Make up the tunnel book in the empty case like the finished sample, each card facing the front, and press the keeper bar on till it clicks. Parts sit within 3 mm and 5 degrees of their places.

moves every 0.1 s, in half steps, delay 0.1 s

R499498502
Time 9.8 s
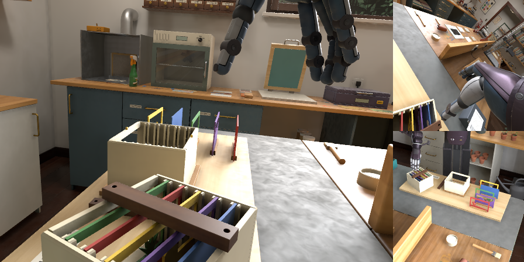C515 R517501316500600500598500521081t513490603i518589604m503590605r489590602l476588586e447467264

B500503499
B500511497
B501523494
B501535491
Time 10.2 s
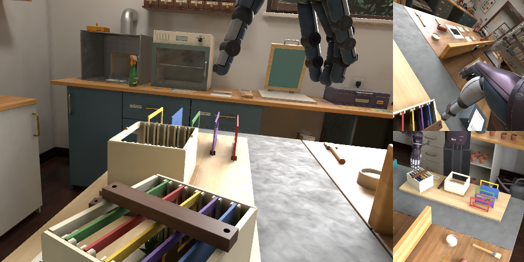C515 R517501317500600501598500520081t513490603i518589604m503590605r489590602l476588586e447466265

B502546488
R496498507 B502555486
B503561484
B503566483
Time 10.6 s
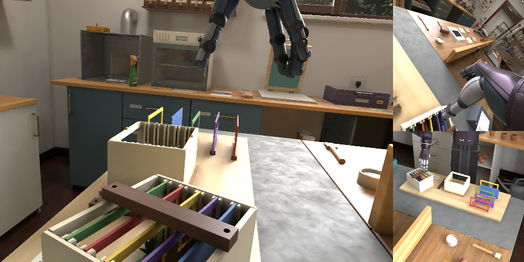C515 R512501333500600500599500517081t513490603i518589604m503590605r489590602l476588586e442466280

B503569482
B502569482
B503567482
B503563483
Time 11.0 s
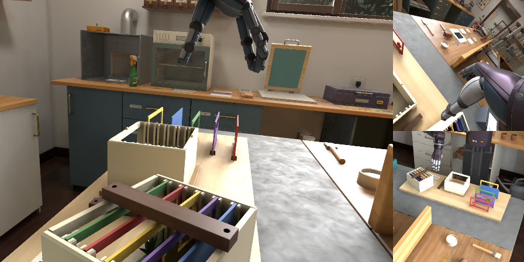C515 R507501353500600500599500512081t513490603i518589604m503590605r489590602l476588586e434466303

B502557485
B501549487
B501539490
B501528493
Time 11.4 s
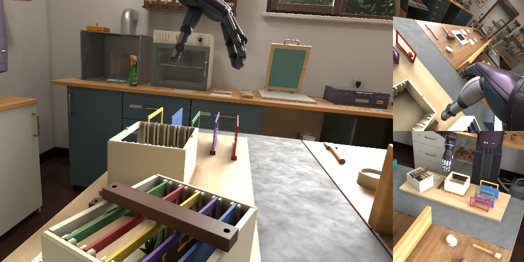C515 R503501369500600500600500507081t513490603i518589604m503590605r489590602l476588586e427467324

B501515496
hold
hold
hold
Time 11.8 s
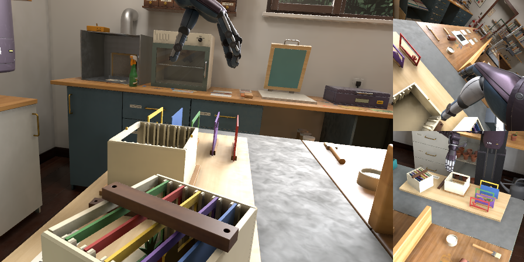C515 R503501373500600500600500506081t513490603i518589604m503590605r489590602l476588586e426467331

R497498503
hold
hold
hold
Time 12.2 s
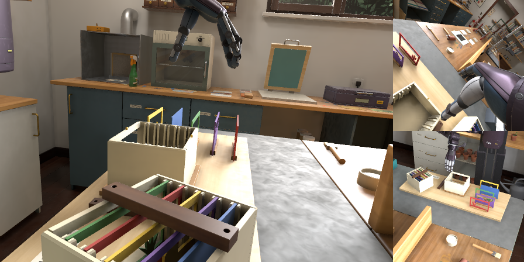C515 R503501373500600500600500506081t513490603i518589604m503590605r489590602l476588586e426467330

hold
hold
Rr500495501l500499500
Ri501500500m501500500r500472498l501485506
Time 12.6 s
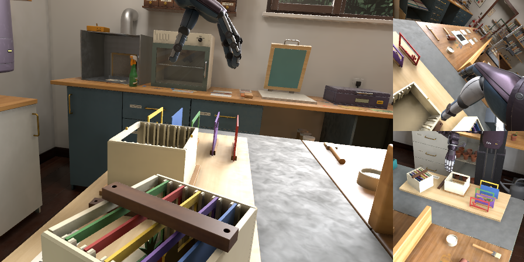C515 R503501373500600500600500506081t513490603i518589604m503590605r489590602l476588586e426467330

Ri502500500m502500500r501448478l504459500
Rr502453460l506448479
Rr501474458l504463462
Rr500493477l501486466
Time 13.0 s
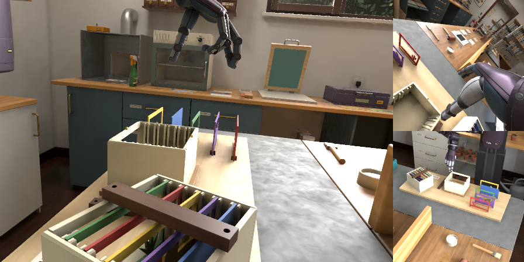C515 R503501373500600500600500506081t513490603i520589604m505590605r491535573l482538577e426467330

Rr500499493l500499482
Rr500500498
R499500511t500510501i500487501m500489500r501501496l501500497
R497506528t500512501i500485501m500488500l501500499
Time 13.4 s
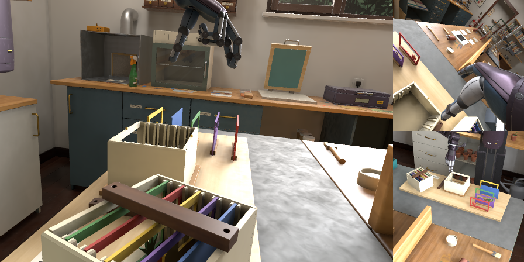C515 R503501373500600500600500506081t513490603i520588604m505589605r491533558l482533551e426467330

R498514552t500513501i500487500m500488500
R500520579499504498500t500512500i500489500m500488500
R500524596499506498500t500512500i500488500m500488500
R500528604499510496500t500512500i500488500m500488500e545494556
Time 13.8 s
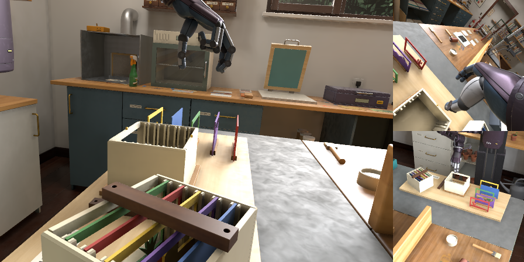C515 R503504385500600500600500505053t513506605i520570605m505573605r492534555l482533550e430467334

R499530606501510496500t500511500i500488500m500488500e544480567
R500530608500512494500t500510500i500488500m500488500e542478573
R499528606500512494500t500510500i500495500m500488500e541476584
R499528606500514494500t500509500i500495500m500494500e536472592
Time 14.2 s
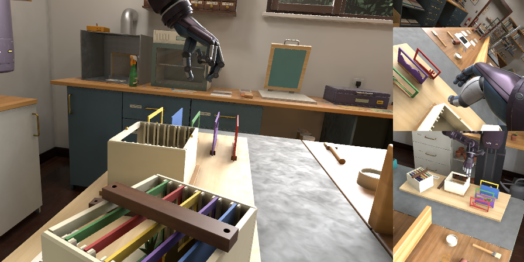C515 R503511406503600500600497497024t513519605i520555606m505557606r492534555l482533550e439464348

R499530606500514494500t500504500m500496500e535480600
R498534604499512496500t500502500i500499500e530488606
R498546594499510496500t500506498i500496499m500496499l500500499e524502599
R498564580t500502500i500499500m500499500l500501500e520522586
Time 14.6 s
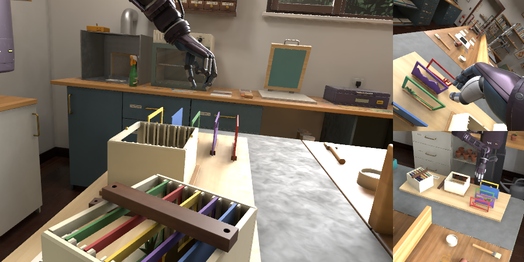C515 R503518427506600499599494488014t513525605i520552606m505552606r492534555l482533550e446460369

R498578559501504498500l500501500e518542563
R499580534i500501500l500500501e514554535
R498566513m500501500e511550516
R497546503
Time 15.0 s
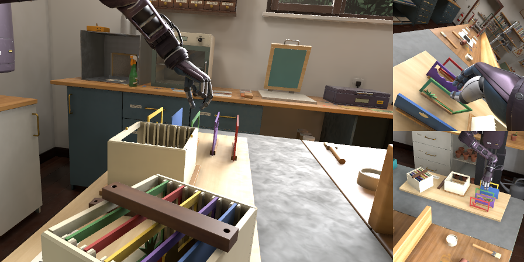C515 R504533438507600499599493485011t513527605i520551605m505551606r492534555l482533550e450467382

R496526501499500498500
hold
R499502502
hold
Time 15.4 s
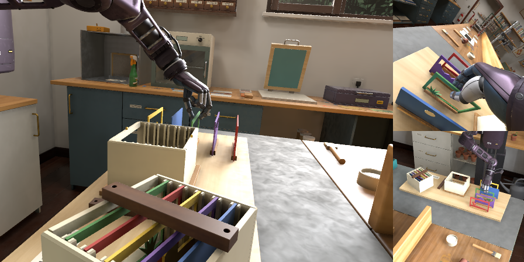C515 R503538438508600499599492485012t513527605i520551605m505552605r492534555l482533551e451472383

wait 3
R496498501
R496496501
hold
R497498503
hold
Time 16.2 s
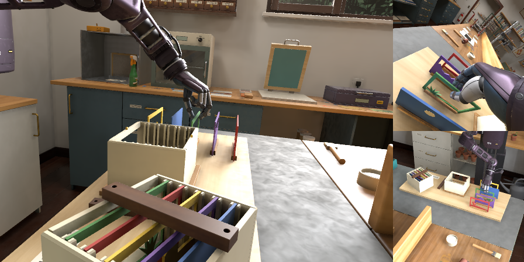C515 R503538438508600499599492485012t513527605i520551605m505552605r492534555l482533551e451472383

Rt500506500i500496500m500495500
hold
Rt500506500i500495500m500494500
Rt500506500i500495500m500494500
Ri500495500
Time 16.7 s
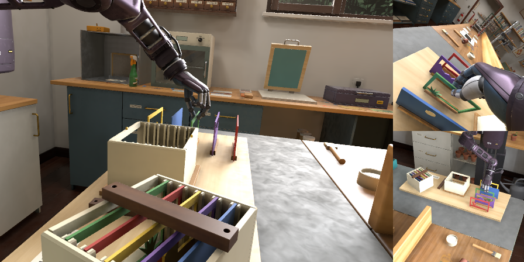C515 R503538438508600499599492485002t513532605i520547605m505546606r492534555l482533551e451472383

Rt501507497i499497499m500496498l500500499
Rt503524488i497490495m499489493r500500498l500500498
Rt506538476i496483491m498483488
Rt507541471i496480489m498480486r500500497l501500498
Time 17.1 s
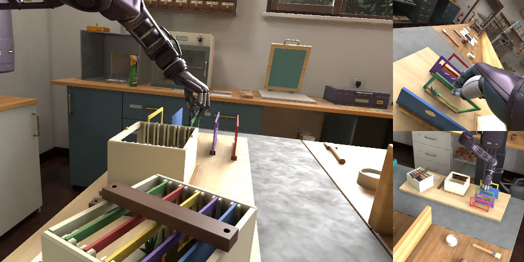C515 R503538438508600499599492485000t513535604i519545605m506545606r492534554l482533549e451472383

Rt507539472l501499497
Ri496480488
hold
hold
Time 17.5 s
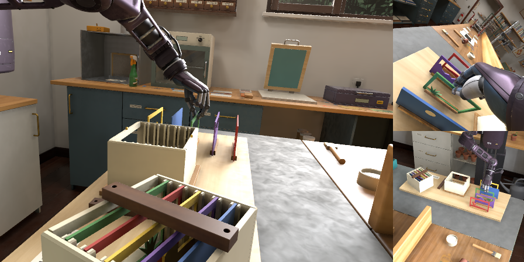C515 R503538438508600499599492485000t513536604i520545605m505545605r492534552l483532546e451472383

hold
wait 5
R498482501
R498462501
R496436501
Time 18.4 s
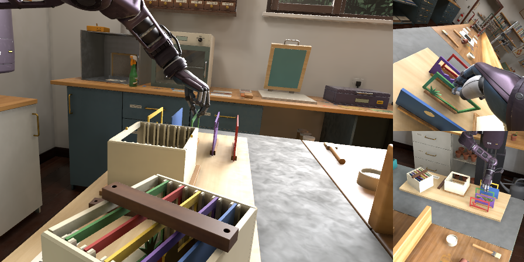C515 R504536438508600499599492485000t513536604i520545605m505545605r492534552l483532546e451471383

R496416501
R494398493e482428488
R486396481e474412482
R473410458e465408464
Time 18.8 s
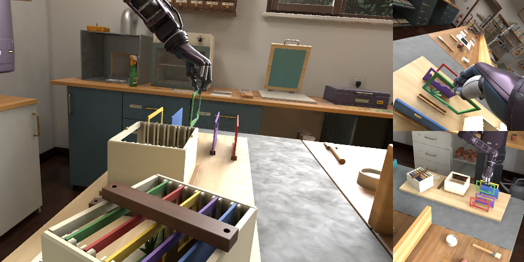C515 R503518437508600499599492485000t513536604i520545605m505545605r492534552l483532546e449462381

R461430434498500499500e460426439
R450460412495500497500e460452418
R445484403495500497500e461474407
R443496402495500497500e459486406
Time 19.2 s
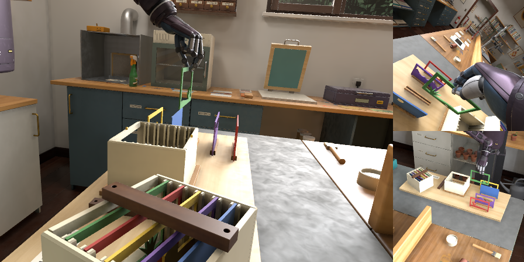C515 R495506422510599497598490486000t513536604i520545605m505545605r492534552l483532546e441446369

R443502402493500498500e455494407
R442504404493500498500e449500408
R442502404495500497500e445508408
R444504406495500497500e438516407
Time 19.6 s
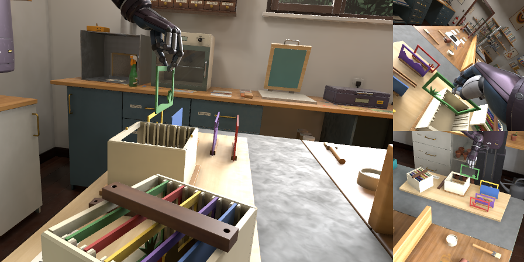C515 R484506402513599494598487486000t513536604i520545605m505545605r492534552l483532546e432445350

R450510412e439524416
R464520438
R478524465498502501500
R490520486
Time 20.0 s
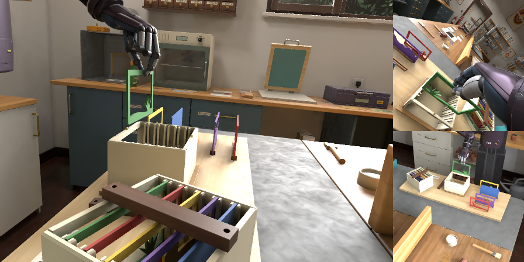C515 R475509386514599493598485486000t513536604i520545605m505545605r492534552l483532546e420449333

hold
hold
hold
R499502502499498502500
R499506504497498505500
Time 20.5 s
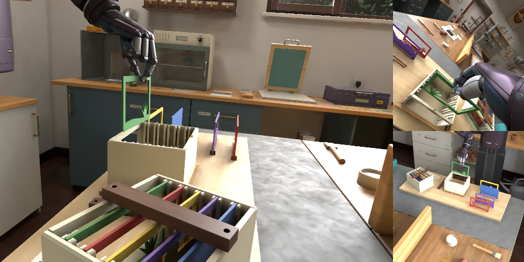C515 R474511385514599492598485486000t513536604i520545605m505545605r492534552l483532546e420451331

R501510504498498507500
R501510504
R499512504
R497512505
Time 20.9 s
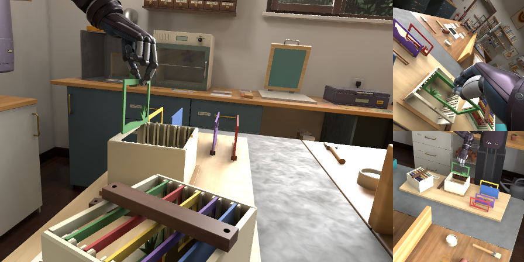C515 R474513385510599491599489487000t513536604i520545605m505545605r492534552l483532546e421451332

R497512505
R500510506
R500510506
R499508504
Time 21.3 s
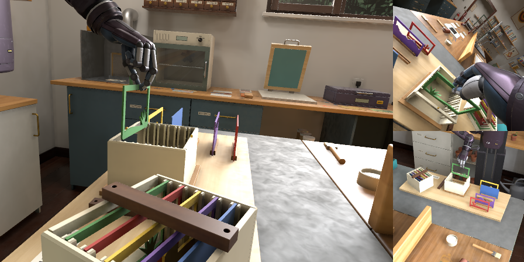C515 R474515386510599491599489487000t513536604i520545605m505545605r492534552l483532546e422452333

R498508499
R497510497504500499500
R497508497
hold
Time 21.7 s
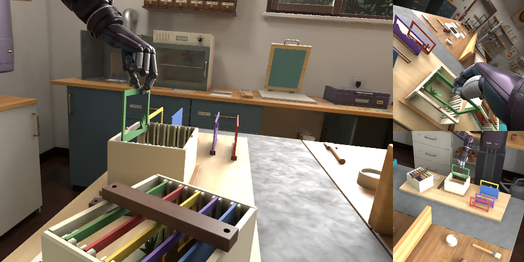C515 R474517385510599492599489487000t513536604i520545605m505545605r492534552l483532546e422453332

hold
hold
hold
R499500502501500502500
R499512498503500503500
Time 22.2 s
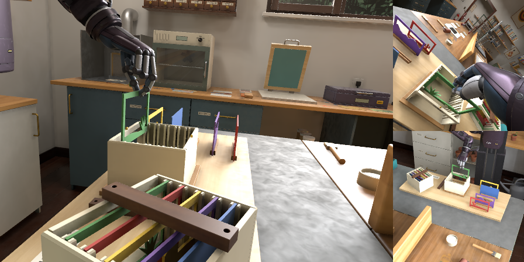C515 R474518385511599493599488487000t513536604i520545605m505545605r492534552l483532546e422454332

R499528496506500507500
R501546496508500512500e504520493
R501556498509500516500e509530495
R502560501505500517500e516540498
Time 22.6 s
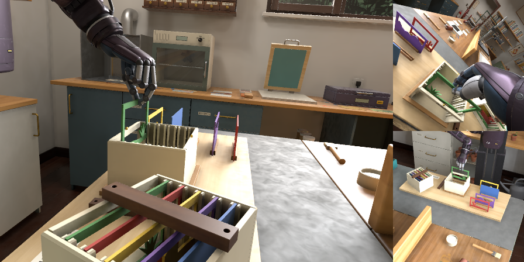C515 R474523384506600496599494487000t513536604i520545605m505545605r492534552l483532546e422457331

R501556502502500516500e513544494
R499542502501500510500e509534495
R498528501502500506500e506530498
R499512502
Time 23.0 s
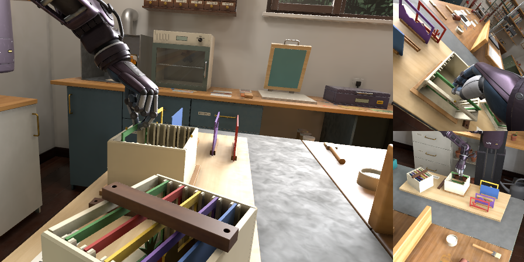C515 R474534384495600499599505487000t513536604i520545605m505544605r492534552l483532546e425464330

R499504502
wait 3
Rt505531481i496485492m499485490
Rt501512496i499495498m500494498
Rt500499500i500501500m500501500
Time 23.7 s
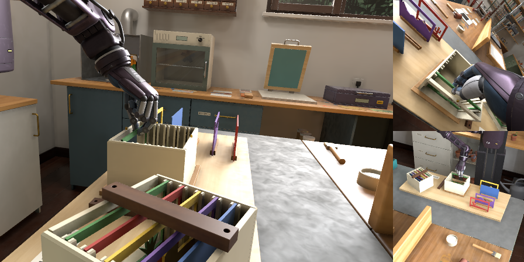C515 R474536384494600500599506487000t513535604i520544605m505544605r492534552l483532546e426466330

Rt500497500i500503500m500503500
Rt500496500i500505500m500505500
Rt500494499i500507500m500506499r500500502l500500501
Rt500494500i500505501m500505500l500500502
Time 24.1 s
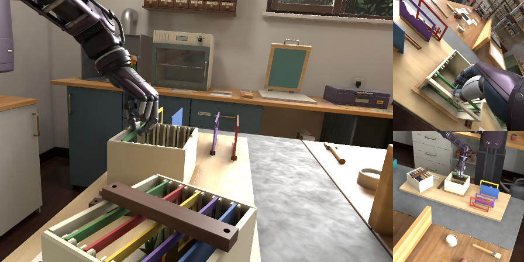C515 R474536384494600500599506487003t513532605i520548605m505547605r492534552l483532546e426466330

Rt499494500i500502500m500502500l500500502
Rt499494500r500500502l500501502
R501498502t499495501i500499500l500501502
Rt499495501
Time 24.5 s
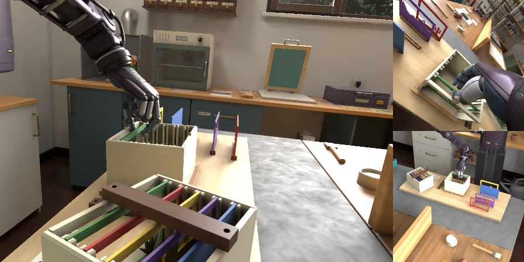C515 R475536384494600500599506487011t513528604i520552605m505552605r492534554l482532548e426466330

R502498501
R502492501t500497501
R502476501
R504458505t500498501
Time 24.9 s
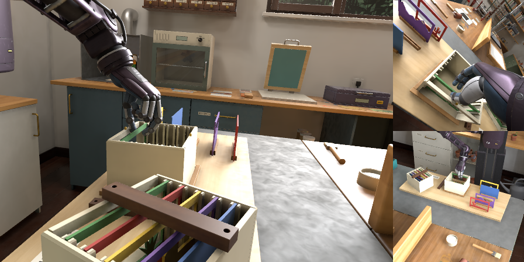C515 R475536384494600500599506487013t512525604i520551605m505551605r492534555l482533550e426466330

R526452526499500498500t500501500
R554458549499500496500t500503500
R575476566498502494500e555480570
R583492574500502494500e560492579
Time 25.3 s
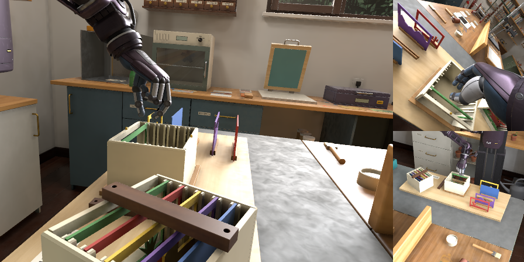C515 R481527389495600499599505487014t512525605i520551605m505551605r492534555l482533550e429462335

R586498575500500492500e557500584
R586498575499500490500e554508587
R586498575501500489500e548514588
R586500575501502489500e543518592
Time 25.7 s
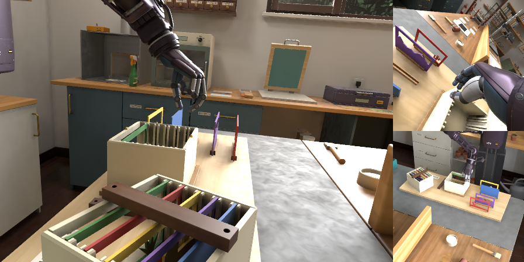C515 R499526404499600499599500486012t512527605i520551605m505551605r492534555l482533550e441461352

R586500575499502490500
R586500577499500490500
R586504575500500492500
R582514570
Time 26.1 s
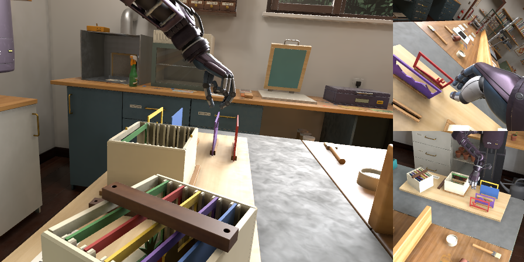C515 R517526419505600499599495485012t512527605i520551605m505551605r492534555l482533550e449466372

R561536553
R534556532501500496500
R514554513
R505538503
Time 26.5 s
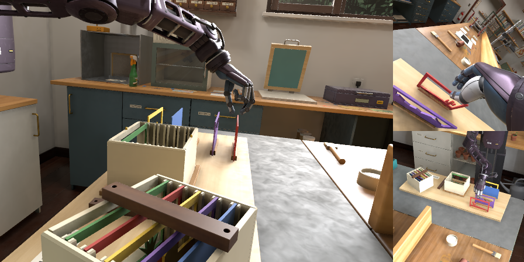C515 R530533430506600499599494485012t512527605i520551605m505551605r492534555l482533550e451478392

R500518500
R498506501
hold
hold
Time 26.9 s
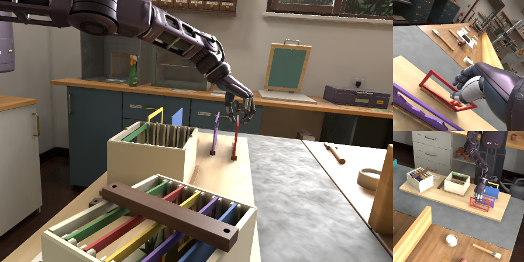C515 R531538431508600499599492485012t512527605i520551605m505551605r492534555l482533550e451481394

Rt500506500i500495500m500495500
hold
Rt500507500i500495500m500495500
Rt500506500i500494500m500495500
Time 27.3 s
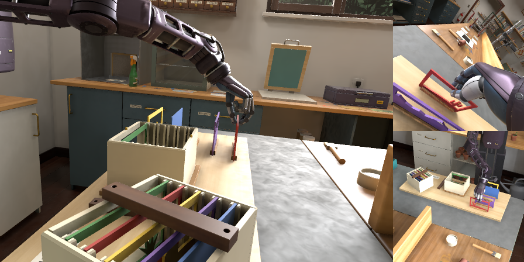C515 R531538431508600499599492485003t513531605i520547605m505547605r492534555l482533550e451481393

Rm500495500
Rt501510496i498496498m500496498
Rt504527486i496489494m499490493r500500498l500500498
Rt507540473i495482489m498483488
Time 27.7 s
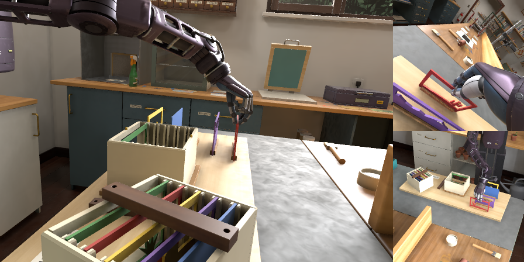C515 R531538431508600499599492485000t512533605i520545606m506545606r492534555l482533550e451481393

Rt507540471i495480488m498481487r500500497l501500498
Rt507538473i496479488m498480487l501499497
hold
hold
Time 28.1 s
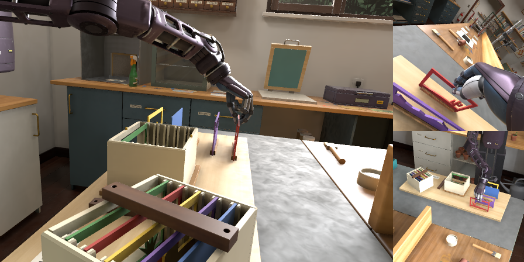C515 R531538431508600499599492485000t513536604i520545605m505545605r492534552l483532547e451482393

hold
hold
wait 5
R498482501
R498462501
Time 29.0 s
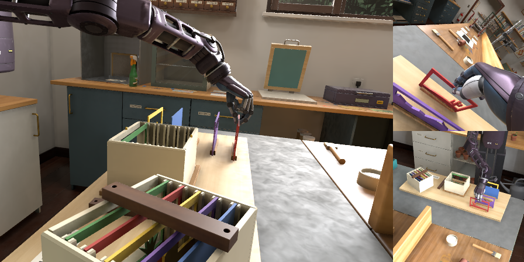C515 R531538431508600499599492485000t513536604i519545605m505545605r492534552l483532546e451481393

R496436501e499456496
R496416501
R491400496
R482394488
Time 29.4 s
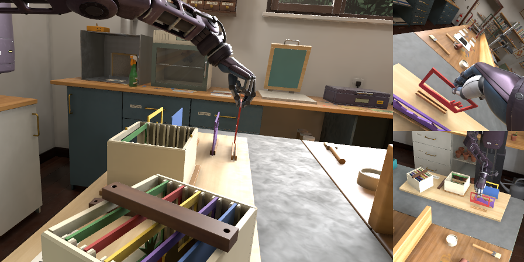C515 R531524430508600499599492485000t513536604i519546605m505545605r492534552l483532546e451474392

R464408467
R443428447498500501500
R426458431498500499500e475440397
R419482427498500499500
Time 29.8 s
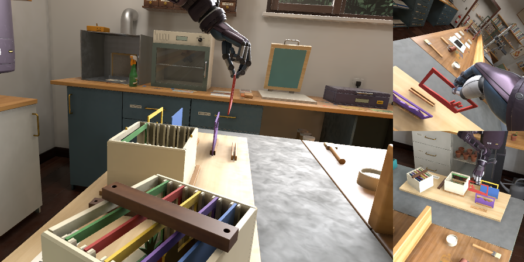C515 R522507422509600498599491485000t513536604i519546605m505545605r492534552l483532546e448461380

R416498424495500497500
R416502424495500497500
R415502422495500497500
R416502424496500499500e448488411
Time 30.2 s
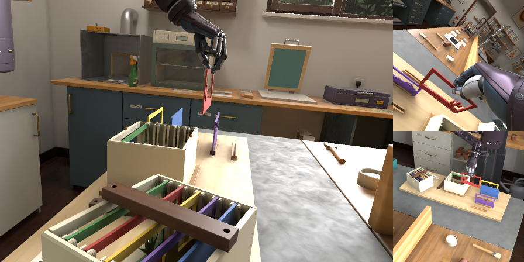C515 R506506406512599496598488486000t513536604i519546605m505545605r492534552l483532546e441454358

R414504425494500500500e442492414
R417504426495500497500e439500417
R419506427496500499500
R425508432
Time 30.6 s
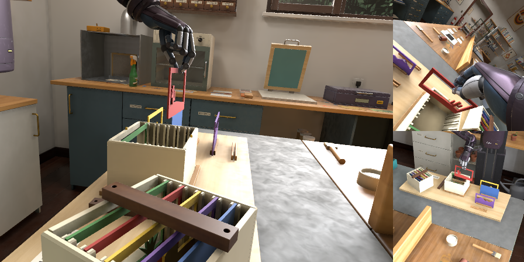C515 R489506390515599493598485486000t513536604i519546605m505545605r492534552l483532546e429452340

R445518451
R467526472
R487522489
hold
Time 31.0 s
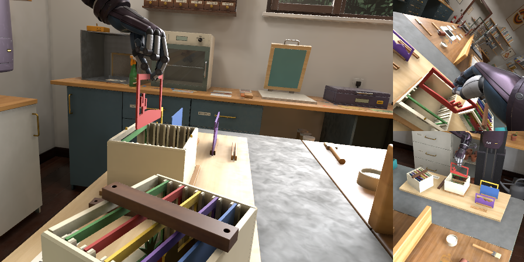C515 R479510381514599492598485486000t513536604i519546605m505545605r492534552l483532546e420457329

hold
hold
R499500502
R497504503498498501500
R495508504499496502500
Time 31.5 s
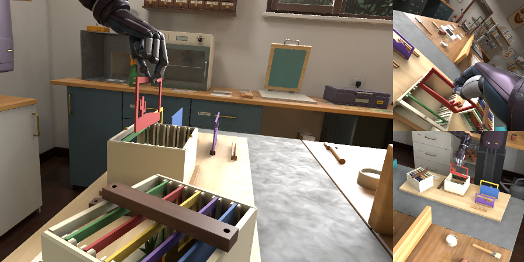C515 R479511381513599492598486487000t513536604i519546605m505545605r492534552l483532546e420457328

R495510504
R497510503
R499510504
R500512506
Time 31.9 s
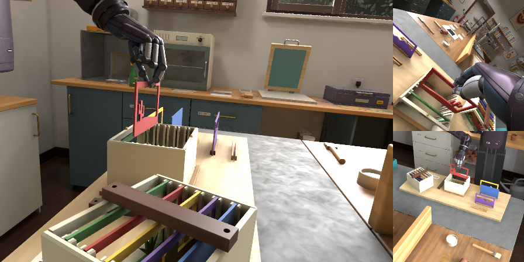C515 R479513381512599492598487488000t513536604i519546605m505545605r492534552l483532546e420458328

R500512506
R500510506
R499508504
R498508501
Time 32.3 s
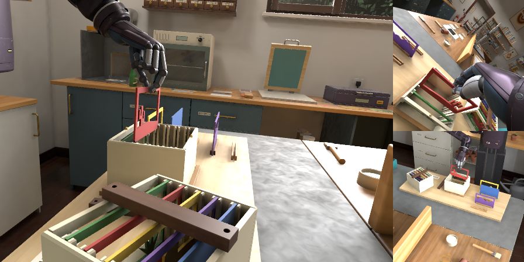C515 R479515382512599492598487488000t513536604i519546605m505545605r492534552l483532546e421459329

R498510499502498499500
R497510497504498499500
R497506497504500499500
hold
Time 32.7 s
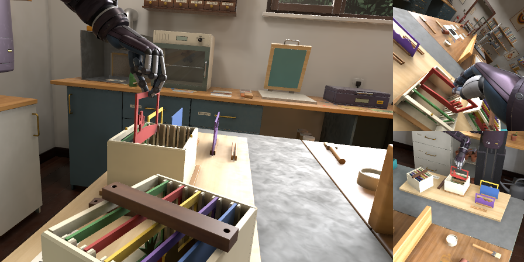C515 R479518381513599493598487489000t513536604i519546605m505545605r492534552l483532546e421461328

hold
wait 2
R500512500503500503500
R501530498506500507500e499510496
R501548496507500509500e501516496
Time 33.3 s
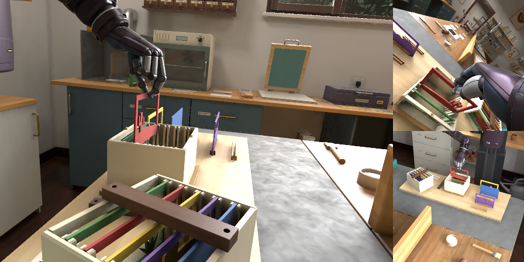C515 R479518381512599495599487488000t513536604i519546605m505545605r492534552l483532546e420461327

R499558498505500511500e508520500
R500562500504500513500
R501558502503500512500
R499544502502500508500e509530502
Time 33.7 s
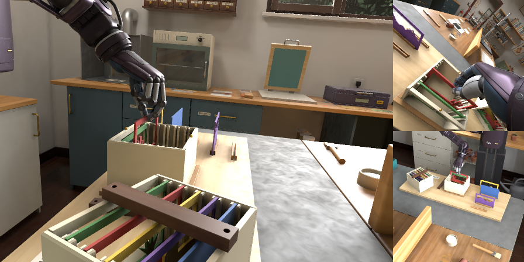C515 R479530380504600499599495488000t513536604i519546605m505545605r492534552l483532546e422465327

R499528502e503528497
R498512501
hold
hold
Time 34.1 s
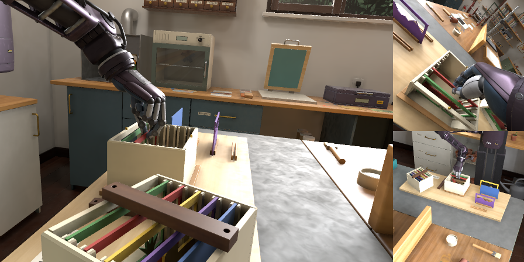C515 R479537380501600500599499488000t513536604i519545605m505545605r492534552l483532546e423470327

Rt505530482i497484492m499485491
Rt501511496i499494498m500494498
Rt500499500i500501500m500501500
Rt500497500i500503500m500503500
Rt500496500i500505500m500505500
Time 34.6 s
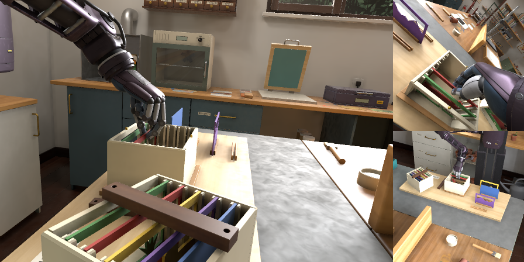C515 R479536380501600500599499488000t513534605i519547605m505546605r492534552l483532546e423470327

Rt500493500i500507500m500506500r500500502l500500502
Rt500494500i500504500m500504500
Ri500501500l500500502
Rt500498500r499500502
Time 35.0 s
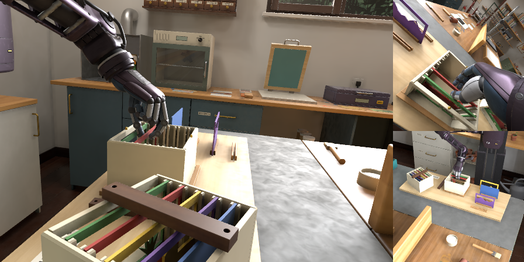C515 R479536380501600500599499488011t513528604i519553605m505552605r492534553l483532547e423470327

R501500502l500500501
R501498502
R502498501t500498500i501500500
R502492501l500501501
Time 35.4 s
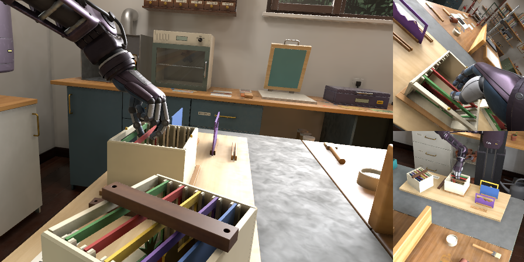C515 R479536380501600500599499488012t513527604i519552605m505552605r491533555l482532548e423470327

R501476504t500500501
R498458509t500501500
R496452537t500501500l500500501
R494456568499500498500
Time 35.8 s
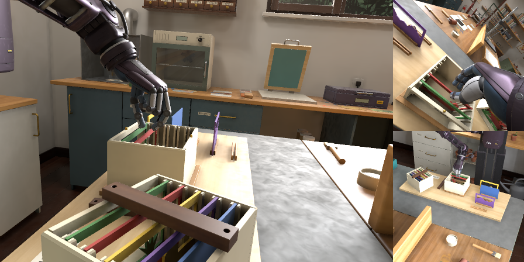C515 R480531381501600500599499488012t513527605i520552605m505552605r491534555l482533549e423468327

R494474597499502496500e555468563
R492490612499502496500e566464587
R492498617499502496500e564452607
R491498615499502496500e555448620
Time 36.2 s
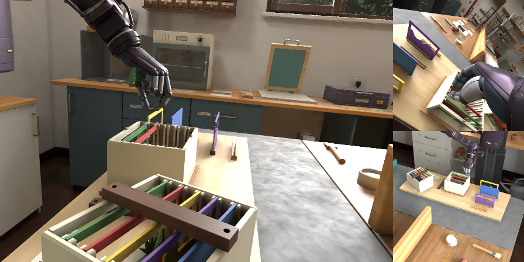C515 R479526401503600499599497487012t513527604i520552605m505552605r491534555l482532550e433462340

R491498615501502496500e544450625
R491500615501502496500e533456630
R490506613e523472626
R491512609499500496500e520496615
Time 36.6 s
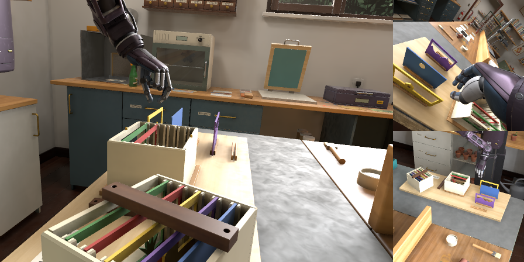C515 R477527424506600499599494485012t513527604i520552605m505552605r491534555l482532550e443452366

R494534581e520524584
R495554547e520540555
R497554520e515538529
R498538507
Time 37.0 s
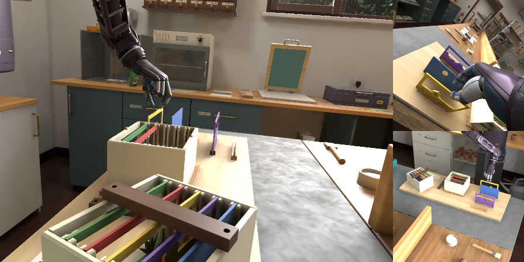C515 R476535439507600498599493485012t513527604i520552605m505552605r491534555l482532550e447455385

R498518501
hold
hold
hold
Rt500505500i500495500m500495500
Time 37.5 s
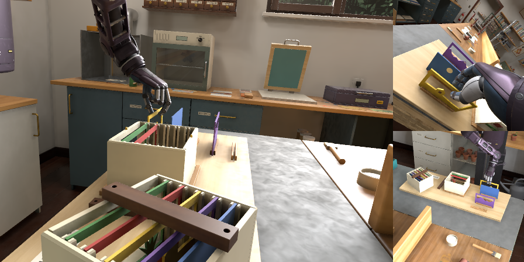C515 R476538439507600499599493485012t513527604i520552605m505552605r491534555l482532550e448458386

hold
Rt500505500i500494500m500495500
Rt500505500i500494500m500495500
Rt500505500i500494500m500495500
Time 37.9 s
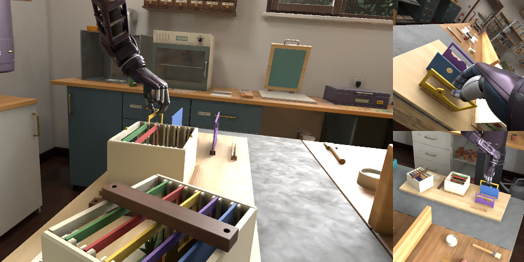C515 R476538439507600499599493485002t513532605i520547606m505547605r491534555l482532550e448458386

Rt500501499i499498499m500499499
Rt502518492i497492496m499493496r500500499l501501499
Rt505533481i495485492m499487491r500500498l501500498
Rt507540472i494479488m499482487r500500497l501500498
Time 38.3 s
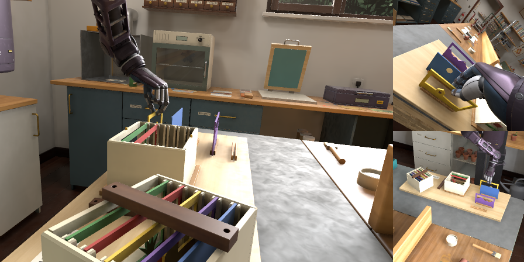C515 R476538439507600499599493485000t513534604i520544605m505545605r491534555l482533549e448458386

Rt507538473m499481487l501500498
Rr500500498l501500498
Rr500500498l500500498
Rr500500498l500500498
Rt506537474i494478488r500500498l501499499
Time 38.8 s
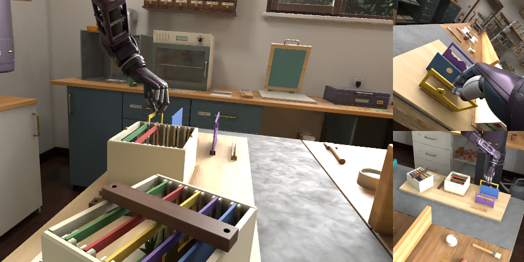C515 R476538439507600499599492485000t513535603i520544605m505545604r492533551l482533546e448458386

hold
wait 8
R498484501
R498464501
R498436501
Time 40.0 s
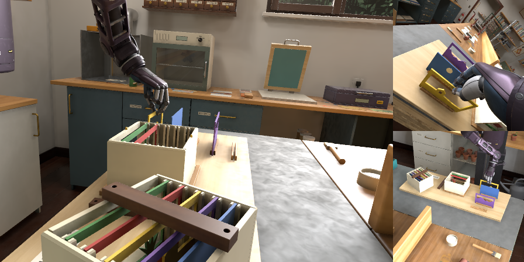C515 R476537439507600499599492485000t513535603i520544606m505545604r492533550l483532545e448458386

R496416501e479444483
R498402494e470434475
R501396481e460426468
R505410453e453428451
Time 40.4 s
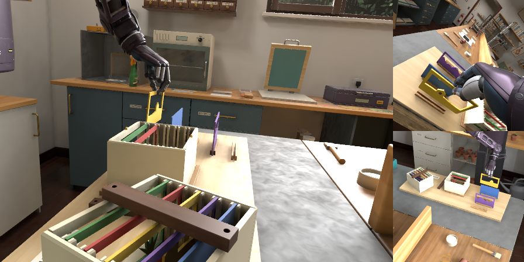C515 R476521438508600499599492485000t513535603i520544606m505545604r492533550l483532545e444447382

R508430427498500499500e457448429
R512458403497500497500e465476412
R514482394495500497500e470496409
R515496392495500495500e468506409
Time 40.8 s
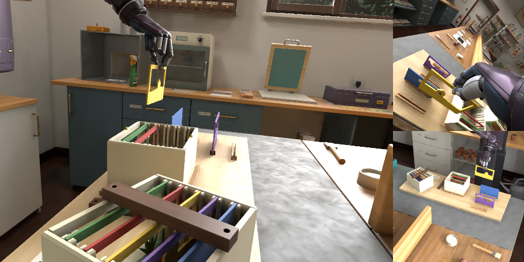C515 R478507425509600498599491486000t513536603i520544606m505545604r492533550l483532545e435437369

R514502394495500495500e469522407
R511502393495500495500
R511502393493502496500
R514504396495502495500
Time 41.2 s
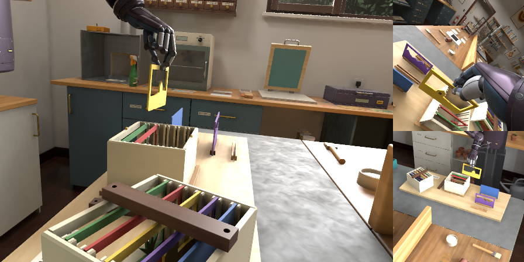C515 R482507402512599495598488486000t513536603i520544606m505545604r492533550l483532545e428440349

R513508407495500497500e461550420
R508518431e474556437
R503524460e487544462
R502518485
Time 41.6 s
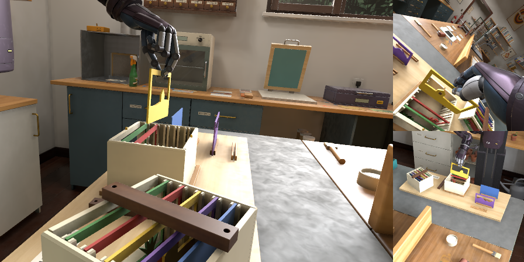C515 R484509382514599492598485487000t513536603i520544606m505545604r492533550l483532545e421450333

hold
hold
hold
hold
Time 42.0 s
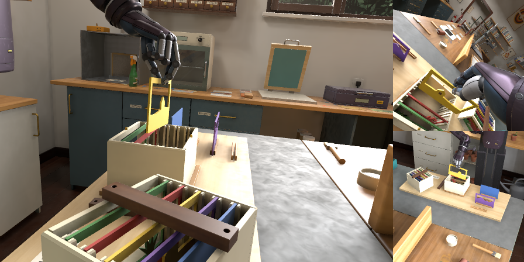C515 R485511380514599492598485486000t513536603i520544606m505545604r492533550l483532545e421452331

R497502503504500499500
R497506503508498498500e493520483
R497508503e496524485
R498510501e499520490
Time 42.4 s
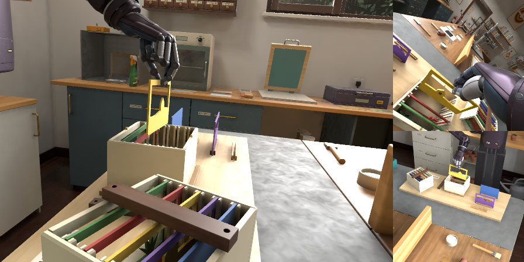C515 R485512380514599495598485487000t513536603i520544606m505545604r492533550l483532545e420454330

R499512504e503514497
R500510506
R500510506
R499510504
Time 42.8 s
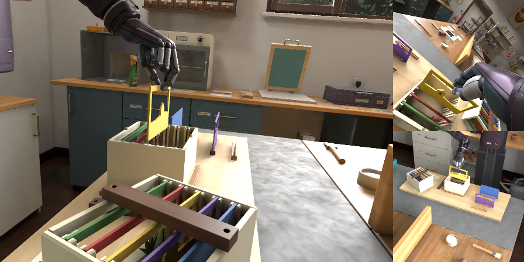C515 R485514381515599495598485487000t513536603i520544606m505545604r492533550l483532545e421457329

R499510504
R499508502502500499500
R498508499504500501500
R497508497504500501500
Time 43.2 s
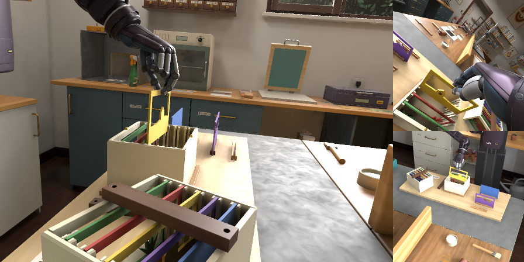C515 R485516381515599496598485487000t512536603i520544606m505545604r492533550l483532545e421458329

R497506497
hold
hold
hold
hold
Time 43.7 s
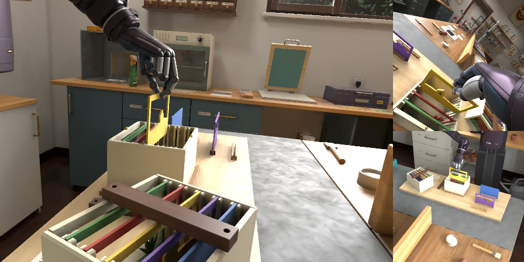C515 R484517380514599498598486486000t513536603i520544606m505545604r492533550l483532545e421459328

R498514501504500501500
R499530498508500506500
R501548496507500510500e504536491
R501558496506500513500
R500562500506500513500
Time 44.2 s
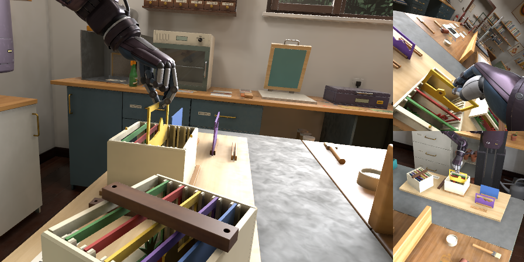C515 R485523380510599501599490486000t513536603i520544606m505545604r492533550l483532545e421463327

R501556502503500512500
R499544504500500508500
R499528502
R499514502501500502500
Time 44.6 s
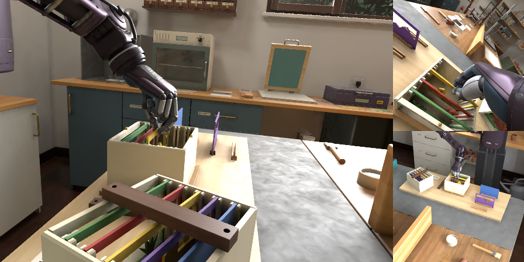C515 R485535380502600504599498486000t513535603i520544606m505544604r492533550l483532545e424468328

hold
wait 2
Rt503521490i497488495m499490495l499500500
Rt501500500i500499500m500499500l500500501
R498498501t500498500i500502500m500502500l501500500
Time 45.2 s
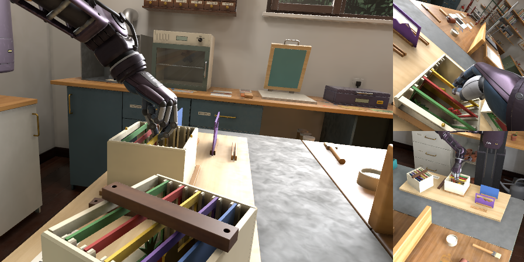C515 R485537380501600504599499486000t512535604i519545606m505545604r492533550l483532545e424469328

Rt500497500i501504500m501504500l501500500
Rt500495499i500507499m500506499r500500501l500500501
R499498502t500494500m500506500r500500503l500500503
Rt500496501i500503500m500503501l500500502
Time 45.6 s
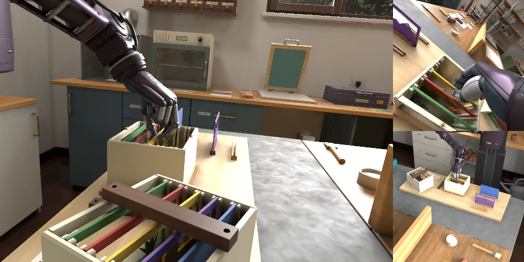C515 R485536379501600504599499486005t512531604i519549606m505548604r492533550l483532546e424469328

Rt500498501r500501503
Rr500501503l500500501
R501498502r500500502
R502498501
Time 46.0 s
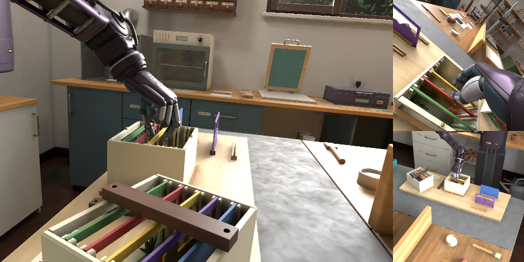C515 R485536379501600504599499486012t512527604i519552606m505552605r492534554l482532548e424469328

R502496501r500500501l500501501
R501486502
R501468502
R507456517
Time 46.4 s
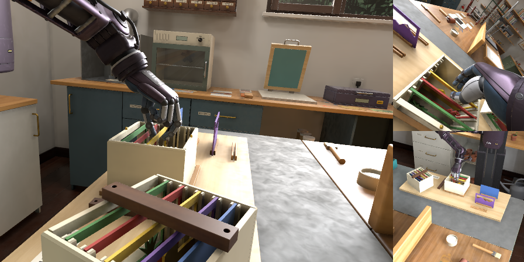C515 R485535379501600504599499486012t512527605i519552606m505552605r492534555l482532549e424469328

R520452542499500498500l500500501
R536462569497500497500
R548480588497500497500
R553494597497500497500
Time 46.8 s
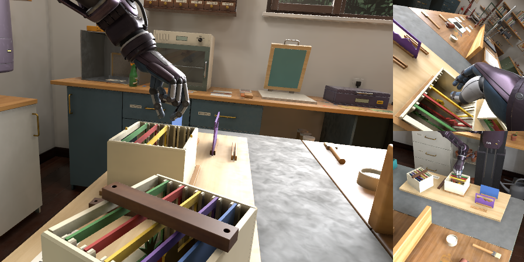C515 R489527386502600503599498486012t512527605i519552606m505552605r492534556l482532550e429464334

R551500598497500497500e562496593
R550500596496500495500e554498595
R551498598e549504598
R551498598498502494500e541508599
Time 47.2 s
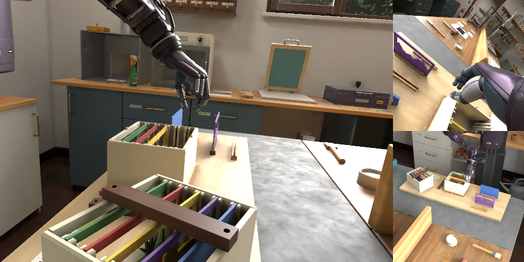C515 R500526406504600501599496486012t512527605i519552606m505552605r492534556l482532550e442463353

R551500598496502495500
R550502596496500495500
R550508594
R541526578
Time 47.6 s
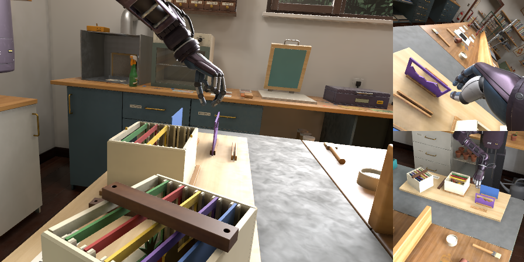C515 R511526426506600499599494485012t512527605i519552606m505552605r492534556l482532550e449466374

R525548551
R513554523
R504544507e501522516
R500526500e500510506
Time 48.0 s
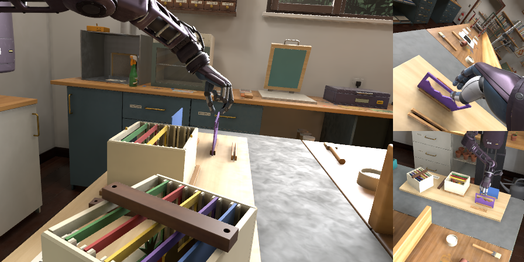C515 R517534438507600499599493485012t512527605i519552606m505552605r492534556l482532550e451475388

hold
R498502501499500498500
R498498501
hold
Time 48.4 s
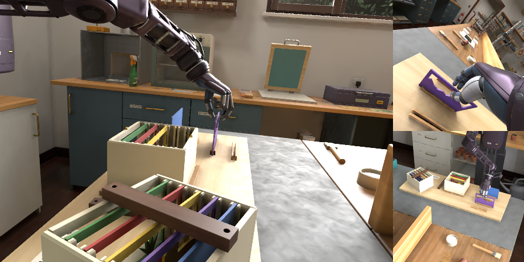C515 R518538438507600499599492485012t512527605i519552606m505552605r492534556l482532550e451476389

Rt500505500i500494500m500495500
hold
Rt500505500i500494500m500495500
Rt500505500i500494500m500494500
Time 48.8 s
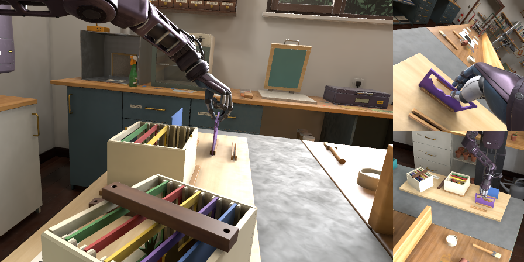C515 R518538438508600499599492486005t512530605i520548606m505548606r492534556l482532550e451476389

Rt500505500
Rt501508497i499495498m500496498
Rt503525487i497488494m499490493r500500498l501501498
Rt506538475i495481489m498483488
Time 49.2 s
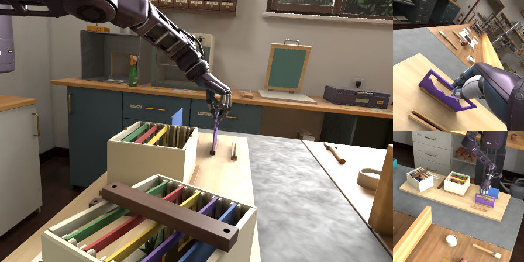C515 R518538438508600499599492486000t512532605i520544606m505544606r492534556l482532550e451476389

Rt507539472i494479488m499481487r500500497
Rm499481487l501499497
Rr500500499
Ri494479487
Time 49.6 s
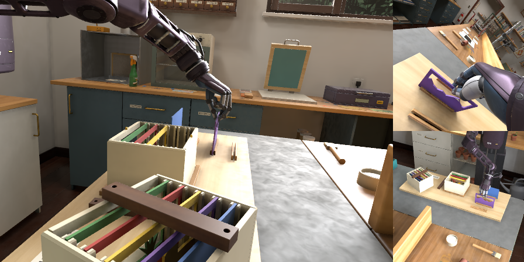C515 R518538437508600499599492485000t513535604i520544605m505544605r492534553l483533548e451476389

Rt506537474
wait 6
R497484503
R497466503
R498440501
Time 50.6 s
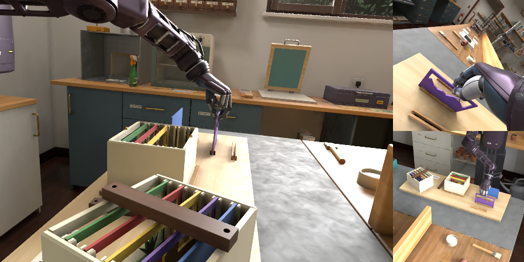C515 R518537438508600499599492486000t513535604i520544605m505544605r492534553l483532546e451475389

R498422499
R496404495
R490402488e489440482
R481410468
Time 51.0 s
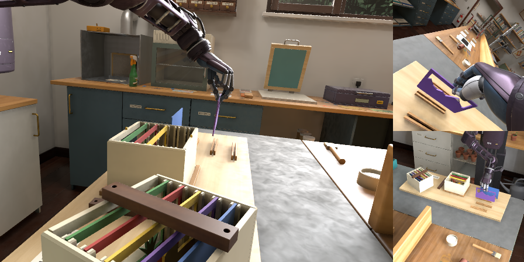C515 R518522437508600499599492485000t512535604i520544605m505544605r492534553l483532546e450468387

R472424444
R462450424498500499500
R456474411
R453492407495500497500e468480403
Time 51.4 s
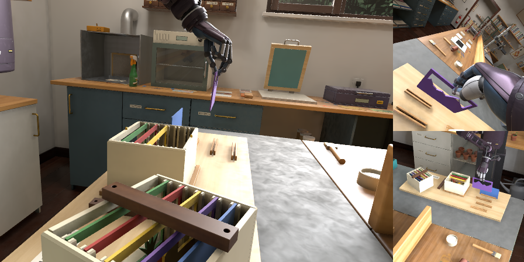C515 R513507427509600498599491486000t512535604i520544605m505544605r492534553l483532546e447457375

R452500405495500497500e462484405
R451502408495500497500
R450502406495502497500
R450504404495502497500
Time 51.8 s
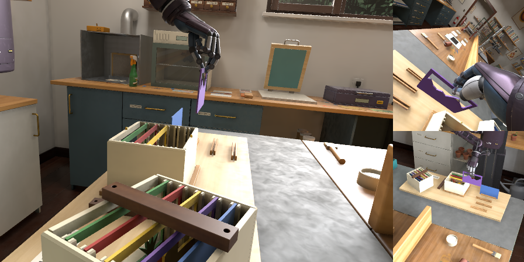C515 R504506407511599496598488486000t512535604i520544605m505544605r492534553l483532546e439454355

R452504405495500497500
R454506411e442512421
R459508420496500499500e444512433
R470516444
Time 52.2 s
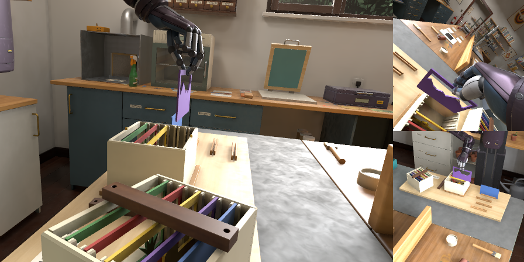C515 R494507387514599493598485486000t512535604i520544605m505544605r492534553l483532546e428456337

R483524469
R493518490
hold
R499500502
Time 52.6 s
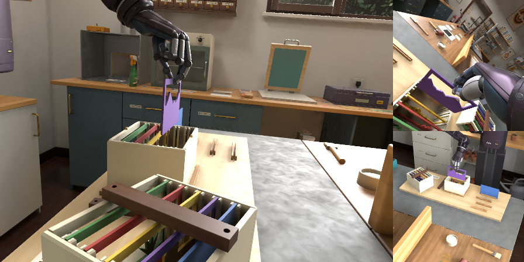C515 R490511379514599492598485486000t512535604i520544605m505544605r492534553l483532546e423459330

hold
hold
R499502504500502500500
R499506504499502502500
R497510505
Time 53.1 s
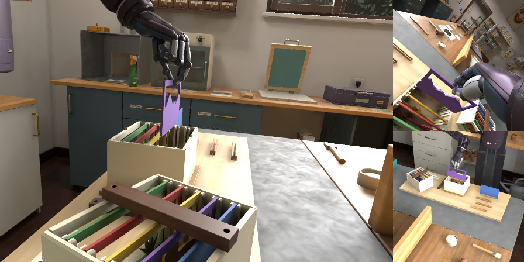C515 R490511379514599492598485486000t512535604i520544605m505544605r492534553l483532546e423459330

R497510505
R499510504
R499510504
R498510507
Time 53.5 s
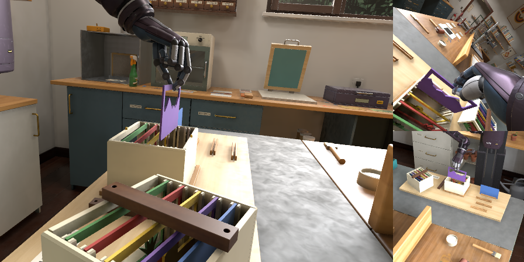C515 R490513379513599491598486485000t512535604i520544605m505544605r492534553l483532546e424460331

R498510507
R499510504
R498510501
R498510499504500499500
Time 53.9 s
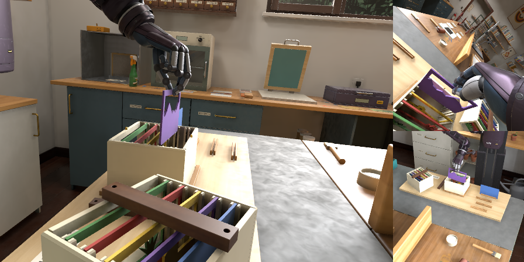C515 R490516380513599491598486485000t512535604i520544605m505544605r492534553l483532546e425461331

R497508497
hold
R498500501
hold
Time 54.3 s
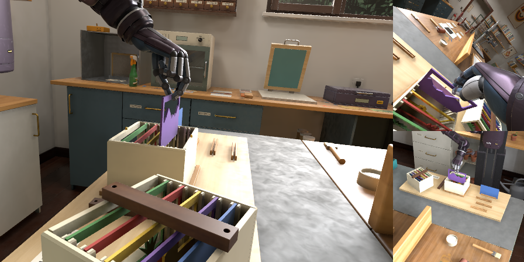C515 R490517379513599493598486485000t512535604i520544605m505544605r492534553l483532546e424462330

hold
R499512498504500501500
R499530496507500504500
R499548496507500510500e504514499
R499558498506502513500
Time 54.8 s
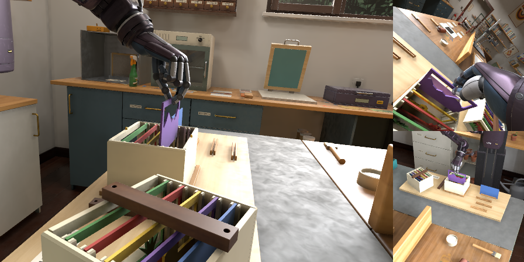C515 R490520379512599495598487485000t512535604i520544605m505544605r492534553l483532546e424464330

R500562500504502513500
R501558502503500512500
R499544502502500508500
R498528501501500504500
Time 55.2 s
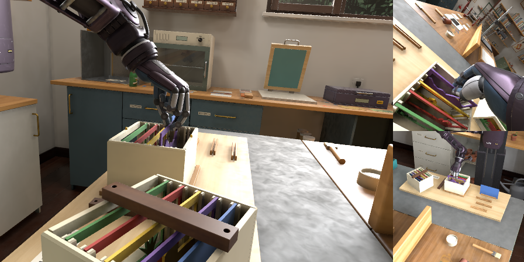C515 R490533379503600499599497484000t512535604i520544605m505544605r492534553l483532546e427468331

R498512501
R497504503
hold
hold
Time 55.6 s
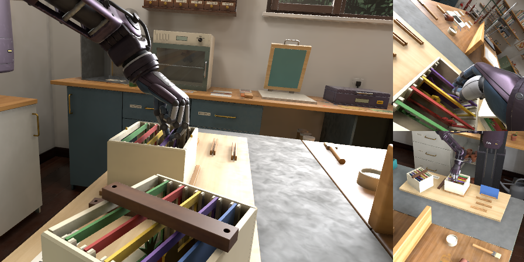C515 R490536378501600499599499484000t512535604i520544605m505544605r492534553l483532546e428470331

Rt504530483i496484492m499485491
R498498501t501511496i499494498m500495498
Rt500499500i500501500m500501500
Rt500497500i500503500m500503500
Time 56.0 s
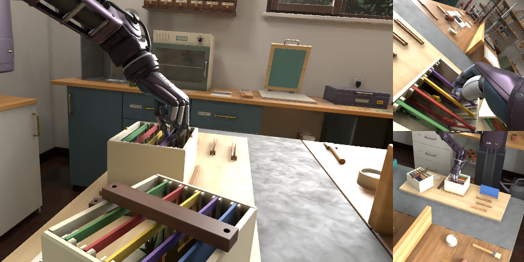C515 R490537378501600499599499484000t512534604i520544605m505545605r492534553l483532546e428470331

Rt500496500i500505500m500505500
R499498502t500494500i500507500m500506500r500500501l500500501
Ri500505500r500500502l500500503
Rt500497500i500502500
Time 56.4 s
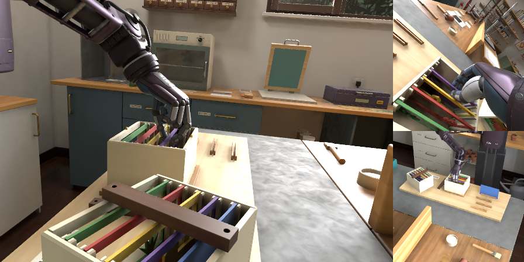C515 R490536378501600499599499484009t512528604i520551605m505550605r492534553l483532547e428470331

Rr500500502
R501498502l500500501
hold
R502498501
R502494501l500501501
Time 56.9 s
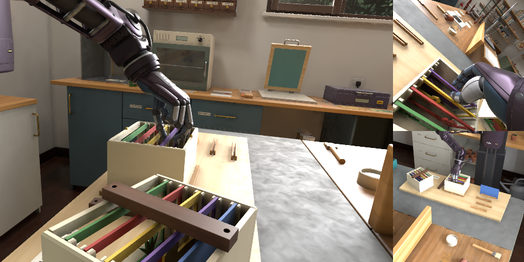C515 R490536378501600499599499484012t512527604i520551605m505552605r492534555l482532549e428470331

R501478502
R500460506
R498452530e506468515
R498454559
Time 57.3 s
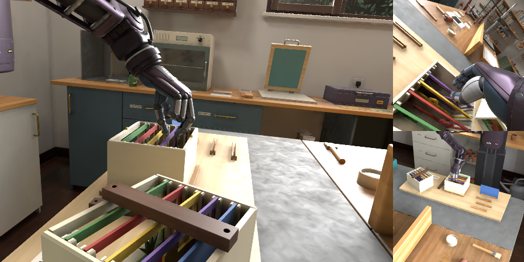C515 R491532379501600499599499484012t512527604i520551605m505552605r492534555l482533550e427468331

R497470586499500498500
R498488602499498496500
R498498609499498496500
R498500609499500496500e551492583
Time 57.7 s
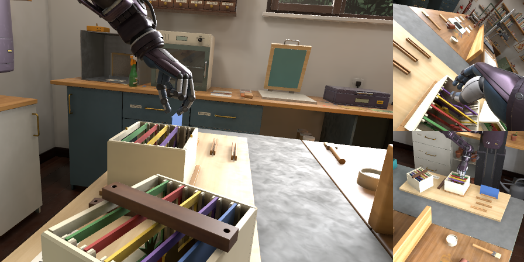C515 R491526394502600499599497484012t512527604i520551605m505552605r492534555l482533550e434463341

R498500609501500496500e543478592
R498498609501498496500e536474598
R497498607501498496500e530480598
R497500607501500496500e524480606
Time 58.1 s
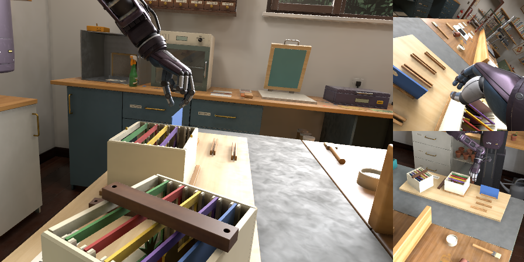C515 R491526416505600499599495485012t512527604i520551605m505552605r492534555l482533550e443460360

R497508605e519492603
R496518597e516512593
R497538570499498498500e513526567
R498552536
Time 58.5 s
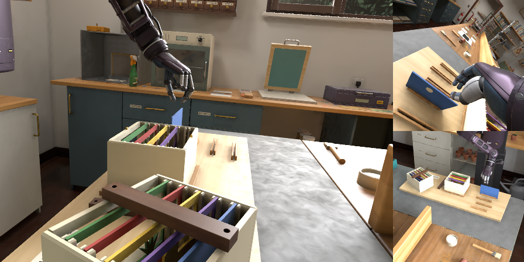C515 R491528437507600499599493485012t512527604i520551605m505552605r492534555l482533550e448458381

R498546513
R499532502
R498516501
hold
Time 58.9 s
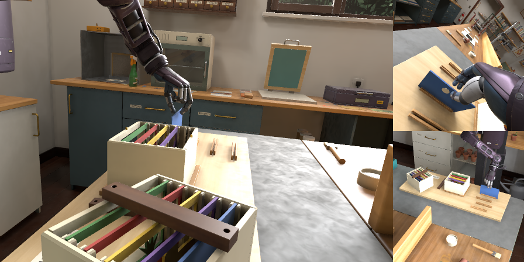C515 R491537442507600499599493486012t512527604i520551605m505552605r492534555l482533550e450464386

hold
hold
Rt500504500i500495500m500495500
hold
Rt500504500i500495500m500495500
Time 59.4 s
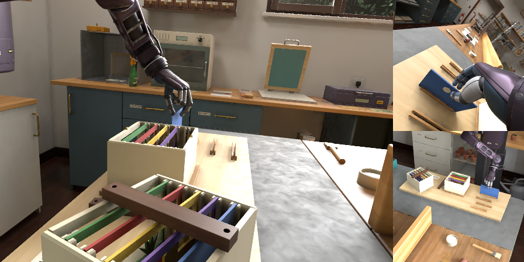C515 R491538442507600499599492486011t512527604i520550605m505551605r492534555l482533550e450465386

Rt500504500i500494500m500494500
Rt500504500i500495500m500495500
Rt500504500
Rt502515494i497492496m499493496r500500499l500500499
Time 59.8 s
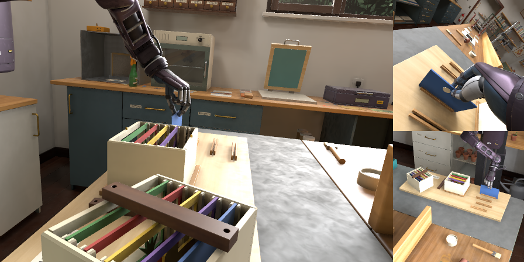C515 R491538442507600499599492486001t512531605i521544606m505544606r492534555l482533550e450465386

Rt504530483i495485492m499486490r500500498l500500498
Rt507540472i494479488m498481486r500500497
Rt507538473i494480488l501500498
Ri493479489m499481487r500500498l501500498
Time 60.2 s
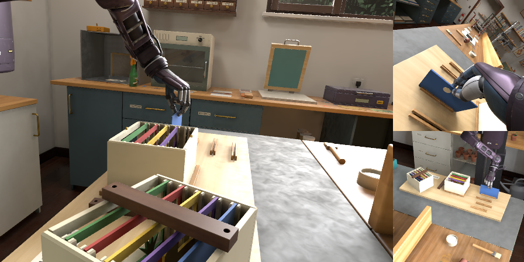C515 R491538442507600499599492486000t512534604i521543605m504543605r492534554l482533549e450465386

Ri494478488r500500498
Rr500500498l500500498
hold
Rt506537474i494478487r500500498l500500498
Rl501499500
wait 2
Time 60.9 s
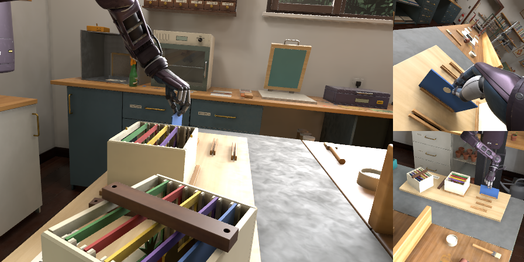C515 R491538442508600499599492486000t512534603i520543606m505543605r492533550l483532546e450465386

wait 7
R498482501
R498460501
R496432501
R496410501e484444486
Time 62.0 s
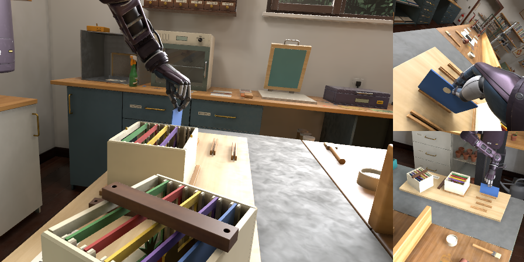C515 R491533442508600499599492486000t512534603i520543605m505543605r492533550l483532546e449463386

R499396490e477434477
R501392475e472432466
R503412443e464434448
R503436416499500498500e463446429
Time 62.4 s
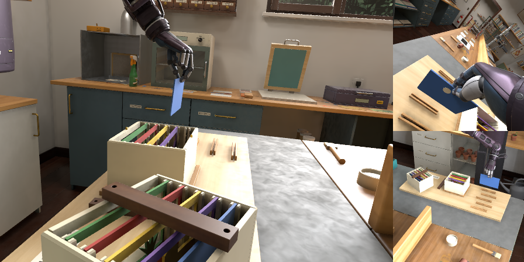C515 R491512438508600499599492486000t512534603i520543605m505543605r492533550l483532546e445451381

R505466395497500497500e467472414
R506486388495500497500e472494408
R507500386493500496500e470504409
R507502386493502496500e469518407
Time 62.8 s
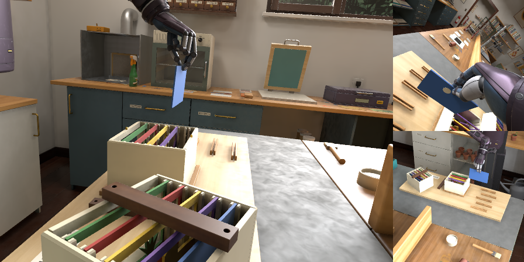C515 R493506416510599497599490486000t512534603i520543605m505543605r492533550l483532546e438444364

R506502388495502495500e464524408
R506500388495500495500e458524412
R506502390e455522421
R506506398495500497500e458532427
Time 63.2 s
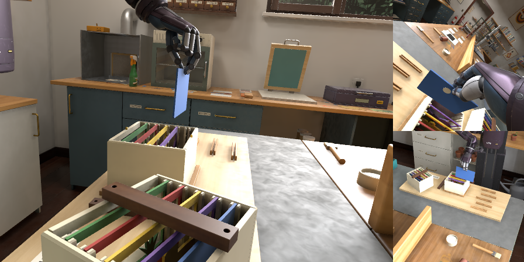C515 R495507392513599493598486486000t512534603i520543605m505543605r492533550l483532546e431448345

R504518426e472538446
R501524458e486536466
R499518484
hold
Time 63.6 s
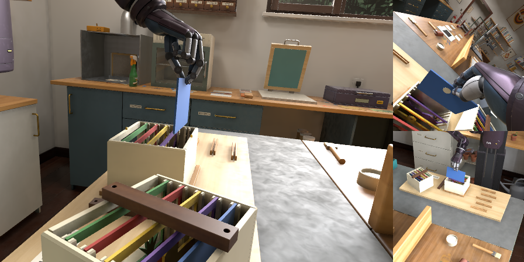C515 R496510378514599492598485486000t512534603i520543605m505543605r492533550l483532546e425454334

R499500502
hold
hold
R499500504502502499500
R500504506504504499500
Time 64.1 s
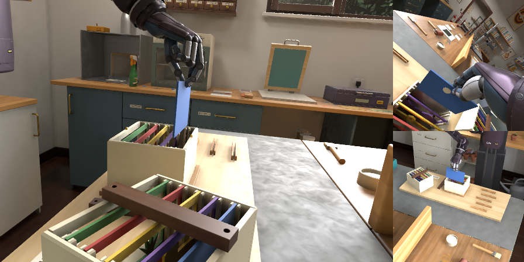C515 R496511378514599492598485486000t512534603i520543605m505543605r492533550l483532546e424455333

R500508506
R497510505
R497510505
R497510505
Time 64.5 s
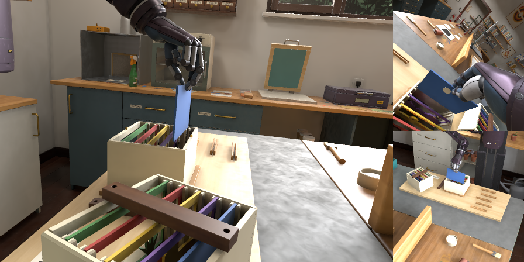C515 R496513379514599493598485484000t512534603i520543605m505543605r492533550l483532546e425456334

R500510506
R500510506
R499510504
R498510501502500499500
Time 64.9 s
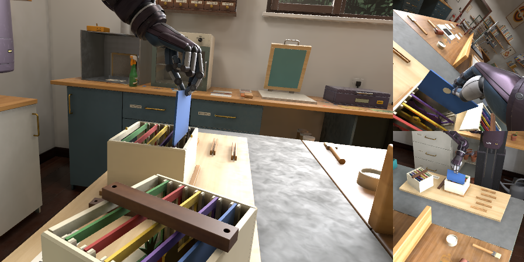C515 R496515380514599493598485484000t512534603i520543605m505543605r492533550l483532546e426457334

R497508497504500499500
R497506497504500499500
R498504499
hold
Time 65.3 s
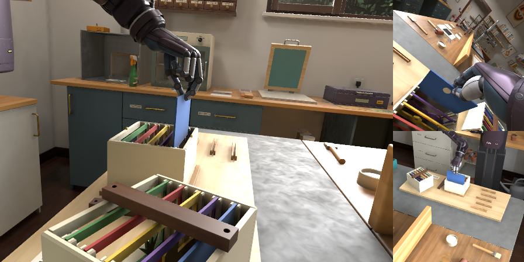C515 R496517379515599495598485484000t512534603i520543605m505543605r492533550l483532546e426459333

hold
R498500501
R496512499503500495500
R495528497506500490500
R495548497504500484500
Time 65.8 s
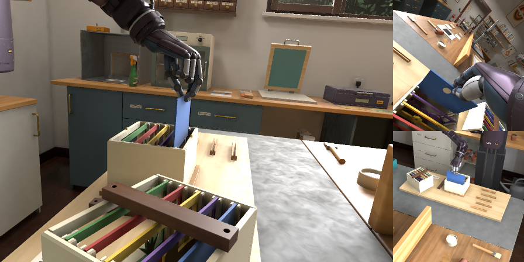C515 R496518379516599496597484484000t512534603i520543605m505543605r492533550l483532546e425460332

R496558499501500483500
R496562501499500484500
R496556501498500484500
R497542503499500488500e502546493
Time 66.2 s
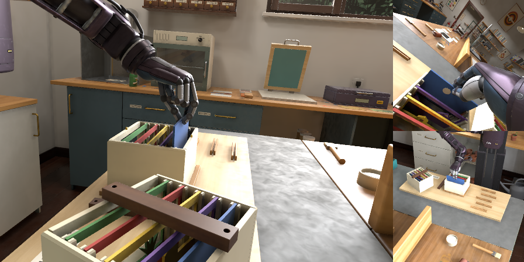C515 R495529378526596497595474484000t512535603i520543605m505544605r492533550l483532546e426468330

R497528503e501536496
R498514501499500496500e499520496
hold
hold
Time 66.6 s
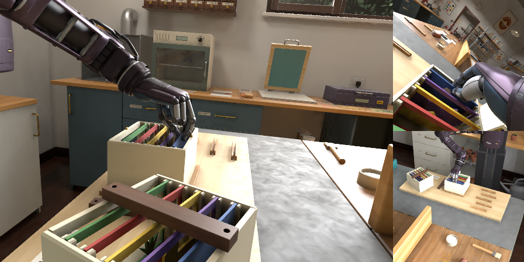C515 R495536378532595497593468484000t512535603i520543606m505544605r492533550l483532546e427475329

hold
Rt503521490i497488495m499489494
Rt500501500i500499500m500499500
Rt500498500i500502500m500502500
Rt500496500i499504500m501504500
Ri500504499
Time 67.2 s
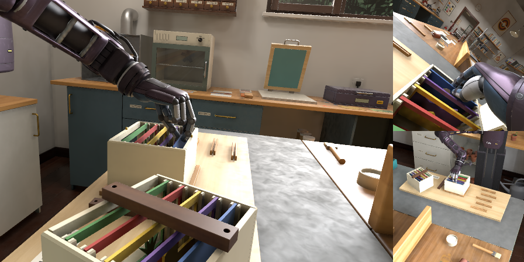C515 R495536378532595497593468484000t512533604i521545606m505546606r492533550l483532546e427475329

Ri500503499m500502499
Rt500500499m500502500
hold
hold
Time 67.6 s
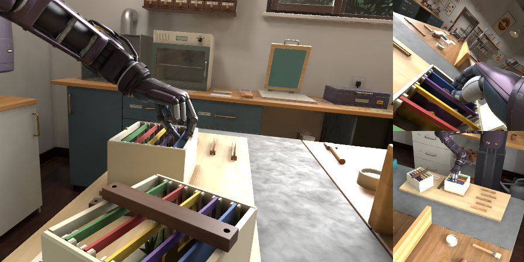C515 R495536378532595497593468484005t512531603i520549605m505548605r492533550l483532546e427475329

hold
R499498502
R499496502
R499486502500498500500
R498472501499494502500t500500501i499501501m500501500r500500501
R497462497499486502500t500499501r500500503l500500501
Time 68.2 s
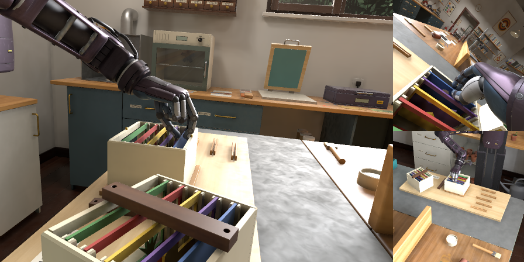C515 R495534378532595497594468485006t512531603i520549605m505549606r492533550l483532546e426475329

R493460491497474505500t500499501
R489466484495466505500t500499501l499501503
R485478477493462506500r499500502l500500503
R482488474493462506500e448506465
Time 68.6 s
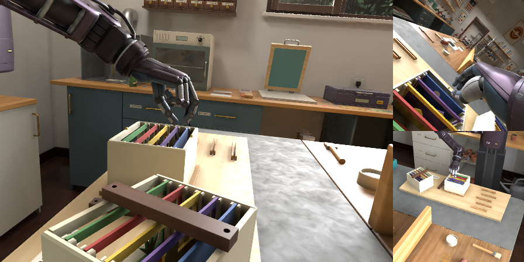C515 R494527375529596500596471504008t512530604i519550606m505550606r492533552l482533548e420471324

R482494474495462505500i500500499r500500502e449510467
R483498476496462507500t501499500e460510476
R485498475496462507500l500501501e463508479
R485498475495462505500r500501501e471508485
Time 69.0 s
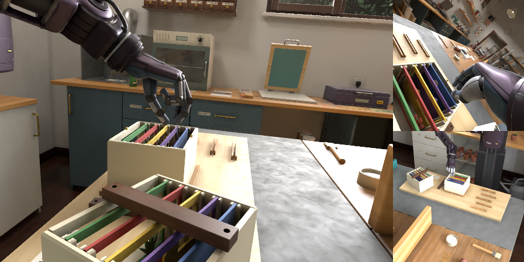C515 R490526370524597504592476530008t512529604i519550605m505550606r492533554l482532549e410473318

R485500475495462505500e473506487
R485500477493462506500e483512490
R485500477493460506500
R485500477493460506500
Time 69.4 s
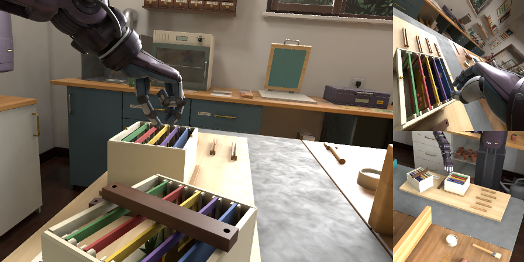C515 R487526364518598506582482555009t513529604i519550605m505550606r492534555l482533550e405474315

R483498478495462505500
R483498478496462507500
R483498478494460508500
R483500478493460506500
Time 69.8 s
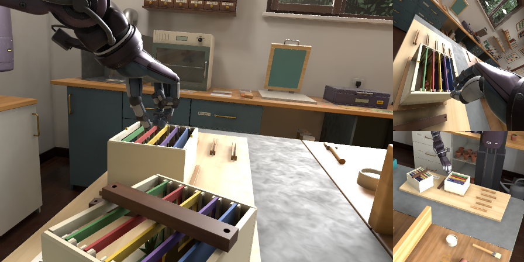C515 R484526359512599507565487575009t513529604i519550605m505550606r492534555l482533550e404476315

R483500478495462505500
R483498476495462505500
R482498474493462506500
R482504474493462506500
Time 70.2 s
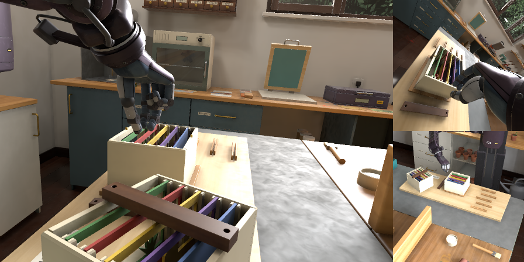C515 R481526354507600506542492590009t513529604i519550605m505550606r492534555l482533550e406477315

R483510476494460508500
R486524479496466507500
R492542488497476505500e522508512
R496564493497488503500e517514510
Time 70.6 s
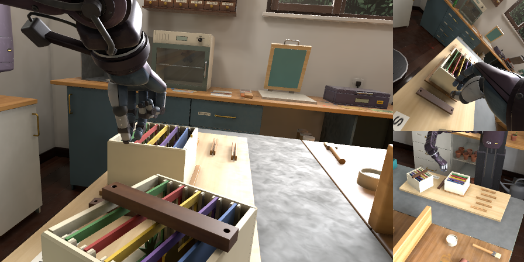C515 R478530348501600504518496598009t513529604i519550605m505550606r492534555l482533550e410477318

R498582499498496501500e515522508
R496582501e512526507
R499566502
R499540502
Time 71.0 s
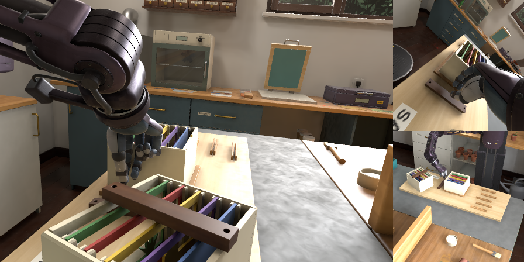C515 R477546348500600503515497599009t513529604i519550605m505550606r492534555l482533550e414481319

R499518502
hold
hold
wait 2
R499510502t500494500i500506500m500507499
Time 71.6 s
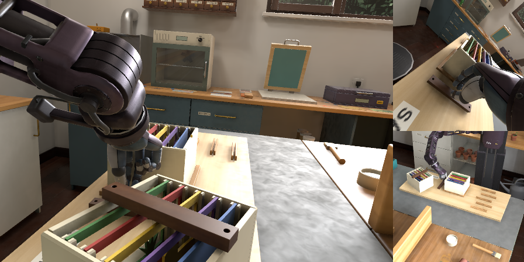C515 R477549348500600503515497599009t513529604i519550605m505550606r492534555l482533550e415484320

R499522502t500490500i500510500m500510499
R499530502m500509500
R499530502
R499524502
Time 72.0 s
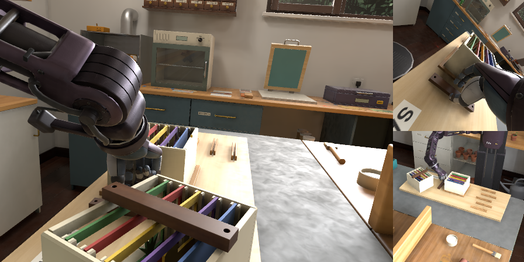C515 R477553348500600503515497599025t513521604i519558605m505558605r492534555l482533550e416485321

R498516501
R498508501
R499502502
hold
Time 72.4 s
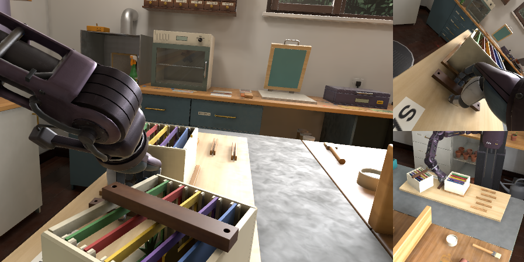C515 R477557348500600503515497599028t513519604i519560605m505560605r492534555l482533550e416487321

hold
Rt500505500i500496500m500495500
hold
Ri500496500m500495500
Rt500504500i500496500m500495500
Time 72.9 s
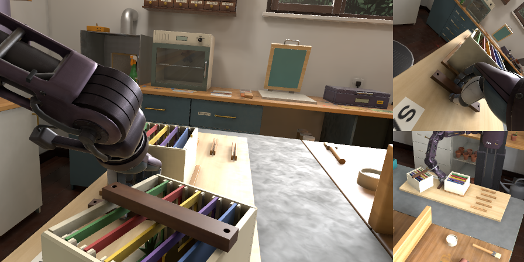C515 R477557348500600503515497599021t513523604i519557605m505556605r492534555l482533550e417487321

Ri500496500m500495500
Rt500499500i500496500m500500499
Rt500501500i500499500m500498499
Rt501510498i500498499m500495498r500500499l500500499
Rt502519494i499494498m500491497r500500497l500500498
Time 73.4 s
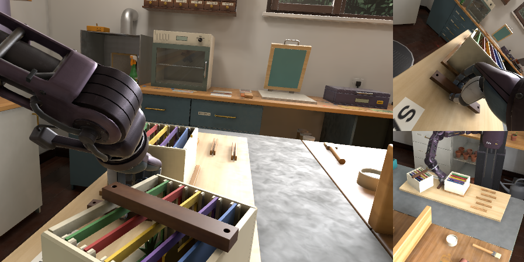C515 R477557348500600503515497599018t513522605i520553605m505554605r492534555l482533550e417487321

Rt502523491i499491496m500489495
Ri499490497m499488495l501500498
Ri499489497r500500498l501500498
Rt501520493r500500498
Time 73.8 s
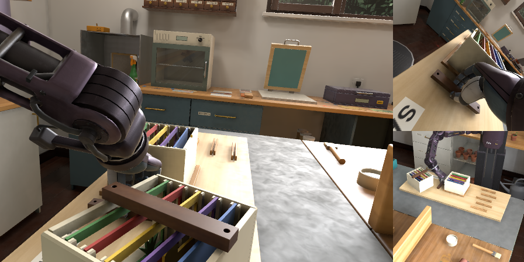C515 R477557348500600503515497599015t513526604i520553605m505553605r492534553l482533548e417487321

Rr499500498l500500498
hold
Rt501521492r500500498l501499499
hold
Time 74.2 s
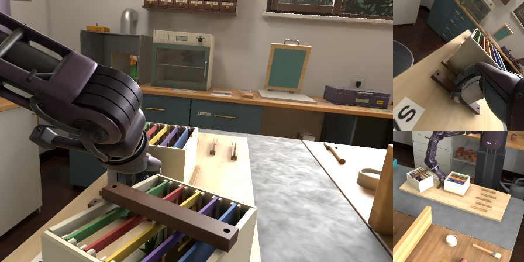C515 R477557348500600503515497599015t513525604i520552605m504552605r492534550l482533546e417487321

hold
hold
Rt502522492
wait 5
R499480502
R499458502
R498428501e487466489
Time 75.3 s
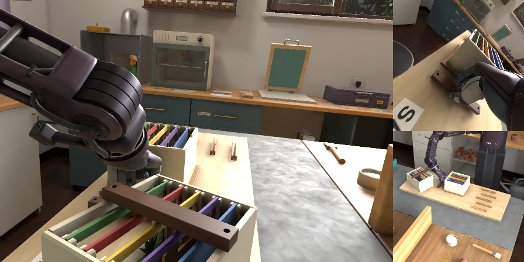C515 R478555348500600503515497599015t513525604i520553605m504552605r492534549l483532545e416487321

R498408501
R499396502
R498396509
R504414536
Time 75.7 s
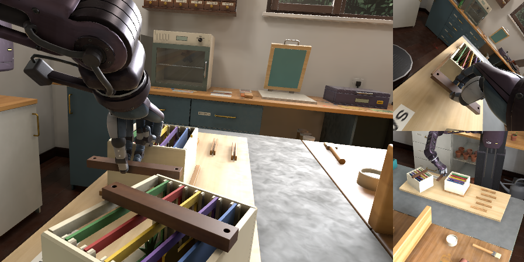C515 R477536348501600503515497599015t513525604i520553605m504552605r492534549l483532545e413480319

R509440568
R512468594e526478518
R515490604
R515504604
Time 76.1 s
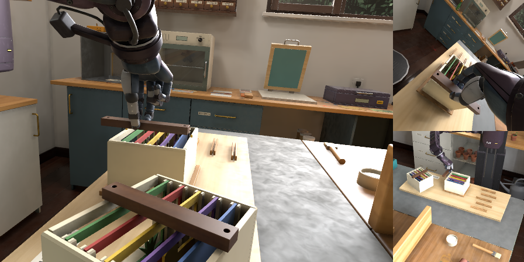C515 R479526362500600502515498599015t513525604i520553605m504552605r492534549l483532545e415475320

R513512596
R506522567
R502526537
R501520516
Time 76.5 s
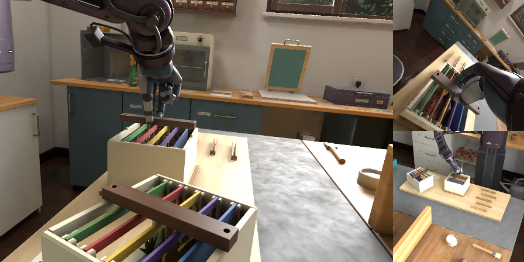C515 R482529379500600502515498599015t513525604i520553605m504552605r492534549l483532545e422474326

hold
hold
hold
R498500501502498499500
R499500502504494501500
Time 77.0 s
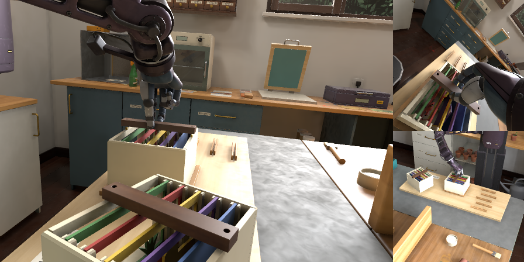C515 R482531380500600503515497599015t513525604i520553605m504552605r492534549l483532545e423475326

R499504502
R499508502
R499510502
R499506502
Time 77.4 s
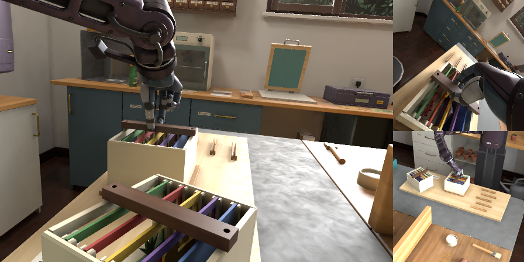C515 R482532380500600505512495599015t513525604i520553605m504552605r492534549l483532545e424476327

hold
hold
R499504502t500510498i500499500m501499500r500500505l499500504
R499508502t501517495i499492498m501492497l499501504
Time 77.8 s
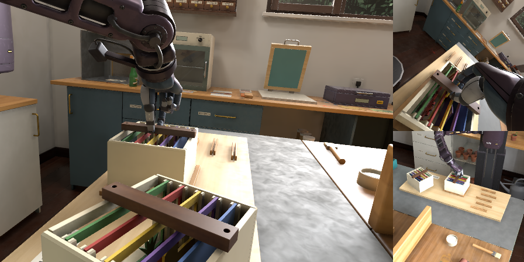C515 R482533380500600505513495599015t513525604i520553605m504552605r492534549l483532546e424477327

R498512501t503532485i497484493m500485492r499501502l499501501e502500501
R499516502t506542475i496477490m499479488r499500498l501501498e502502501
R499520502e502506501
R498524501i497479490r500500498l501501498e502508501
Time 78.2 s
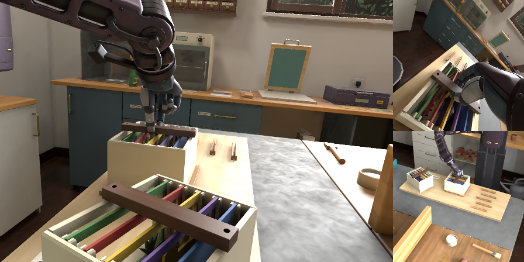C515 R482533380500600505513495599013t513526604i520552605m505552604r491534552l482533547e424476327

R498524501r500500498l500500498
Rr500500498
R501514502
R501504502r500501498l500501498
R501500502
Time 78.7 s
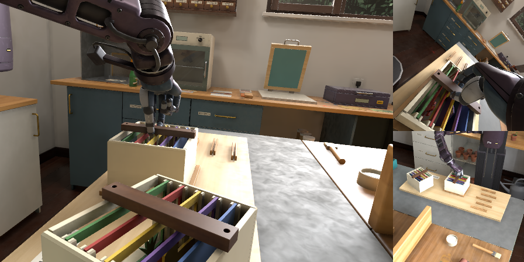C515 R482534380501600505513495599013t513526604i520552605m504552604r492534549l482533545e424476327

R499496502
R499494502
R499492502r500501499l500501499
hold
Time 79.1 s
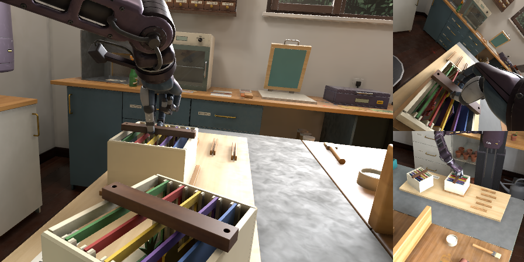C515 R482533380500600505512495599013t513526604i520552605m504552605r492535548l482534543e424476327

hold
hold
R499500502t504533484i498484494m500484493r500501500
R499502502t501512496i499494498m500494498r500501500
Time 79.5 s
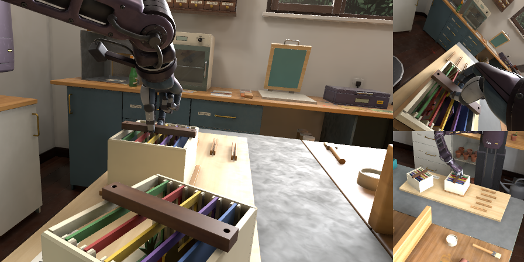C515 R482533380500600505512495599013t513526604i520552605m504552605r492535547l482535543e424476327

Rt500499500i500501500m500501500r500499500
Rt500497500i500503500m500503500r500499500
Rt500496500i500505500m500505500
R498496501t500484499i500517499m500517499r500499503l500499503
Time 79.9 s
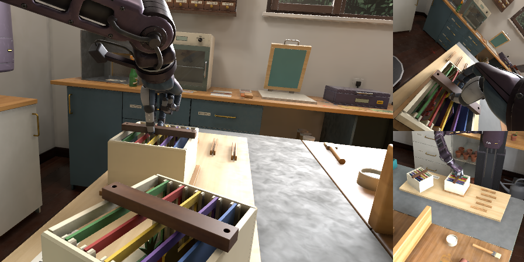C515 R482533380500600505512495599019t513523605i520555605m504554605r492535547l482535542e424476327

R499490502t500483500i500516500m500516500l500499502
R497480503t500488500i500511500m501511500r500499506l501498505
R497460503t500496500l500499502
R498438501l501498503
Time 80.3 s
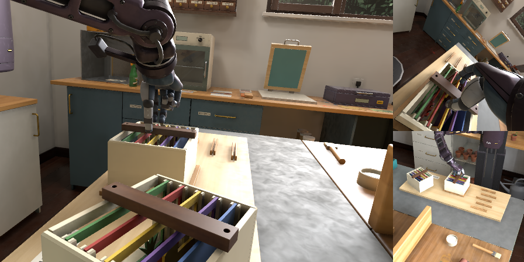C515 R482530380500600505512495599050t513507605i520570605m505570605r492534552l482533546e424475327

R498416501r500500502l501499502e494466500
R499406502r500500502e495458504
R499418502l500500501
R499442502l500500501
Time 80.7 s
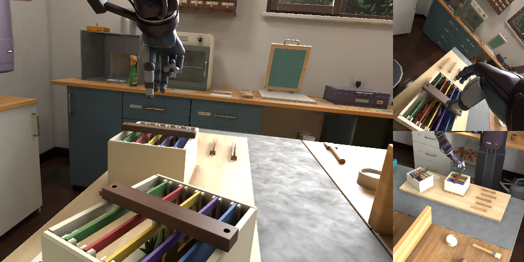C515 R482514380500600505513495599050t513507604i520571605m505570605r492534555l483532549e422469327

R499470502
R499488502
Rl500501501
hold
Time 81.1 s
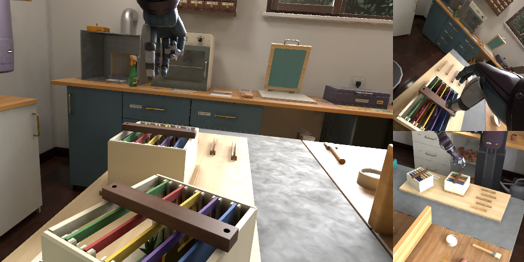C515 R482508380500600505513495599050t513507604i520571605m505570605r492534555l482532549e422466327

hold
hold
hold
R499500502
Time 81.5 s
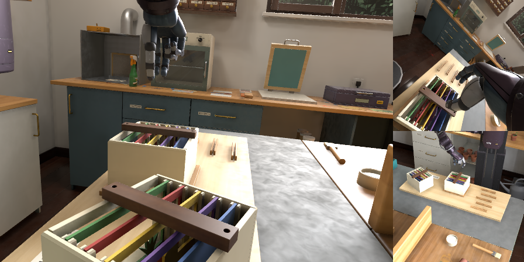C515 R482508380500600505513495599050t513507604i520571605m505570605r492534555l482533550e422466327

hold
hold
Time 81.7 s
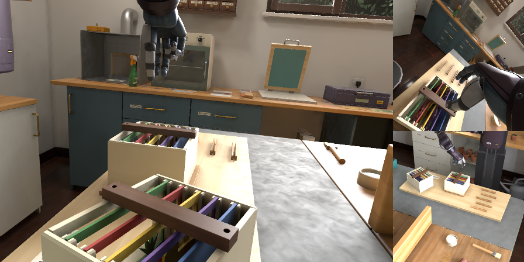C515 R482508380500600505512495599050t513507604i520571605m505570605r492534555l482533550e422466327

hold
hold
hold
hold
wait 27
done
